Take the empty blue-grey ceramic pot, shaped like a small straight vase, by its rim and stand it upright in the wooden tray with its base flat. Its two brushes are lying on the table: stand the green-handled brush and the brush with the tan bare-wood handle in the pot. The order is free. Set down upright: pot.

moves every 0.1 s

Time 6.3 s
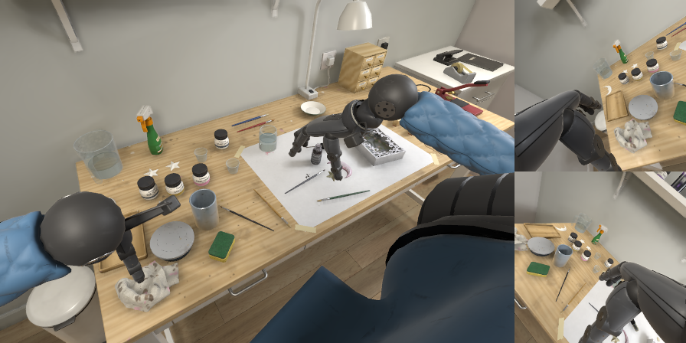C544 R530603366500600500432500573096t517487622i529606624m506607625r482607621e607573304 L438606313500600500568500427096t517513622i529394623m506393625r482393621e394557244

R500498498 L500499498
hold
Rr501490501
Rr504458495
Rr505436468
Rr504446448
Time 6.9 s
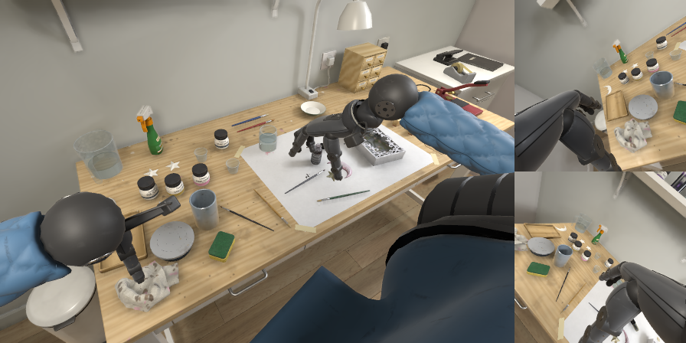C544 R530603366500600500432500573096t517487622i529606624m506607625r486566616e607573304 L438606313500600500568500427096t517513622i529394623m506393625r482393621e394557244

Rr501474452
hold
Rr500500492
Rr500500497
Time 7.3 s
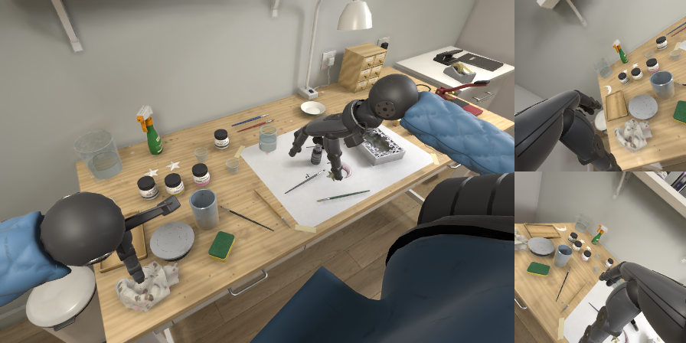C544 R530603366500600500432500573096t517487622i529606624m506607625r487540568e607573304 L438606313500600500568500427096t517513622i529394623m506393625r482393621e394557244

R496499497t500506502i499494501m500494500r500500499
R490500495501500501500t500511502i499489501m500488500
R480502492503500502500t500512502i499489501m500488500
R471504488503500503500t500511500i499488500m500488500
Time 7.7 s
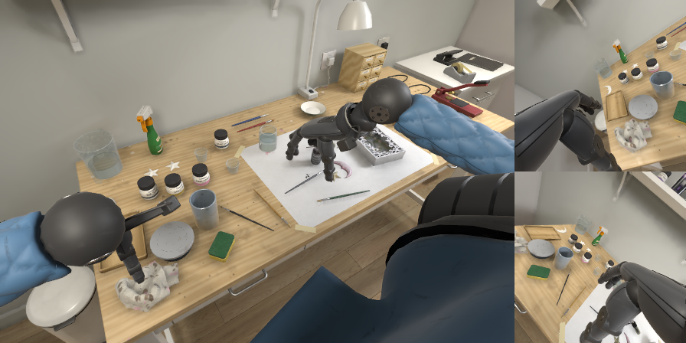C544 R525604365499600502432498573083t517497624i528596625m506597625r487540567e607573306 L438606313500600500568500427096t517513622i529394623m506393625r482393621e394557244

R465505487503500503500t500510500i499488500m500488500
R463506487504500503500t500509500i499489500m500488500
R463508489504500504500t500511500i499489500m500488500
R463510491504500504500t500510500i500495500m500495500
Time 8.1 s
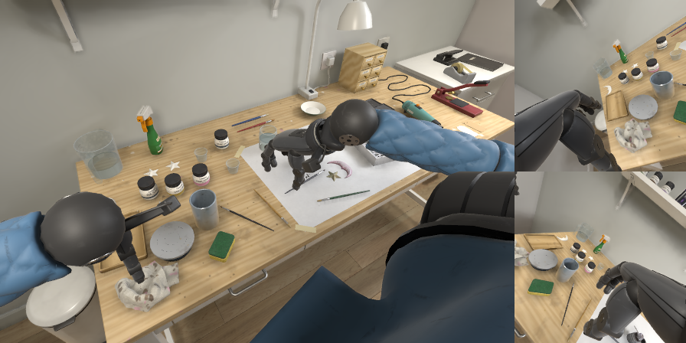C544 R509608360494600507432491573058t517508624i527582625m506583625r487540567e602571314 L438606313500600500568500427096t517513622i529394623m506393625r482393621e394557244

R464512493504500504500i500496500m500495500
R465514495504500504500t500507499i500495499m500494499r500500499
R466516497504500504500t500499500i500498500m500498500r500501500
R466517499503500504500t500503500i500497500m500498500
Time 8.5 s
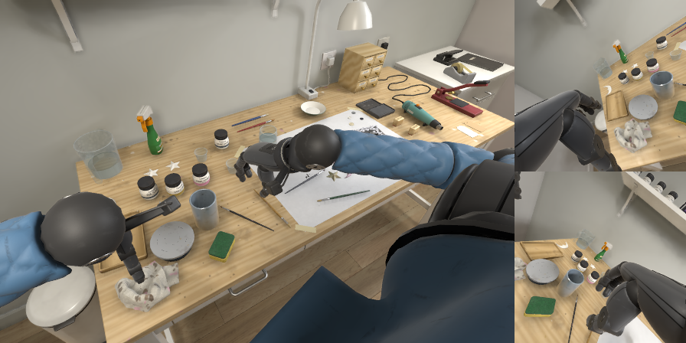C544 R493614359489599513433483572043t517517624i526576624m506576624r487540566e593576323 L438606313500600500568500427096t517513622i529394623m506393625r482393621e394556244

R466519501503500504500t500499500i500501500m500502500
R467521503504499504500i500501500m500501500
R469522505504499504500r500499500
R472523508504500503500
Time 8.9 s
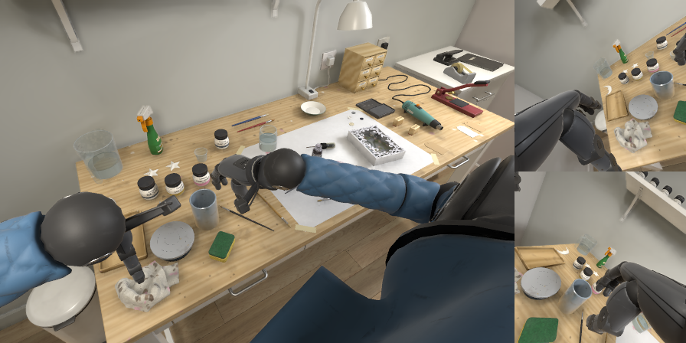C544 R478624361483597518434476571045t517516624i526577625m506578624r487541567e580593321 L438606313500600500568500427096t517513622i529394623m506393625r482393621e394557244

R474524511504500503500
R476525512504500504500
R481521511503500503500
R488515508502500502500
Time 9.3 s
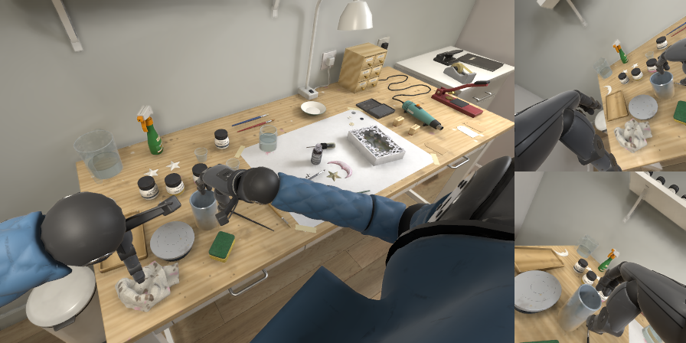C544 R468635367479595522435469569046t517516624i526578625m506578624r487540567e569601318 L438606313500600500568500427096t517513622i529394623m506393625r482393621e394557244

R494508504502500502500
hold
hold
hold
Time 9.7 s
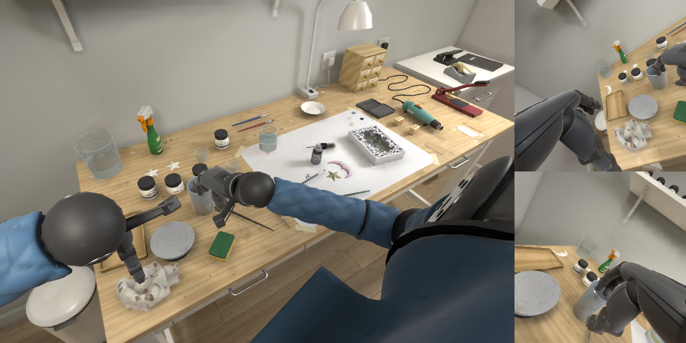C544 R466637368478594524435467569046t517516624i526578625m506578624r487540567e568603317 L438606313500600500568500427096t517513622i529394623m506393625r482393621e394556245

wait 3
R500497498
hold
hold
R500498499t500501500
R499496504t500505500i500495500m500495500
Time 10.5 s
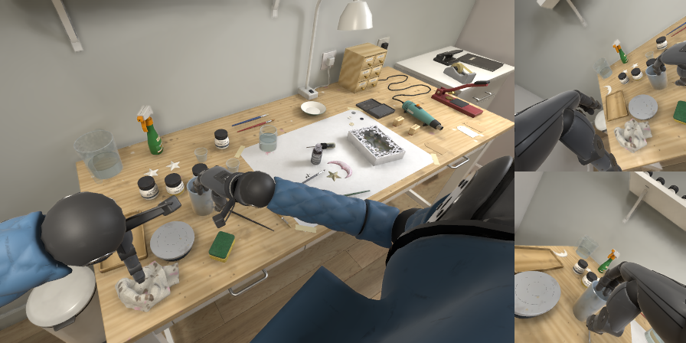C544 R466637368478594524435467569046t517516624i526578625m506578624r487540567e568603317 L439606313500600500568500427096t517513622i529394623m506393625r482393621e394557245

R496493511
R493495521t500505500i500495500m500495500
R491498527t500504500i500495500m500495500
R492501523500501500500t500504500m500496500
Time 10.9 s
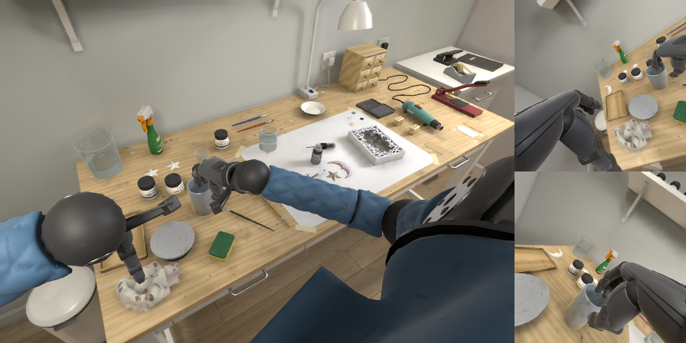C544 R463636377478595524435467569034t517521624i526572625m506572624r487540567e563601321 L438606313500600500568500427096t517513622i529394623m506393625r482393621e394557245

R495503514t500502500i500499500m500499500
R498502505500500500500t501511498i500495499m500495499r500501498
Rt500502500i500499500m500499500r500501500
Rt500508498i500495499m500495499r500500498
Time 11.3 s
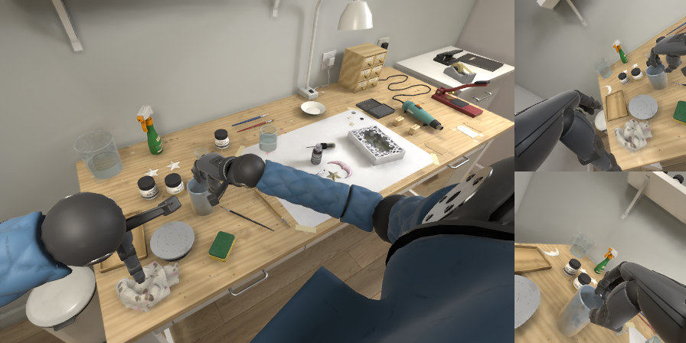C544 R462637381478595524436468569023t518528623i525568624m506568624r487541566e561601323 L439606313500600500568500427096t517513622i529394623m506393625r482393621e394557244

Rt499496501i500502501m500501501r500500501
R500500499i500501500
R499503498t500500501i500500501m500499500r500500501
R499507498t500499500i500499500m500499500
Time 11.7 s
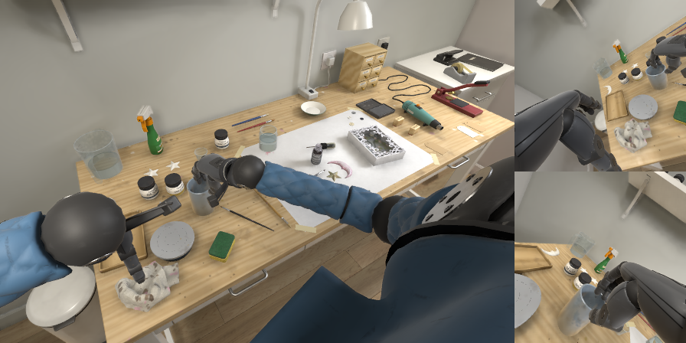C544 R462638381478595524436468569026t517526624i525568625m506568625r487541566e561601322 L439606313500600500568500427096t517513622i529394623m506393625r482393621e394557244

R499513498m500499500
R499516498t500499500m500501500
R500517498
R500515499
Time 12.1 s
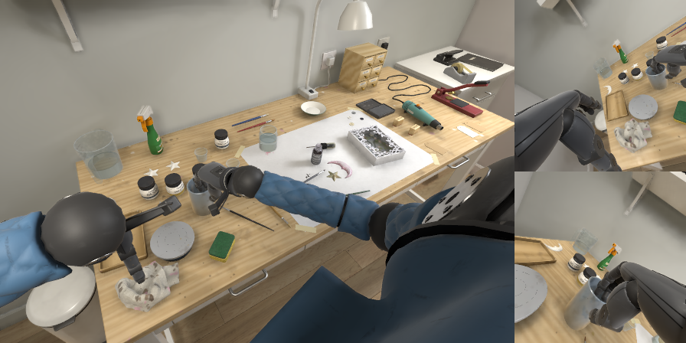C544 R462646381478595524436468569025t517526623i525567625m506568624r487540567e559603320 L439606313500600500568500427096t517513622i529394623m506393625r482393621e394557244

R500512499
R500507499
R500502498
hold
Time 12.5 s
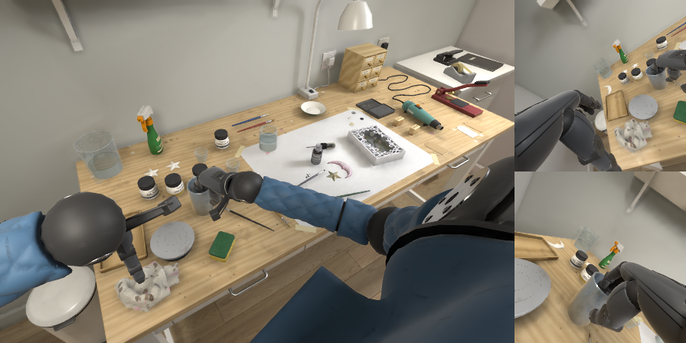C544 R462649381478595524436468569025t517526623i525567625m506568624r487540567e558605319 L439606313500600500568500427096t517513622i529394623m506393625r482393621e394557244

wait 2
Rt500503500i500497500m500498500
Rt500505500i500495500m500495500
hold
Rt500504500i500495500m500495500
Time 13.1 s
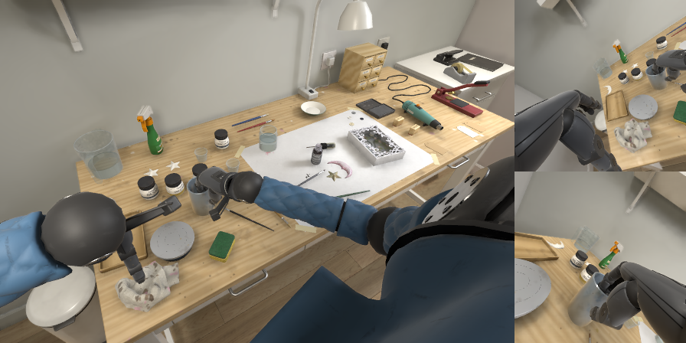C544 R462649381478595524436468569016t517530623i525563625m506563624r487540567e558605319 L439606313500600500568500427096t517513622i529394623m506393625r482393621e394557244

Rt500504500i500495500m500495500
Rt500504500i500495500m500495500
Rt500504500i499495500m500499500
Rt500504500i499495500m500502500
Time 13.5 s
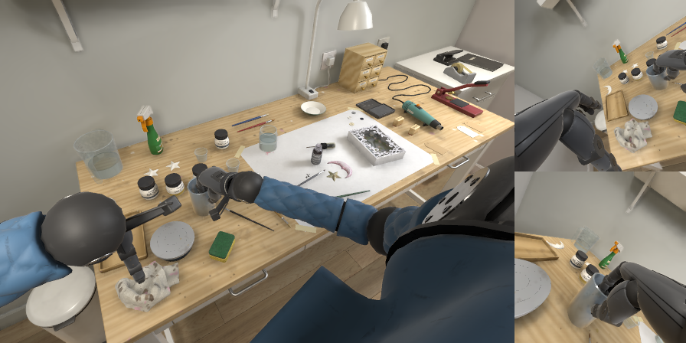C544 R462649381478595524436468569007t517535624i524557625m506560625r487540567e558605319 L439606313500600500568500427096t517513622i529394623m506393625r482393621e394557244

Rt500504500i499494500
Rt500504500i500499500
Rt500505498i500495498m500497499
R500499499t502519492i499489495m500490496r500500498
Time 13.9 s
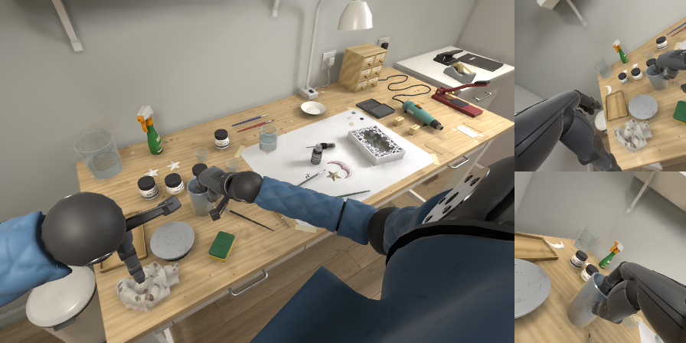C544 R462649381478595524436468569005t517537624i524556625m506561625r487540567e558605319 L439606313500600500568500427096t517513622i529394623m506393625r482393621e394557244

Rt504531484i499482491m500484492r500500497
Rt505531484i499482492m500485493
Rt504524490i499485494m500489495r500500497
Rt504522490r500500497
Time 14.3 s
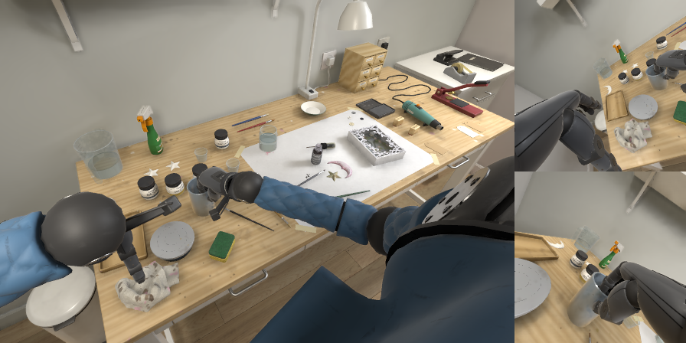C544 R462649381478595524436468569000t516540622i524554625m506558624r487541563e558605319 L439606313500600500568500427096t517513622i529394623m506393625r482393621e394557244

R500497498m500490495
R500494498r500500497
R500489499
R500482499t505525489i499485493m500489495r500501497
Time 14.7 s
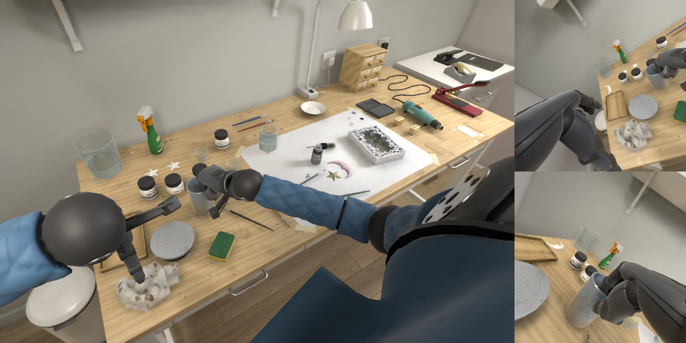C544 R462647381478595523436468569000t516539623i524554625m506558624r487541560e559604319 L439606313500600500568500427096t517513622i529394623m506393625r482393621e394556244

R500479499t505528486i499483492m500487494
R500481499t506531484i498481491m500486493r500501498
R500486499t506533482i498480490m500485492r500501498
R500492499
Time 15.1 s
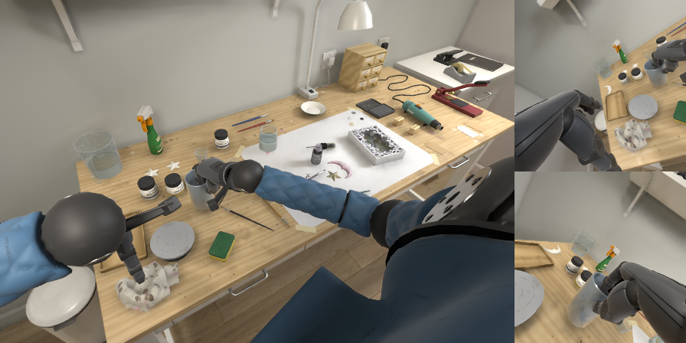C544 R462641381478595524436468569000t516540622i524554625m506558624r487542557e560602321 L439606313500600500568500427096t517513622i529394623m506393625r482393621e394556244

R500496498r500501499
R500497498
hold
R499497498
R496493496501498501500e499495506
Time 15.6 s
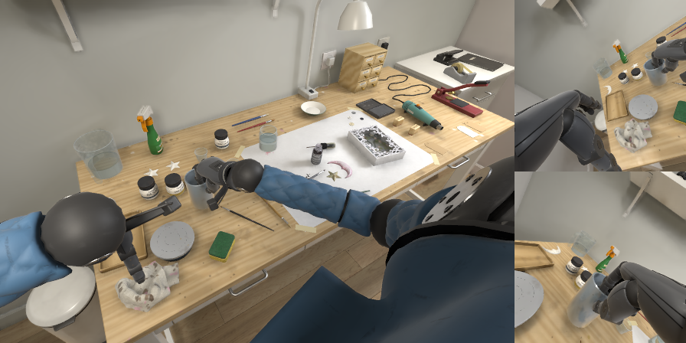C544 R461640381478595524436468569000t516540622i524554625m506558624r486543556e560602321 L439606313500600500568500427096t517513622i529394623m506393625r482393621e394557244

R490489492501495501500e497493509
R481486488500490500500e491493511
R471487482500486500500e485494513
R466491479500484500500e481493513
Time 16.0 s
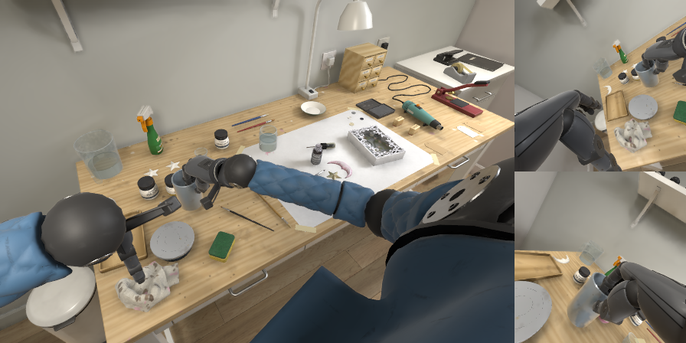C544 R453636376475595521427467560000t516540622i524554625m506558624r486543556e557599326 L438607313500600500568500427096t517513622i529394623m506393625r482393621e394557244

R465497478500484500500e478493512
R464498478500483501500
R464498478500483501500
R464497478500483501500
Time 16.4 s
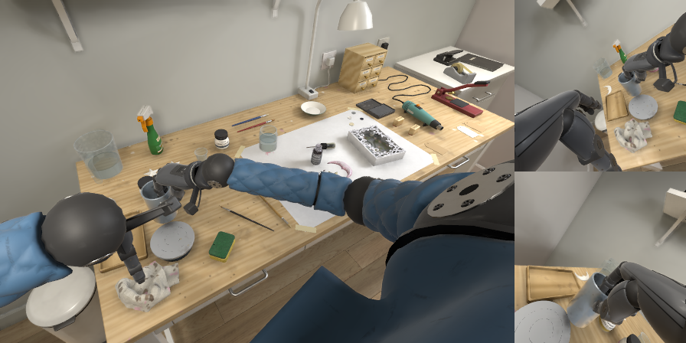C544 R437636367471595513414468539000t516540622i524554625m506558624r486543556e547596331 L439607313500600500568500427096t517513622i529394623m506393625r482393621e394557244

R464498477500482501500
R465499478500483500500t507532483
R466501479500484500500
R470506482500486501500
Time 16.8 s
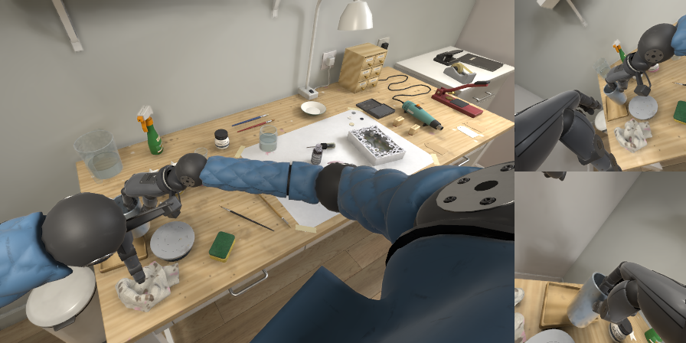C544 R423637359469595506407468518000t516540622i524554625m506558624r486543556e534591335 L439607313500600500568500427096t517513622i529394623m506393625r482393621e394557244

R476511485501489501500
R485515489501493501500
R492516493500496501500
R497514496500498500500
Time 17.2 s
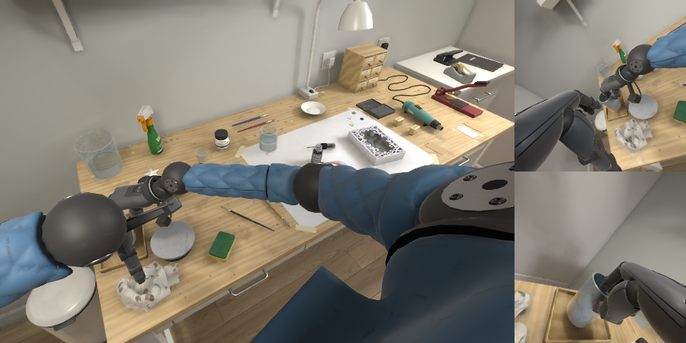C544 R413644354467595502406467504000t517540622i524554625m506558624r486543556e524591334 L439607312500600500568500427096t517513622i529394623m506393625r482393621e395557244

R500511497
R501507498
R501503498
hold
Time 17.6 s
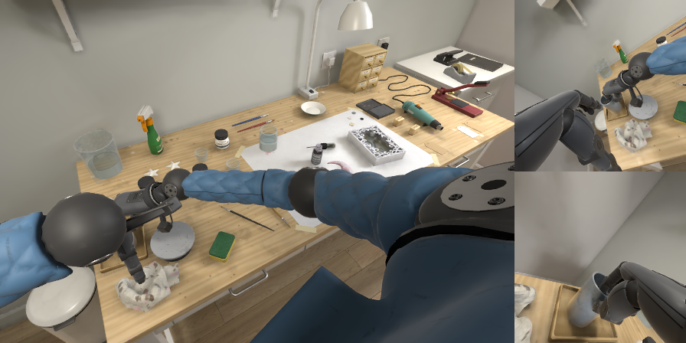C544 R413649353467595501406467503000t517540622i524554625m506558624r486543556e523592332 L439607312500600500568500427096t517513622i529394623m506393625r482393621e395557244

hold
R501499499500499500500t503517493i499489496m500492496
Rt499500500i500499500m500499500
R501499498500499500500t500499500i500501500m500501500
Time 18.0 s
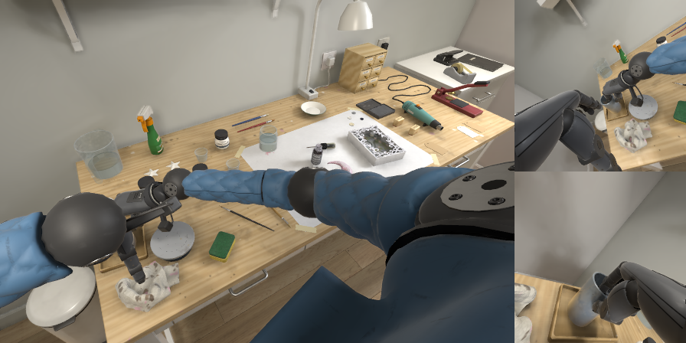C544 R413649354467595501406467503001t517539623i524555625m506558624r486543556e522592333 L439607313500600500568500427096t517513622i529394623m506393625r482393621e394557244

R501499498500498500500t500499500i500501500m500502500
Rt500499499i500502499m500502499
R501498499500499500500t500498500i500502500m500503500
R501493498t500490500i501511499m500509500r500499504
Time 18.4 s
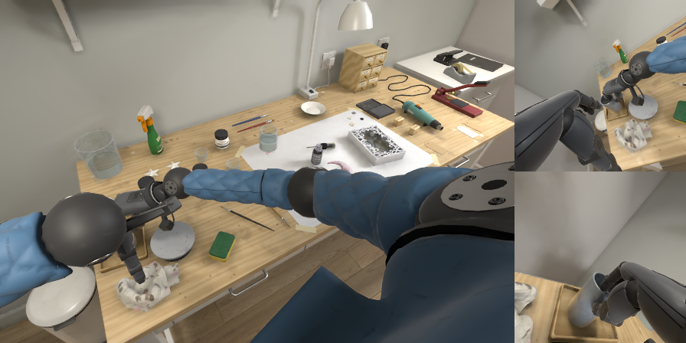C544 R413649354467595500405467501005t517537622i524557625m506560624r486543556e522592332 L439607313500600500568500427096t517513622i529394623m506393625r482393621e394557244

R501486498t500488501i501513499m500510501r500499505
R502475498t500491501i501510499m500507501r500499505
R503466498500501500500i500503500m500501500r500499505
R502459499500502500500m500498500r500499505
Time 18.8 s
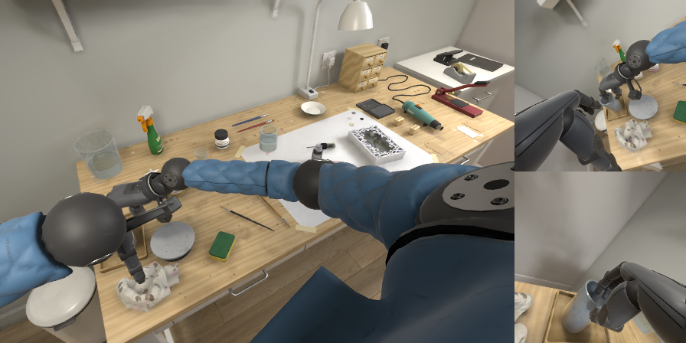C544 R414639353467595500405467501026t516526623i526569624m506570625r487541562e526589336 L439607313500600500568500427096t517513622i529394623m506393625r482393621e394557244

R501458499500502500500r500499504
R501465498r500499503
R500474498500501500500
R500486498r500500501
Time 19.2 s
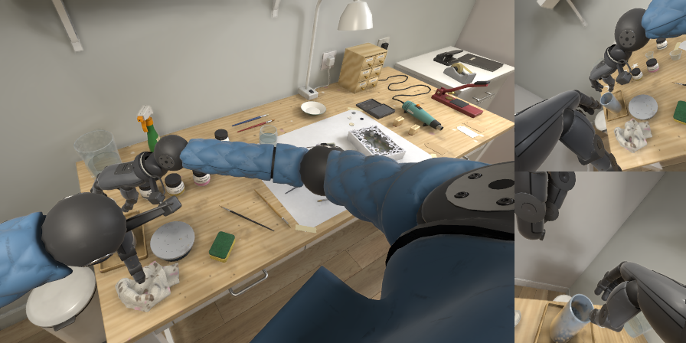C544 R414625353467595501406467503025t516526624i525568624m506568624r487540566e528585339 L439607313500600500568500427096t517513622i529394623m506393625r482393621e394557244

hold
hold
hold
Rt500499500i500502501
Rt500491502i501511503m500493496
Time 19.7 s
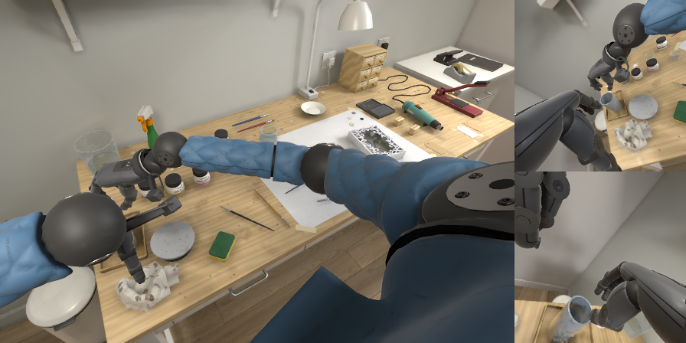C544 R414624354467595501406467503026t516526624i526569625m506567624r487540567e528584340 L439607313500600500568500427096t517513622i529394623m506393625r482393621e394557244

Rt500477502i502524502m500482479
Rt501468500i503531499m500476460
Rt501469496i503526496m500485459
Rm500495472
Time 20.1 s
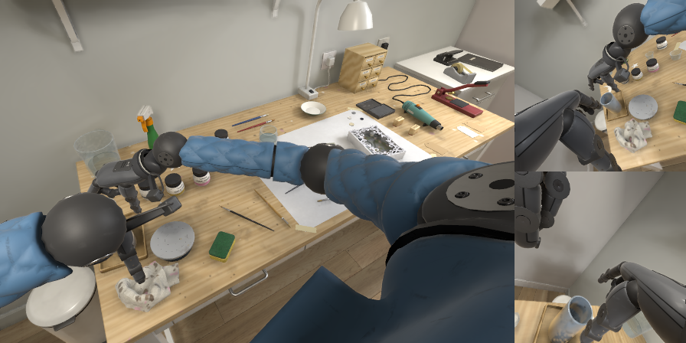C544 R414624354467595501406467503059t517496624i528599626m506544588r487540567e528584340 L439607313500600500568500427096t517513622i529394623m506393625r482393621e394557244

Rm500500488
Rt500497499m500500495
Ri500501500
Rt500507502i500496502
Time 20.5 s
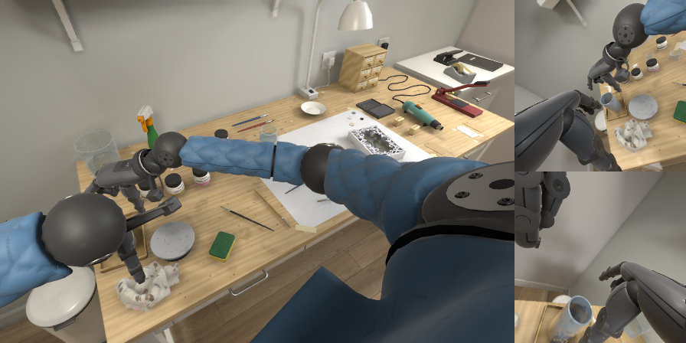C544 R414624354467595501406467503071t517487622i529605623m506544575r487540567e528584340 L439607313500600500568500427096t517513622i529394623m506393625r482393621e394557244

R505499500500499500500t500514502i499487502
R513500501500499499500t500517499i499484500
R524500504501498498500t500513496
R534501506501496497500t500510490i500491492
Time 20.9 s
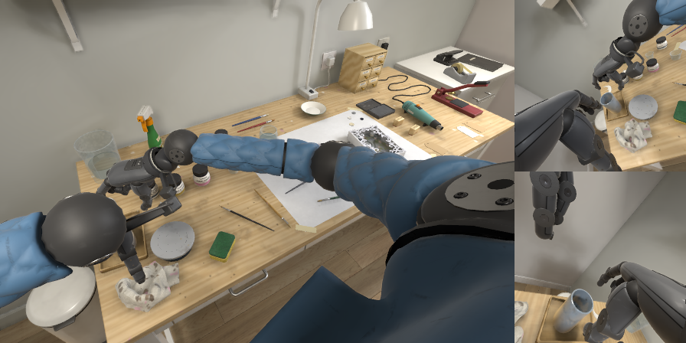C544 R422624355469595501405469501045t517505621i527589624m506544575r487540567e533584341 L439607313500600500568500427096t517513622i529394623m506393625r482393621e395557244

R539503507500496497500t500511486i499489486e530491508
R539503507500496497500t500511488i499489486
R539503507500496497500t500511493i499490491 L500498499
R539504507500496497500t500510497i499490497
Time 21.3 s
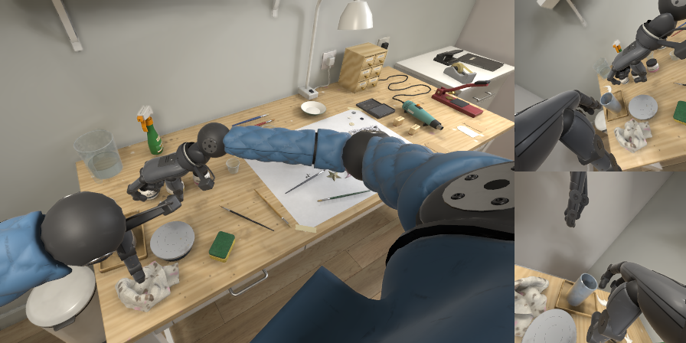C544 R439626359473596499404473495024t517519608i527575609m506544575r487540567e547580343 L439606313500600500568499427096t517513622i529394623m506393625r482393621e394556244

R539505507500496497500t500511499i499490499
R539505507501495497500t500503499i500497499r500500499
R539506508501496497500t500496500i500499500r500500499
R538507507500496496500t500498500i500497500r500501500
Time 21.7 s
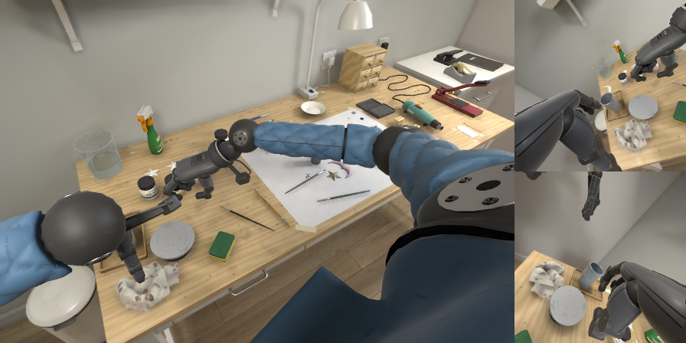C544 R457630362478597499403478489018t517522607i526569609m506544575r487540566e560577342 L439606313500600500568500427096t517513622i529394623m506393625r482393621e394556244

R538508507500496496500t500501500r500500501
R538509507500496497500
R538510507500496497500t500504500
R537510507501496497500t500503499i500497499r500500499
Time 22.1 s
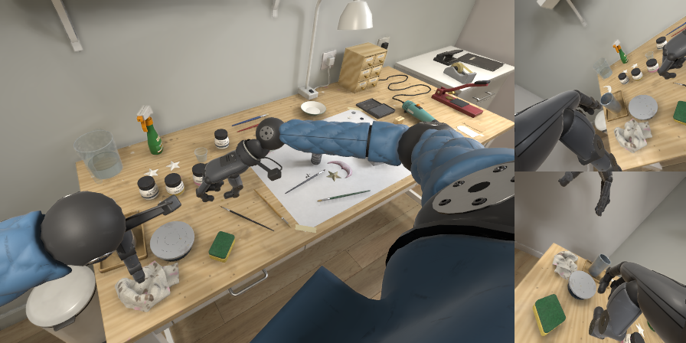C544 R474634366482598498403482483013t517525607i526565609m506544575r487540567e570574340 L439606313500600500568500427096t517513622i529394623m506393625r482393621e394556244

R537512507501496497500t501510497i499490496m500500498r500500497
R537514507500496496500t500502500i500500501m500499500r500500499
R536515507500496496500t500503499i500498499m500500499
R535516507501496497500t499497502i500506502m500500501r500500502
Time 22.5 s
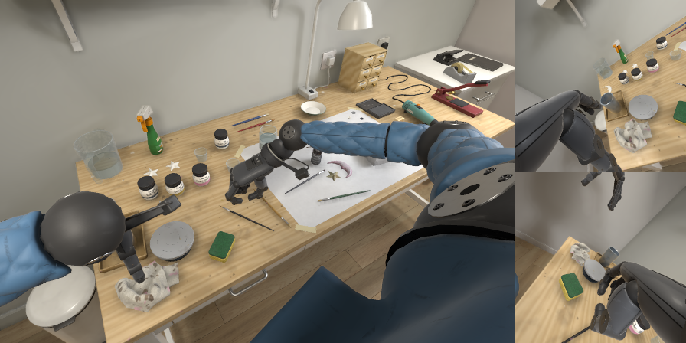C544 R488640369487599497404487477006t518530606i525562608m506544574r487540566e576572338 L438606313500600500568500427096t517513622i529394623m506393625r482393621e394556244

R534518506501496497500m500500501r500500501e507498497
R534519506500496497500e503499499
R532522506500496497500
R530524505501496496500
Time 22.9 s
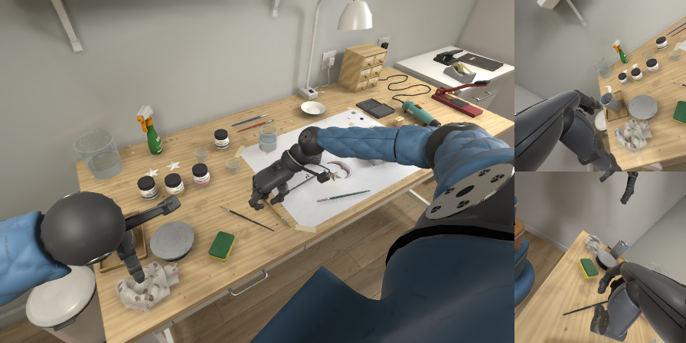C544 R505651373492600497405491470009t517528608i526565609m506544575r487540567e579572336 L438606313500600500568500427096t517513622i529394623m506393625r482393621e394556244

R528526504501496496500
R526526504501496497500
R520522503500497498500
R512515502500498498500
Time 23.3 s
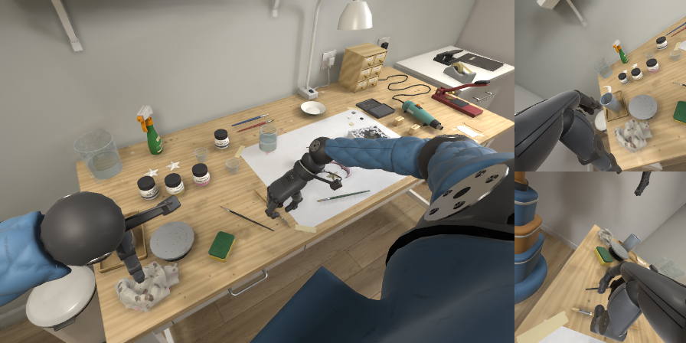C544 R515662375496600497406495465009t517528608i526565609m506544575r487540567e577576335 L438606313500600500568500427096t517513622i529394623m506393625r482393621e394556244

R506507500
R502501499501499499500
hold
hold
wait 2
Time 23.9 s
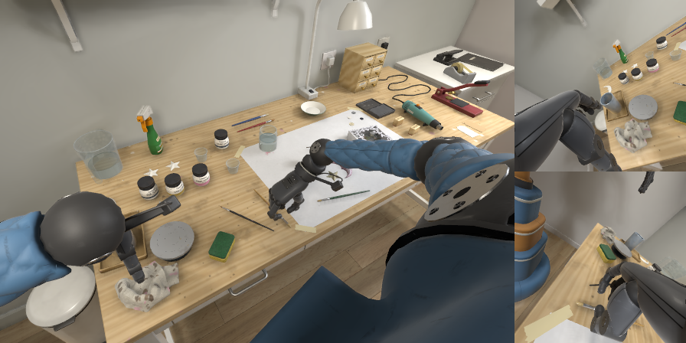C544 R516664375497600498407496464009t517528608i526565609m506544575r487540567e576578335 L438606313500600500568500427096t517513622i529394623m506393625r482393621e394556244

hold
R499498499
hold
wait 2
R500502498
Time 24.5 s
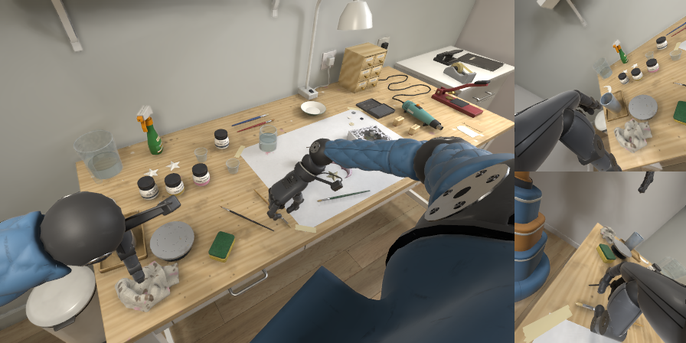C544 R516664375497600498407496464009t517528608i526565609m506544575r487540567e576578335 L438606313500600500568500427096t517513622i529394623m506393625r482393621e394556244

R500506499
R501509499
R500512500
R500512499
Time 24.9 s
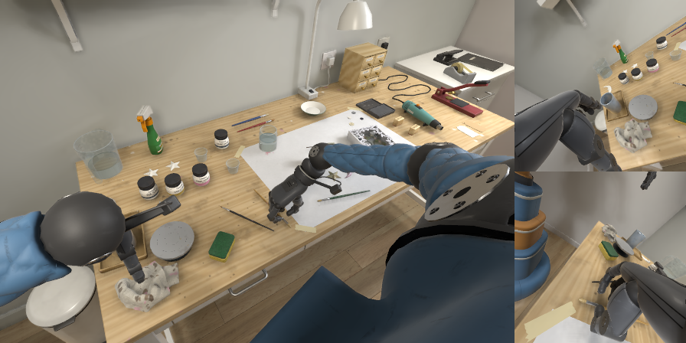C544 R516668375497600498407496464009t517528608i526565609m506544575r487540567e573581334 L438606313500600500568500427096t517513622i529394623m506393625r482393621e394556244

R500510498
R501507498
R500504499
R500501499
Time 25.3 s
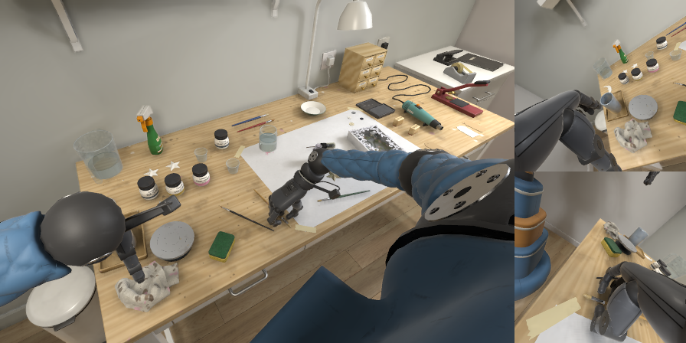C544 R516672375497600498407496464009t517528607i526565609m506544575r487540567e571583334 L438606313500600500568500427096t517513622i529394623m506393625r482393621e394556244

hold
hold
Rt500504501i500495501
R500500498500500501500
Ri500495500
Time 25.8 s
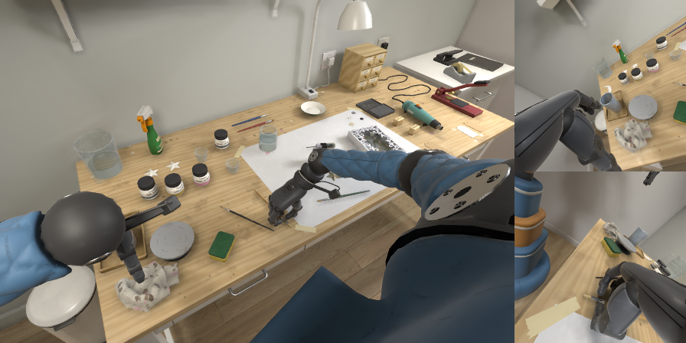C544 R516672376496600498407496464004t518531607i525561609m506544575r487540567e571583334 L438606313500600500568500427096t517513622i529394623m506393625r482393621e394556244

Ri500494499
Ri500494499
Rt500501500
Rt500503500i500495500
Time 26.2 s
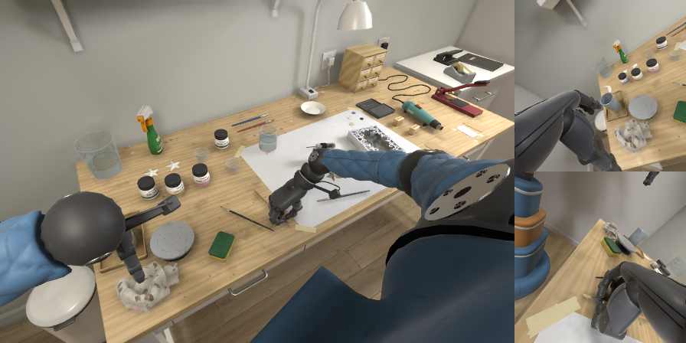C544 R516672376496600498407496464000t518532607i525555608m506544575r487540567e571583334 L438606313500600500568500427096t517513622i529394623m506393625r482393621e394556244

Rt500503500i500496500
Rt500504501i500496501
Rt500499501i500499500
Rt500501499i500498498m500500499r500500499
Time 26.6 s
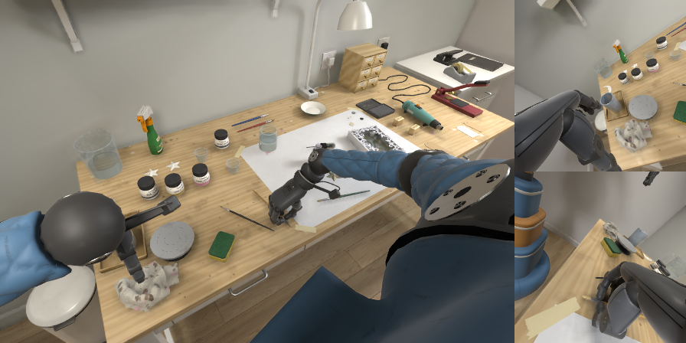C544 R516672376496600498407496464000t518534607i524552609m506544575r487540567e571583334 L438606313500600500568500427096t517513622i529394623m506393625r482393621e394556244

Rt500503498i500497497m500500497r500500497
Rt500503499
Rt501504500i500497499m500500497r500500497
R500499498m500500497r500500497
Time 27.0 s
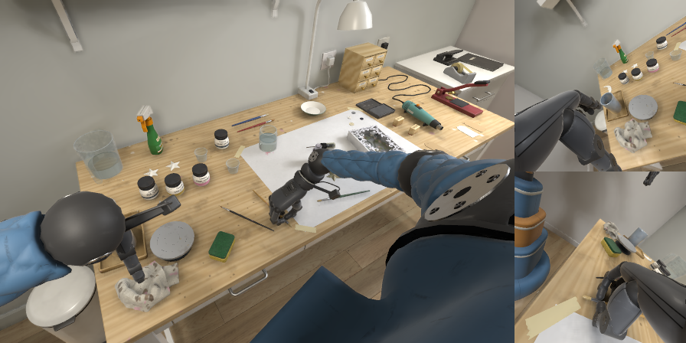C544 R516672376496600498407496464000t517534606i524552608m506544572r487540564e571584334 L438606313500600500568500427096t517513622i529394623m506393625r482393621e394556244

R500497498m500500497
R500494498m500500497r500501498
R500490499
R500484499t500505498i499494497m500500498r500501498
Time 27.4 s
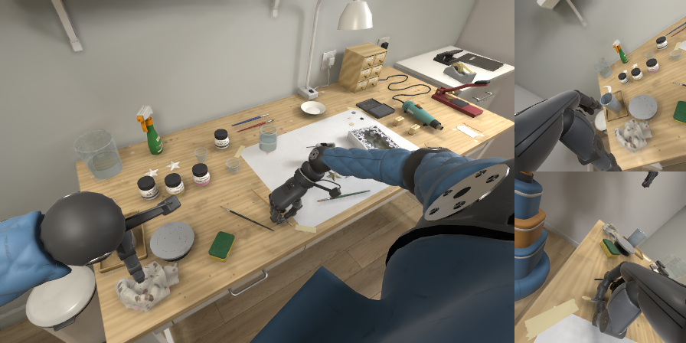C544 R516669375496600498407496464000t518535607i524552609m506544568r487541561e572582334 L438606313500600500568500427096t517513622i529394623m506393625r482393621e394556244

R500478498
R500477499t501506498i500493496m500500497r500501498
R500482499
R500489498m500500497r500501498
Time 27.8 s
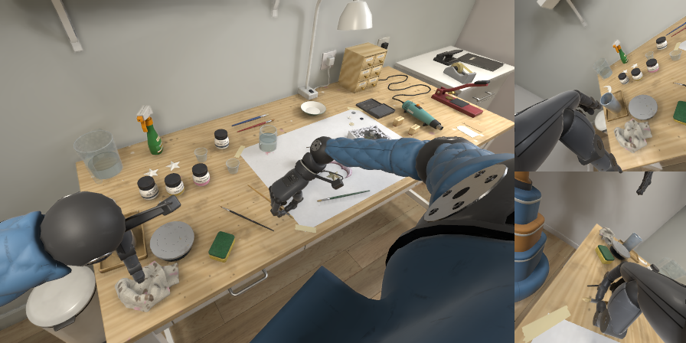C544 R516662376496600498407496464000t517536607i524551610m506544566r487542559e577577335 L438606313500600500568500427096t517513622i529394623m506393625r482393621e394556244

hold
R500498498
hold
Rm500501499r500500499
R498494498499501500500
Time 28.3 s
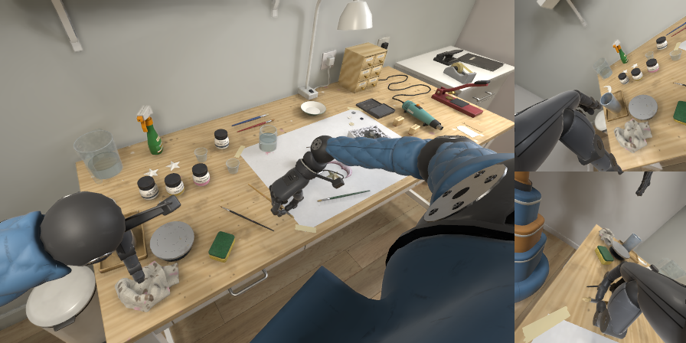C544 R516661375496600497407496465000t517536607i524551610m506544564r486543557e577577335 L438606313500600500568500427096t517513622i529394623m506393625r482393621e394556244

R494486497497503500500
R487475496493506500500e499490506
R479464494489508501500
R472459492487510502500
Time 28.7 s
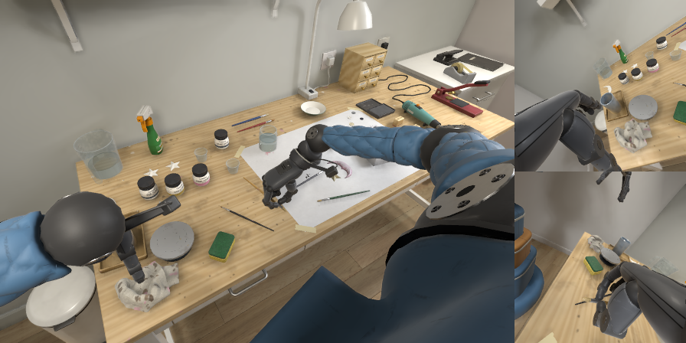C544 R509649373494599485404491475000t517536607i524551610m506545563r486543557e578573337 L438606313500600500568500427096t517513622i529394623m506393625r482393621e394556244

R468459490486511502500
R466461489485511501500
R463464489485511502500
R461467488486511502500
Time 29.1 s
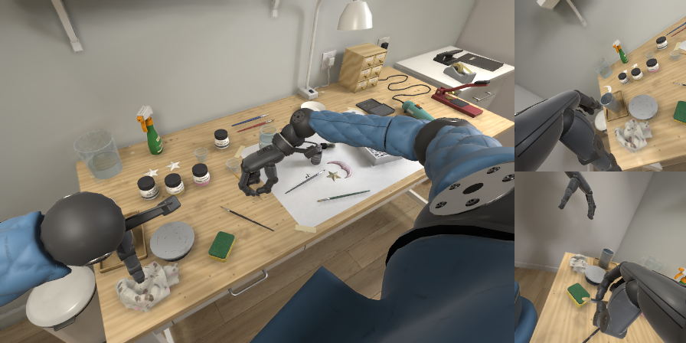C544 R493633369488593465401485494000t517536607i524551610m506545563r486543557e575571339 L438606313500600500568500427096t517513622i529394623m506393625r482393621e394557244

R460470487486511502500
R458472486486511502500e484502507
R456474486486511501500
R456477485486511501500
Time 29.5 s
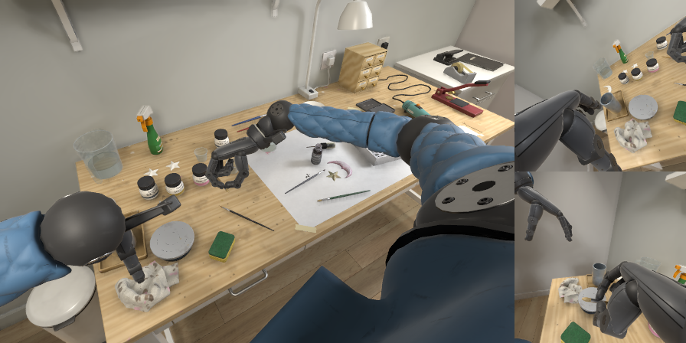C544 R474621363479583449402484514000t517536607i524551610m506545563r486543557e569571342 L438606313500600500568500427096t517513622i529394623m506393625r482393621e394556244

R455480485486511502500
R455481485486512502500
R454482484486512502500
R453485484486511502500e474506503
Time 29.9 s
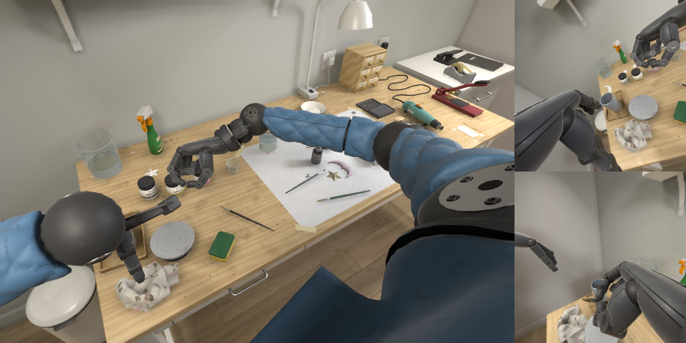C544 R453613356467570437407487534000t517536607i524551610m506545563r486543557e560575343 L439606313500600500568500427096t517513622i529394623m506393625r482393621e394556244

R453486484486511502500t502506498i499492495
R453487484486511501500
R453489483486511501500
R452490483486512502500
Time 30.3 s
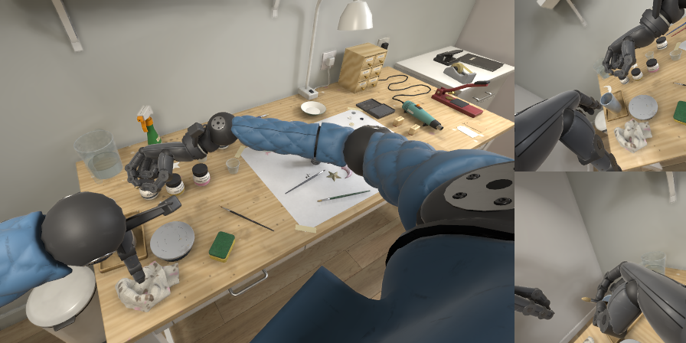C544 R431608350454554429414494551000t517536607i524551610m506545563r486543557e548578344 L439606313500600500568500427096t517513622i529394623m506393625r482393621e394556244

R452492483486512502500
R452492483486511502500e466502498
R453493483487511501500e465500498
R460494485489510501500e469500497
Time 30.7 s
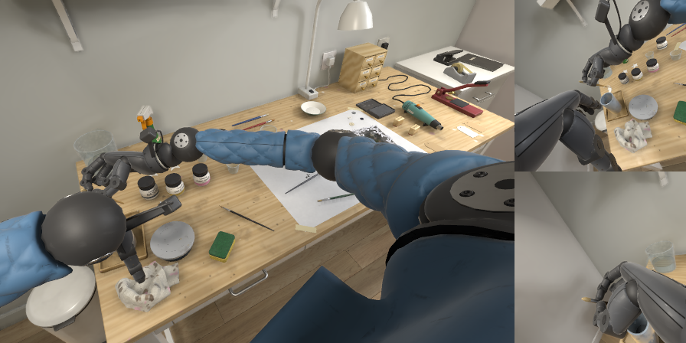C544 R410605343442538428424505564000t517535607i524551610m506545563r486543557e533579343 L439606313500600500568500427096t517513622i529394623m506393625r482393621e394556244

R471496488492507501500
R484497493495505501500
R494498496
hold
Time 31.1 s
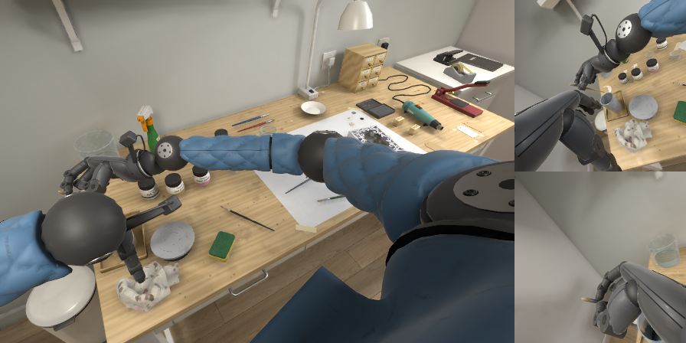C544 R403604341437532429428508568000t517535607i524551610m506545563r486543557e527579342 L439606313500600500568500427096t517513622i529394623m506393625r482393621e395556245

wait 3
R501499498
hold
R501499498
hold
hold
R501501499497500500500
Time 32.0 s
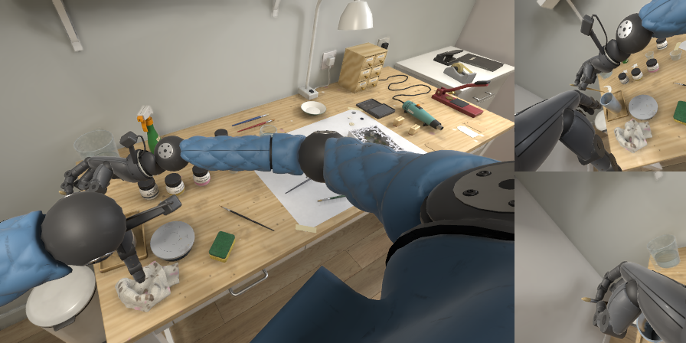C544 R403604341437532429428508568000t517535607i524551610m506545563r486543557e527579342 L439606313500600500568500427096t517513622i529394623m506393625r482393621e394556244

R502505500495500500500
R502515500494500500500
R502525501494500500500
R502533503496500500500
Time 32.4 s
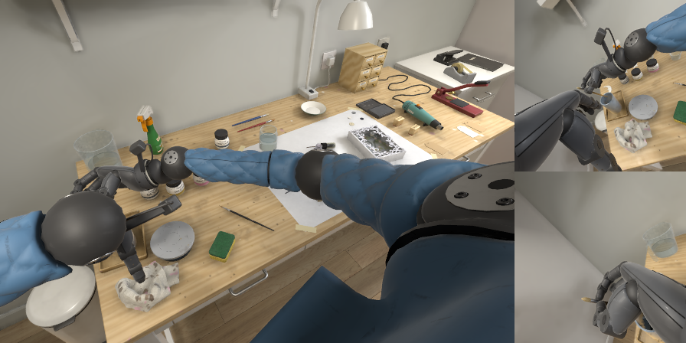C544 R404613342437526427427514567000t517535607i524551610m506545563r486543557e526586338 L439606313500600500568500427096t517513622i529394623m506393625r482393621e394556244

R501536503
R500536502
R500533502
R500526501
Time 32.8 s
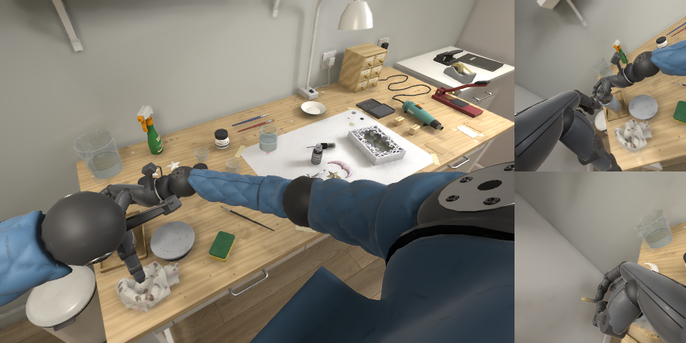C544 R404628344437525426427515567000t517535607i524551610m506545563r486543557e520595329 L439606313500600500568500427096t517513622i529394623m506393625r482393621e395556245

R500518500
R500511500
R501506500
hold
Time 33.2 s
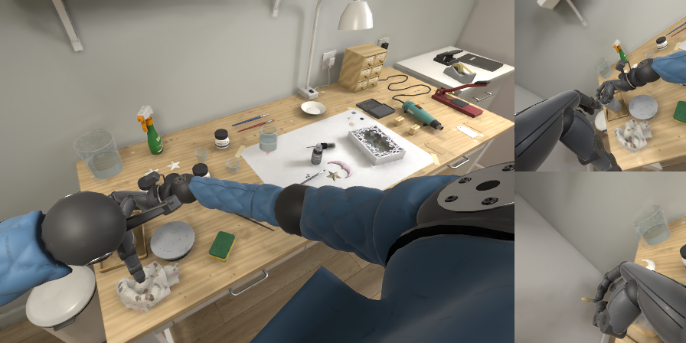C544 R404633344437525426427515567000t517535608i524551610m506545563r486543557e516596326 L439606313500600500568500427096t517513622i529394623m506393625r482393621e395556245

hold
hold
Rt502503499i500496497
R500498499500501500500t500501500i500499500
R500498499500502500500t500499500i500501500
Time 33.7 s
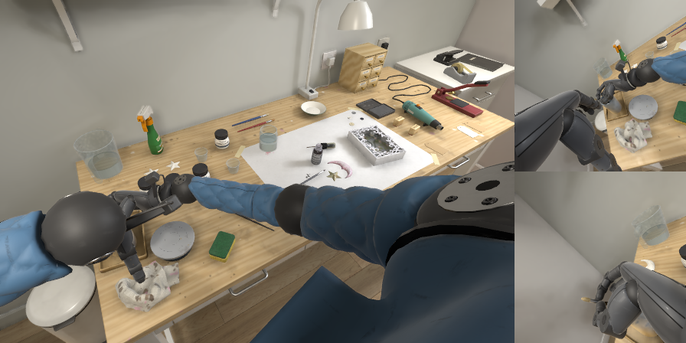C544 R404633344436525427428515568000t517535608i524552610m506545563r486543557e516596326 L439606313500600500568500427096t517513622i529394623m506393625r482393621e395556245

Rt500498500i500502500
R501498498500501500500t500497500i500503500
R501498499t500497500i500503500
R503494501500501500500t500492500i501511499m500499505r500499504
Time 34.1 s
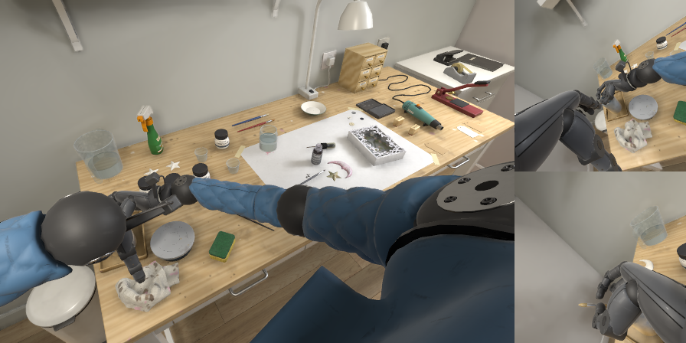C544 R404633344435525428429515569000t517533608i525554610m506545563r486543557e517597326 L439606313500600500568500427096t517513622i529394623m506393625r482393621e395556245

R506489504501501500500t500493501i501511499m500500506r500498506e508494509
R515485509501501498500t501496500m500500506r500498507
R524483514502501497500t501500500i500503500m500500506r500499505
R535489514504502494500m500500505r500500504
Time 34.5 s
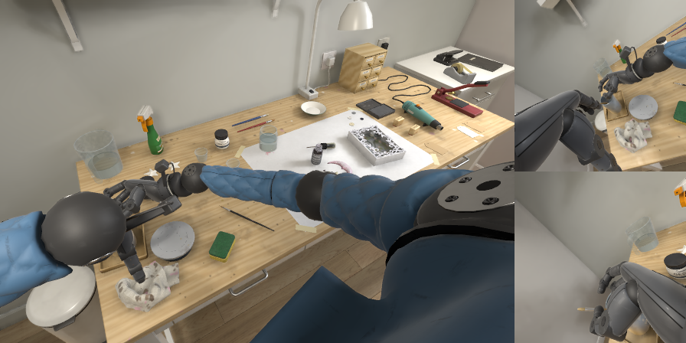C544 R410628349435528430431515571011t517527608i526565609m506544570r487540564e526594332 L439606313500600500568500427096t517513622i529394623m506393625r482393621e395556245

R543496513505503491500m500500505r500500503
R547499514505503490500t500501500m500500503
R547500513506503490500
R546500513506504490500e538469517
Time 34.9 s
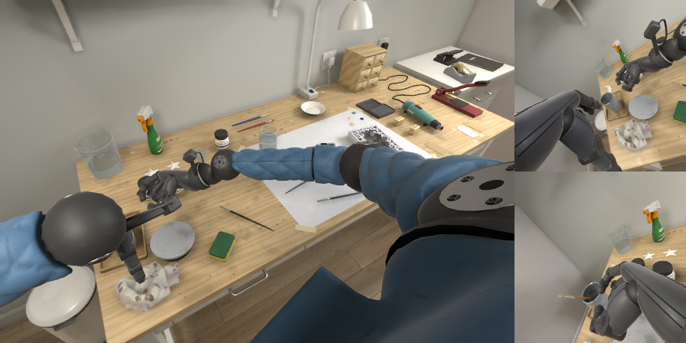C544 R433629356437545437438519576010t518528608i526564609m506544575r487540567e546584340 L439606313500600500568500427096t517513622i529394623m506393625r482393621e394556244

R546500513506505490500
R546501513506506490500
R546502513506505490500
R546502513506505490500
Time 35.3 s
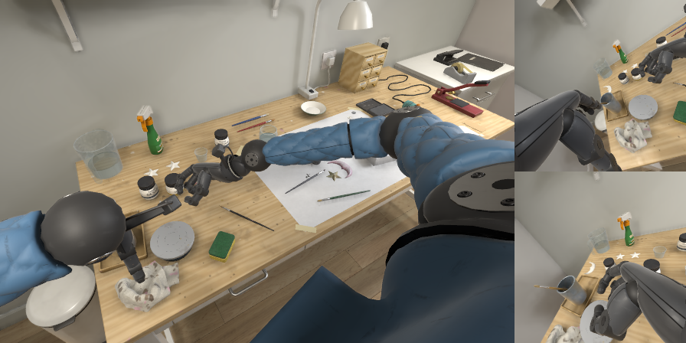C544 R454631363440560447448521583009t518528608i526564609m506544575r487540567e562569345 L439606313500600500568500427096t517513622i529394623m506393625r482393621e394556244

R546502512506505490500
R546503512506506490500
R546505512506506489500
R546504512506505489500
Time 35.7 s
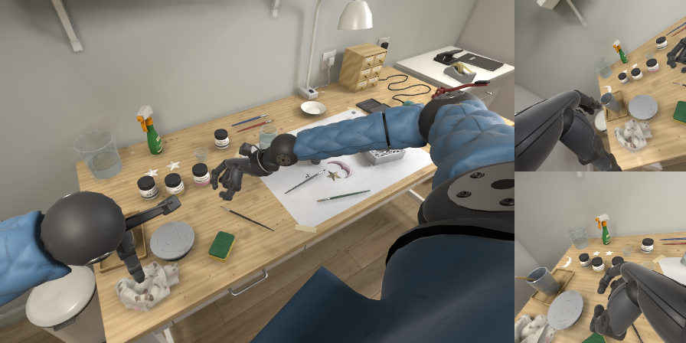C544 R474633370446573459459520589009t518528608i526564609m506544575r487540567e575561343 L438606313500600500568500427096t517513622i529394623m506393625r482393621e394556244

R545505513506505490500
R545506513506505490500
R545506512506505490500
R545507512506506490500
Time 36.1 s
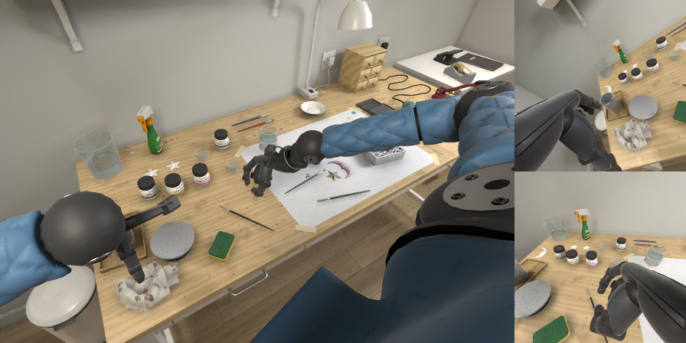C544 R495637376455584470470517594009t518528608i526564609m506544575r487540567e585555338 L438606313500600500568500427096t517513622i529394623m506393625r482393621e394556244

R545509512506506489500
R544510513506505489500
R544510513506505490500
R544512512506506490500
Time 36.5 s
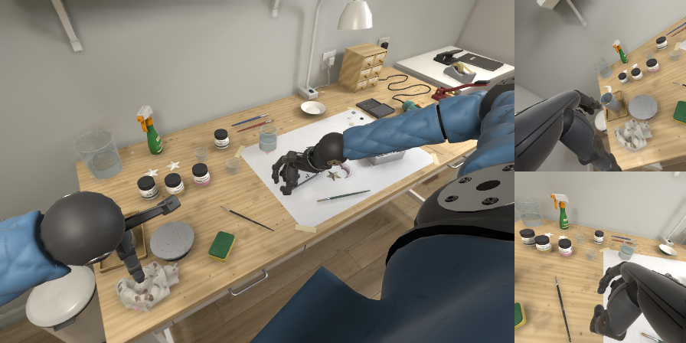C544 R515642383467593481480513597009t518528608i526564609m506544575r487540567e591551335 L438606313500600500568500427096t517513622i529394623m506393625r482393621e394556244

R543513512506506490500
R542515512507506490500
R543516512507506489500
R542519511506505489500
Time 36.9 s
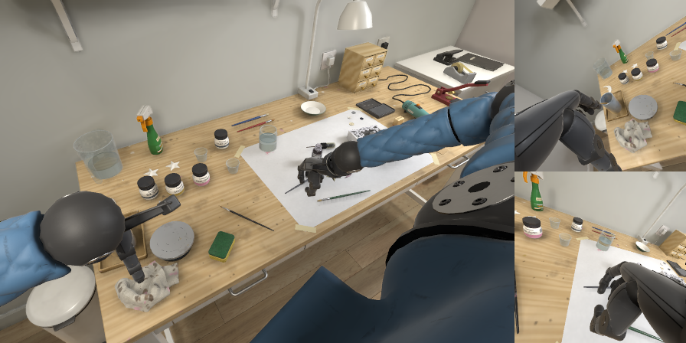C544 R535650389481598492491506599009t518528608i526564609m506544575r487540567e593550333 L438606313500600500568500427096t517513622i529394623m506393625r482393621e394556244

R540521511506505490500
R538524511506506490500
R535524510506506490500
R526519507505504493500
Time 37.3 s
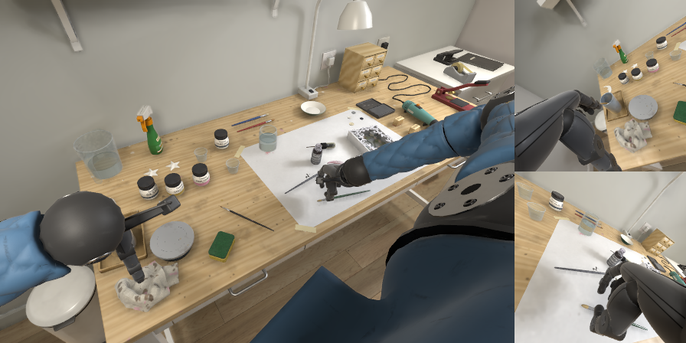C543 R556660395495600501499498600009t518528608i526564609m506544575r487540567e596552334 L443605314500600500568500427096t517513622i529394623m506393625r482393621e398555245

R516513504503502495500
R508506501502501497500
hold
hold
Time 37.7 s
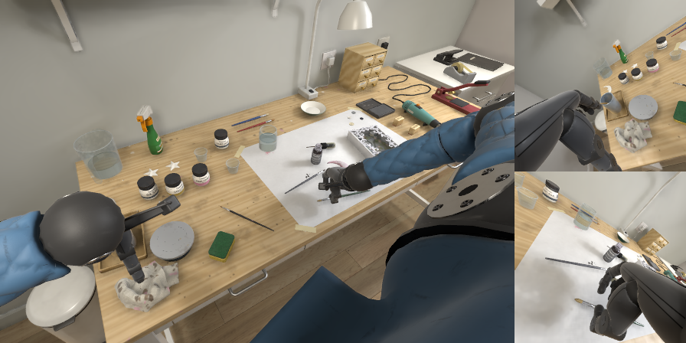C544 R555664395499600504500496600009t518528608i526564609m506544575r487540567e591557333 L438606313500600500568500427096t517513622i529394623m506393625r482393621e394556244

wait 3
R499498499
hold
hold
R500498499
hold
hold
R500501499e496501503
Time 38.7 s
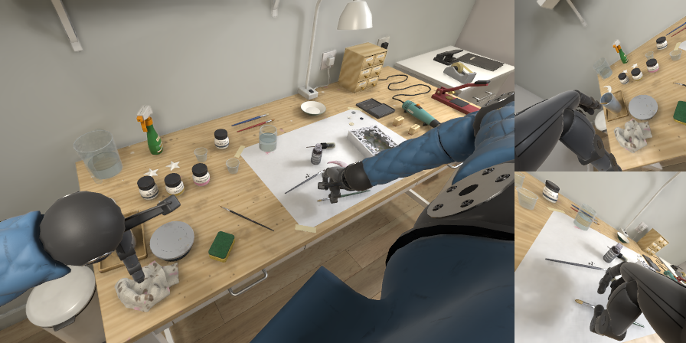C544 R555664395499600504500496600009t518528608i526564609m506544575r487540567e591557334 L438606313500600500568500427096t517513622i529394623m506393625r482393621e394556244

R500505499500501500500
R500508499
R501512498
R501511498
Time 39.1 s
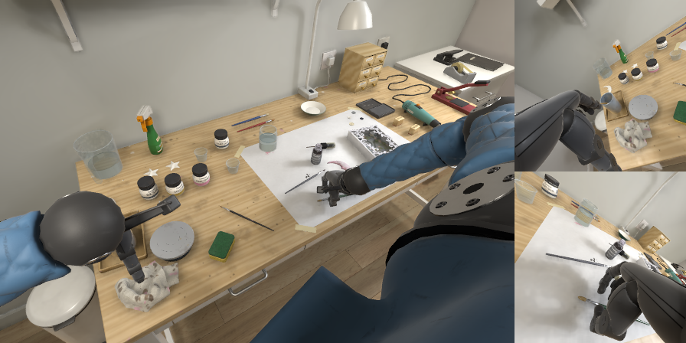C544 R555669396499600504501496600009t518528608i526564609m506544575r487540567e589559335 L438606313500600500568500427096t517513622i529394623m506393625r482393621e394556244

R500509498
R500506499
R500503499
hold
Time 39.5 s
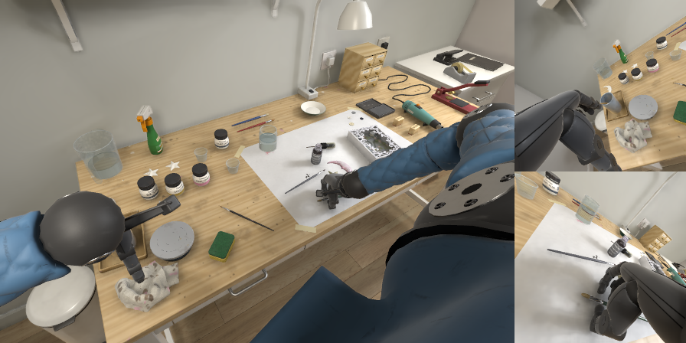C544 R555672396499600504501496600009t518529608i526564609m506544575r487540567e587562335 L438606313500600500568500427096t517513622i529394623m506393625r482393621e394556244

R500500498
Rt499499500
hold
Rt500501500i500497500
Rt500504501i500495500
Ri500495500
Ri500495500
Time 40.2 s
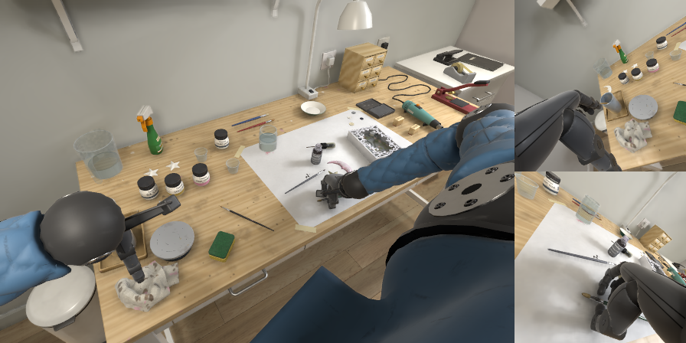C544 R555672396499600504501496600004t518531607i525560609m506544575r487540567e587562335 L438606313500600500568500427096t517513622i529394623m506393625r482393621e394556244

Ri500495500
Rt500501500i500495500
Rt500502500i500495500
Rt500503500i500495499
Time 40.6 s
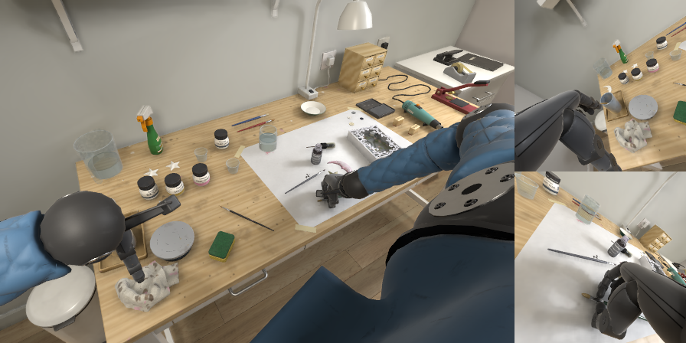C544 R555672396499600504501496600000t518533607i525555609m506544575r487540567e587562335 L438606313500600500568500427096t517513622i529394623m506393625r482393621e394556244

Rt500504501i500496500
Rt500499500i500500499
Rt500501499i500498498m500500499r500500499
Rt500502498i500497497m500500497r500500497
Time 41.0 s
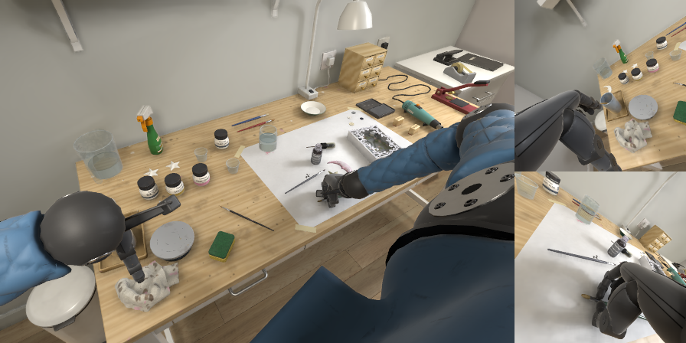C544 R555672396499600504501496600000t518535607i524553609m506544575r487540567e587562335 L438606313500600500568500427096t517513622i529394623m506393625r482393621e394556244

hold
Ri500497499m500500497r500500497
Rm500500497r500500497
R500497499t501503500m500500497
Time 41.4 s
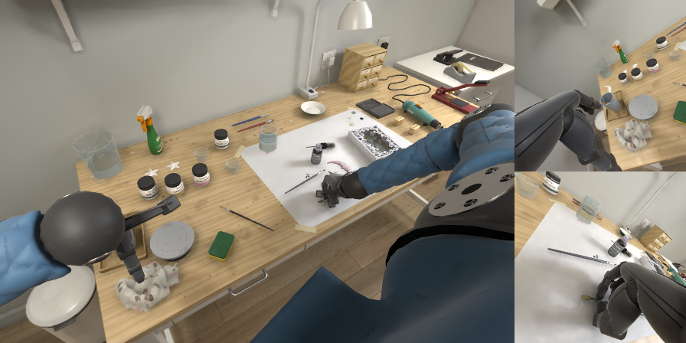C544 R555672396499600504501496600000t517535606i524552608m506544571r487540563e587562335 L438606313500600500568500427096t517513622i529394623m506393625r482393621e394556244

R500495499i500497499m500500497r500501498
R500491499
R500487499t501504499i500495498m500500498r500501498
R500481499t501505498i500494497m500500497r500501498
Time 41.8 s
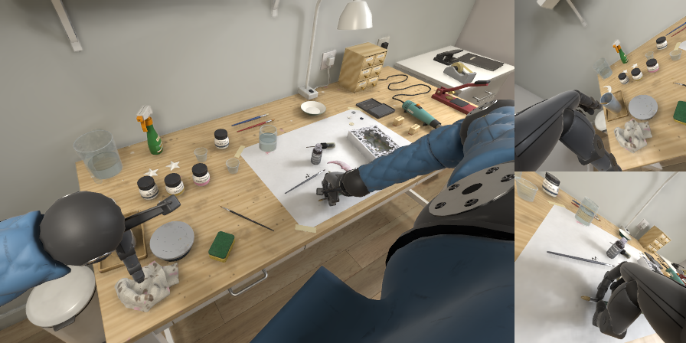C543 R560668396499600504501496600000t517535607i524552609m506544568r487541561e593559335 L443605314500600500568500427096t517513622i529394623m506393625r482393621e398555245

R500477498t501506498r500501498
R500480498i499493496m500500497r500501498
R500485499m500501498r500501498
R500492499m500501498
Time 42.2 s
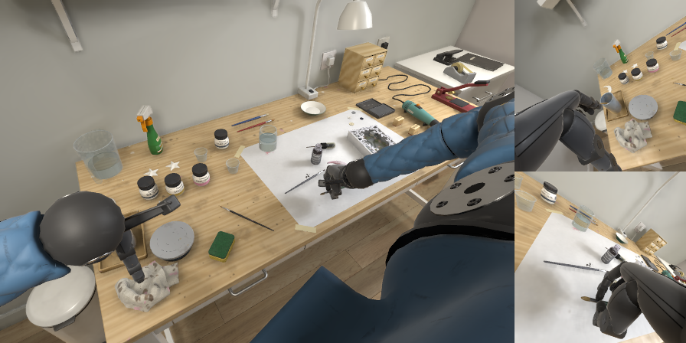C544 R555661396499600504501496600000t517536607i524552609m506544565r486543558e591554334 L438606313500600500568500427096t517513622i529394623m506393625r482393621e394556244

hold
hold
hold
R495491498499500501500
R488482496498500503500
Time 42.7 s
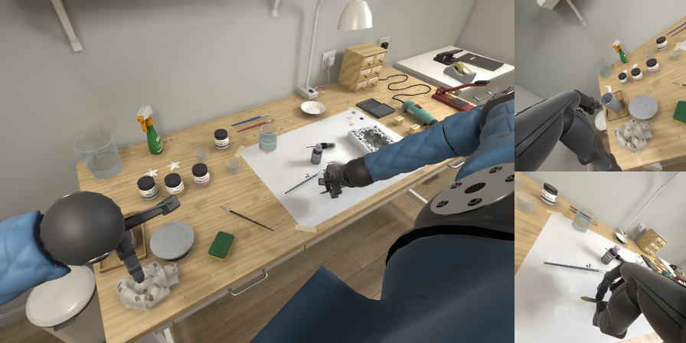C543 R559658396498600503501497600000t517536607i524552610m506545564r486543557e596552334 L443605314500600500568500427096t517513622i529394623m506393625r482393621e398555245

R479472494497500506500
R471465493495500508500
R466463492494500509500
R463465491495500509500
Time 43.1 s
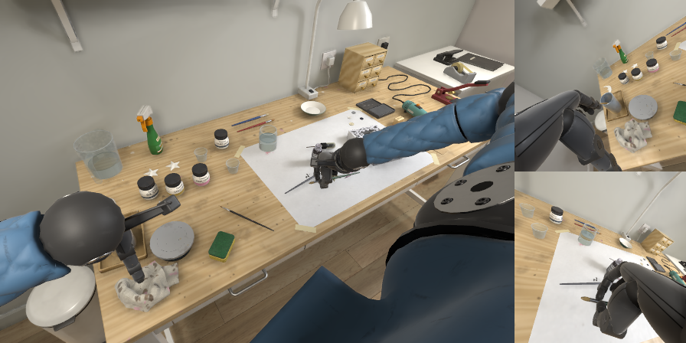C544 R544648393489599498501503600000t517536607i524552610m506545564r486543557e594547332 L438606313500600500568500427096t517513622i529394623m506393625r482393621e394556244

R461468490495500509500
R459470490494500510500
R457472489494500510500
R456474489494500509500
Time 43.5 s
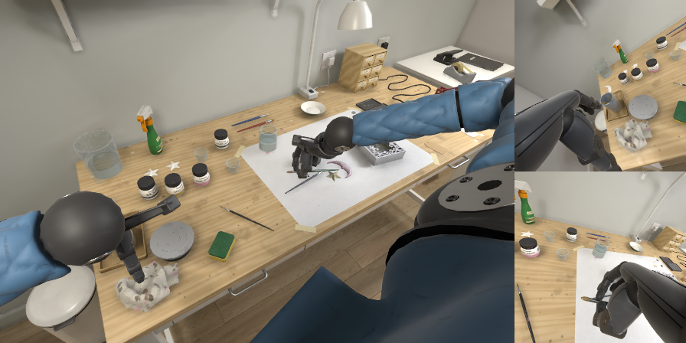C544 R526635389475596489500511599000t517536607i524552610m506545564r486543557e594546333 L438606313500600500568500427096t517513622i529394623m506393625r482393621e394556244

R456476489495500509500
R455478489495501510500
R454480489494501510500
R454481489494500509500
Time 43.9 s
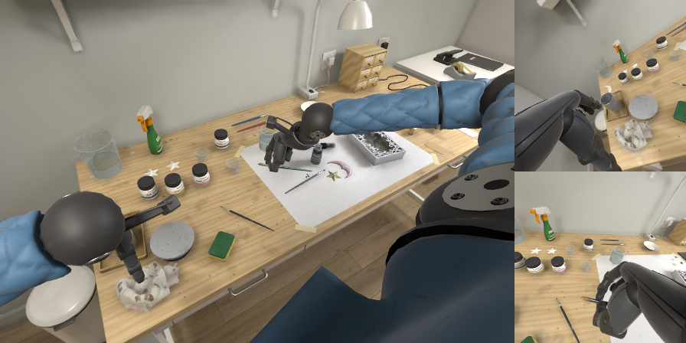C544 R503624385459589481499520598000t517536607i524552610m506545564r486543557e589550336 L438606313500600500568500427096t517513622i529394623m506393625r482393621e394556244

R454483488495500509500e480511512
R453484488495500510500e479510512
R452485489495500510500
R452486488495500509500
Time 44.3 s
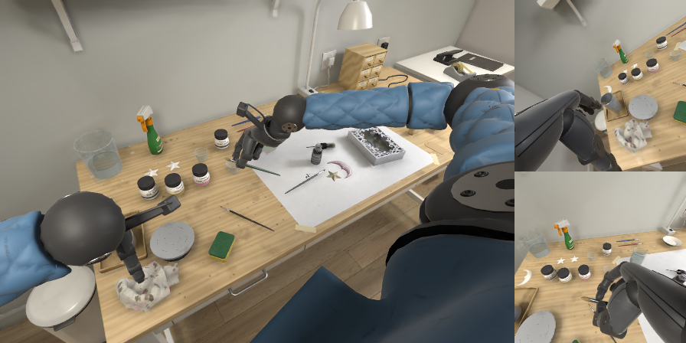C544 R481617380447581474495528596000t517536607i524552610m506545564r486543557e580555342 L438606313500600500568500427096t517513622i529394623m506393625r482393621e394556244

R452487488495500509500
R452488488495501510500
R452489488495501510500
R452489488495500509500
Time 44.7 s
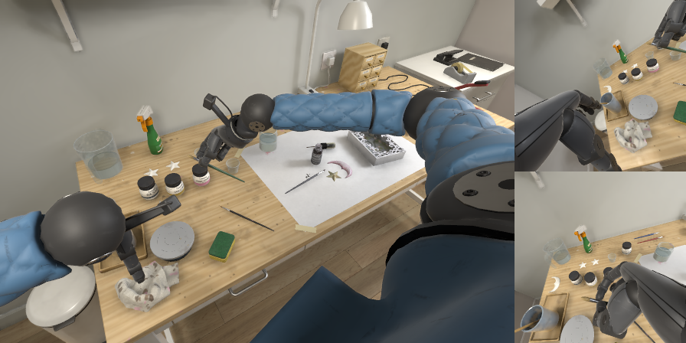C544 R459612375436570468491535593000t517536607i524552610m506545564r486543557e568562346 L438606313500600500568500427096t517513622i529394623m506393625r482393621e394556244

R451490488495500509500e464512507
R451491488495500509500
R451492488495500510500
R451493487494501510500
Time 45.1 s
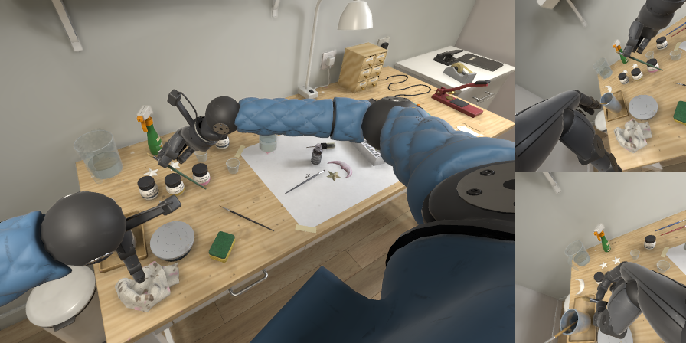C544 R437608371427558462486541590000t517536607i524552610m506545564r486543557e552567348 L439606313500600500568500427096t517513622i529394623m506393625r482393621e394556244

R451494487494501509500
R451494488495501509500
R450493488495501510500e458509494
R451495487495500510500
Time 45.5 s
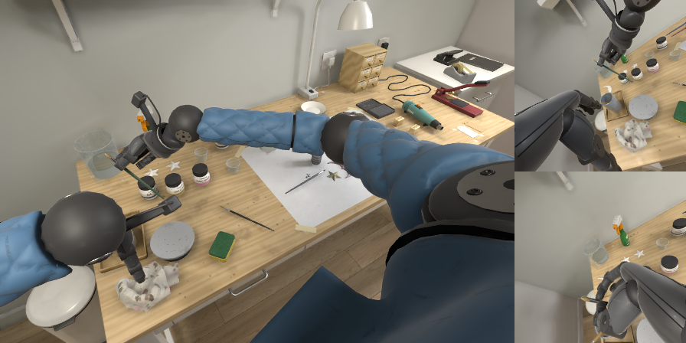C544 R415606366420543459480546586000t517536607i524552610m506545564r486543557e535573346 L439606313500600500568500427096t517513622i529394623m506393625r482393621e394556244

R451495487495500509500
R454496488496501508500
R464496490497501507500
R477497493498501505500
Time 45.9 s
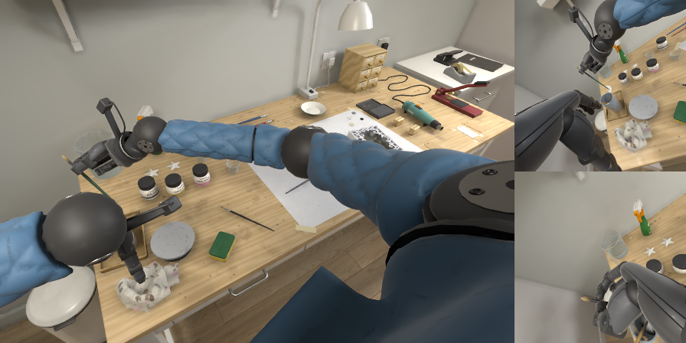C544 R395604361415530456474549583000t517536607i524552610m506545564r486543557e518577341 L439607313500600500568500427096t517513622i529394623m506393625r482393621e395557244

R490497497
R498498499
R501499499500500500500
hold
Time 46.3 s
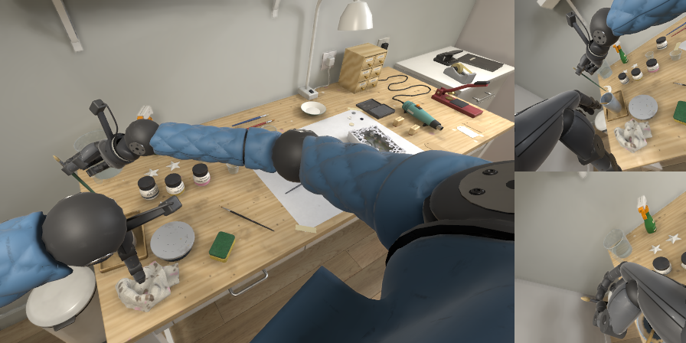C544 R392604361414528456474549583000t517536607i524552610m506545564r486543557e515577340 L439607313500600500568500427096t517513622i529394623m506393625r482393621e395557244

hold
hold
hold
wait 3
R501502497498500498500
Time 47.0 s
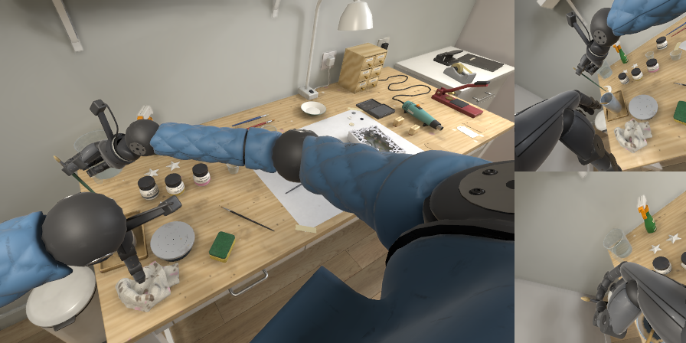C544 R392604361415528456474550583000t517536607i524552610m506545564r486543557e515577340 L439607313500600500568500427096t517513622i529394623m506393625r482393621e395557244

R501507495497500497500
R502517494497500497500
R503527495497500497500e496507495
R504533496e496509494
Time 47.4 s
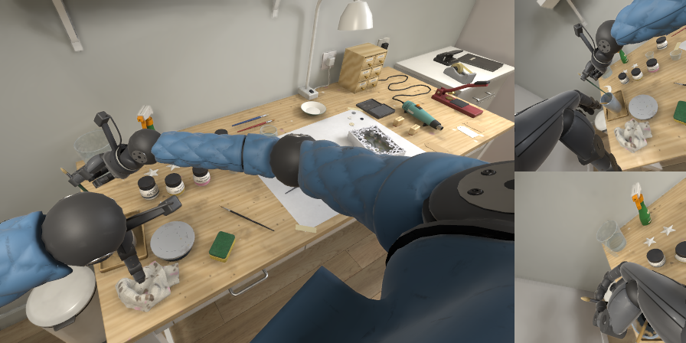C544 R393614360416529455476555580000t517536607i524552610m506545564r486543557e514578339 L439606313500600500568499427096t517513622i529394623m506393625r482393621e395557245

R504535497e495512491
R504534497e495512489
R504531497e494511490
R504524498e494508492
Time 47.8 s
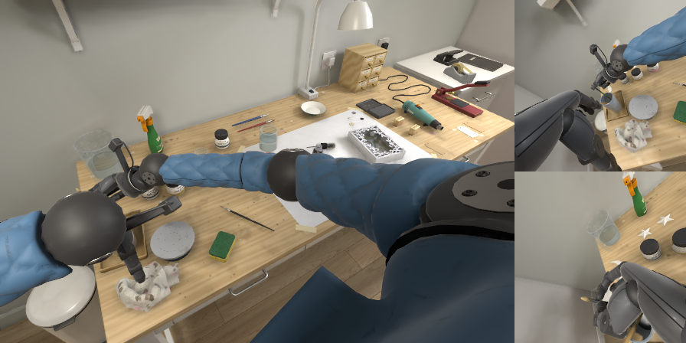C544 R394629359416529454476555580000t517536607i524552610m506545564r486543557e513584335 L439606313500600500568500427096t517513622i529394623m506393625r482393621e395556245

R503516498
R502509498
R501505498t503506498i500493495r500500499
hold
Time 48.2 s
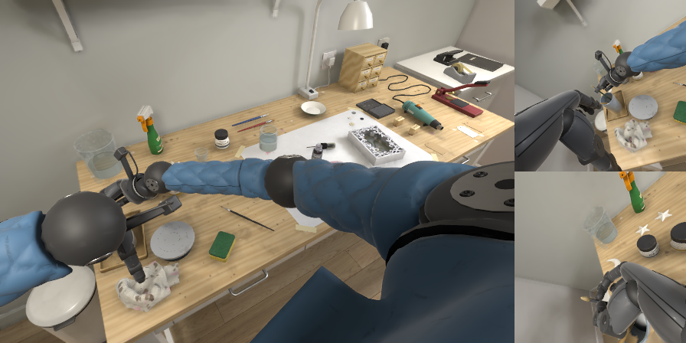C544 R395633359416529455476555580000t517536607i524552610m506545564r486543557e512586333 L439606313500600500568500427096t517513622i529394623m506393625r482393621e395556245

hold
hold
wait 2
R501497498
hold
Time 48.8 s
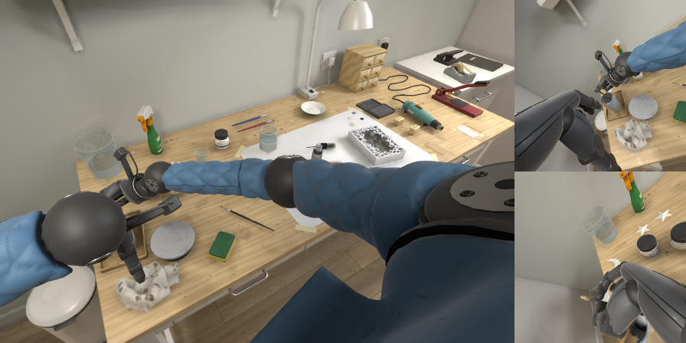C544 R395633359416530455476555580000t518536607i524552610m506545564r486543556e512586333 L439606313500600500568500427096t517513622i529394623m506393625r482393621e395556245

hold
hold
Rt501503499i500496498
R501498498500499500500t499500500i500499500
Rt500499500i500501500
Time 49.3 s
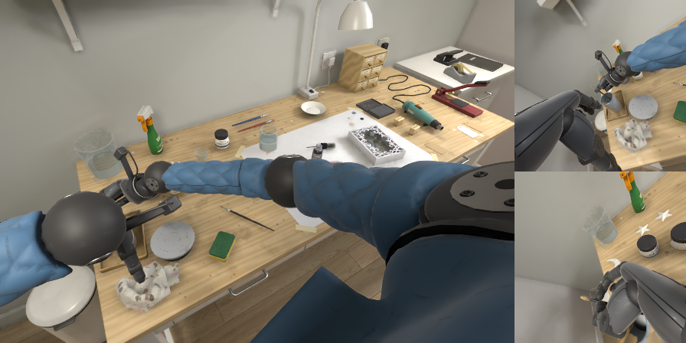C544 R395633359416529454476555580000t517535608i524552610m506545564r486543556e512585333 L439606313500600500568500427096t517513622i529394623m506393625r482393621e395556245

R500498498500498500500t500498500i500502500
Rt501497500i500503500
R501497498500499500500t500497500i500504500m500500501r500500501
R504494499t500492500i501511499m500499505r500499505
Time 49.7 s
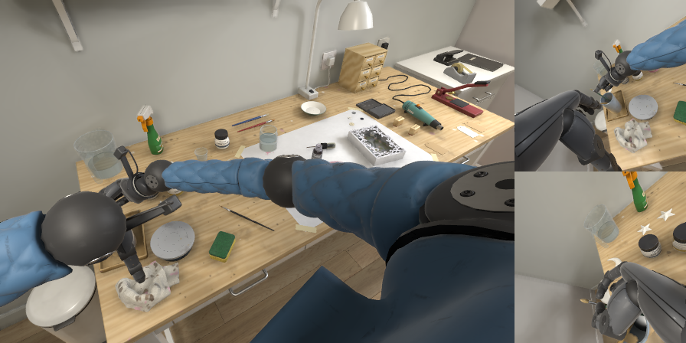C544 R395633359417529452474555579001t518532608i525555610m506545564r486543556e511585333 L439606313500600500568500427096t517513622i529394623m506393625r482393621e395556245

R508489501t500493501i501510499m500498507
R514484502t500497500m500499508r500499505
R520481501501501500500m500500506r500499505
R529481495500502500500m500500504r500499505
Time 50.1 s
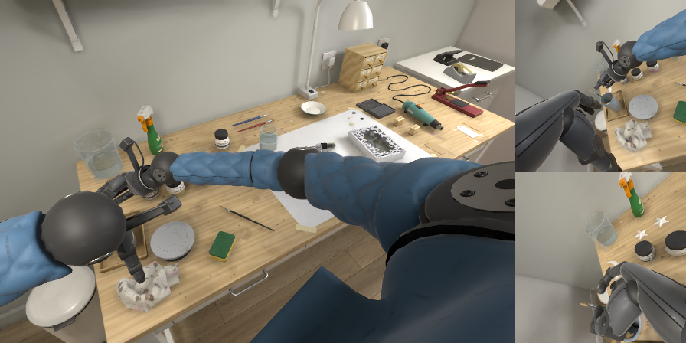C544 R399628360417530453474555579010t518527608i526564609m506543571r487542562e519584337 L439606313500600500568500427096t517513622i529394623m506393625r482393621e395556244

R536484488500502500500r500499504
R539485484
R539485483m500500501
R538486484
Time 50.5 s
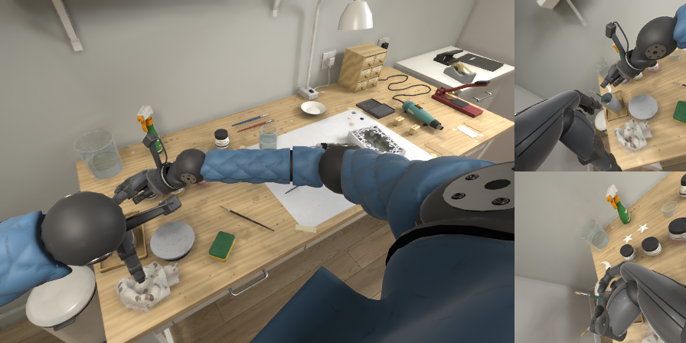C544 R417621355416530455477555580010t518528608i526565609m506543574r487541566e539585340 L439606313500600500568500427096t517513622i529394623m506393625r482393621e394556244

R536487485e537493503
R528490487e528492502
R518493491
R508496495
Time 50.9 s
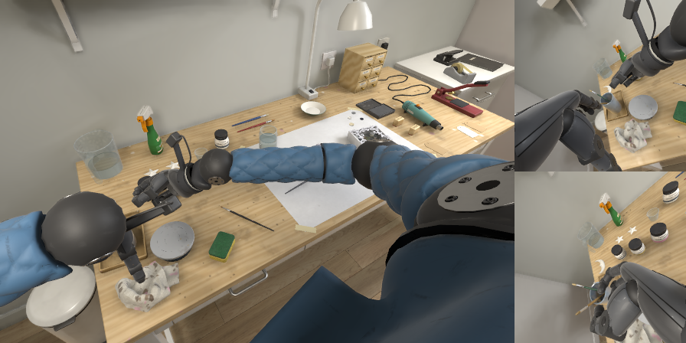C544 R429617350416530455476555580010t518528608i526565609m506543575r487541566e552583341 L439606313500600500568500427096t517513622i529394623m506393625r482393621e394557244

R502498497
hold
hold
hold
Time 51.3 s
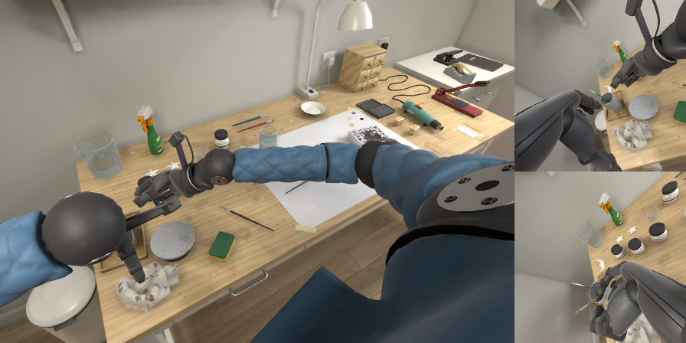C544 R430617350416530455476555580010t518528608i526565609m506543575r487541566e553583341 L439607313500600500568499427096t517513622i529394623m506393625r482393621e394557244

hold
R500499499
hold
hold
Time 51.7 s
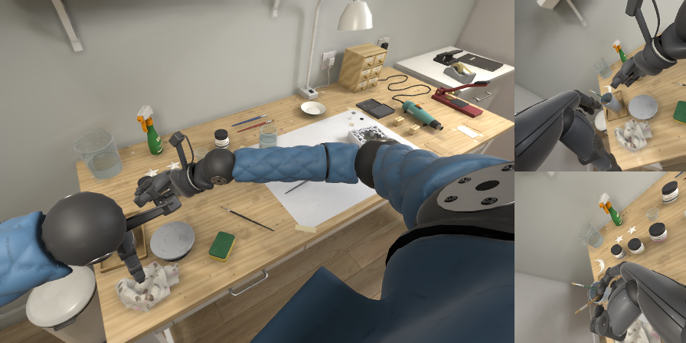C544 R430617350416530454476555580010t518528608i526565609m506543575r487541566e553582341 L439607313500600500568500427096t517513622i529394623m506393625r482393621e394557244

hold
hold
hold
hold
hold
hold
hold
hold
hold
hold
hold
hold
hold
hold
R500499499
done
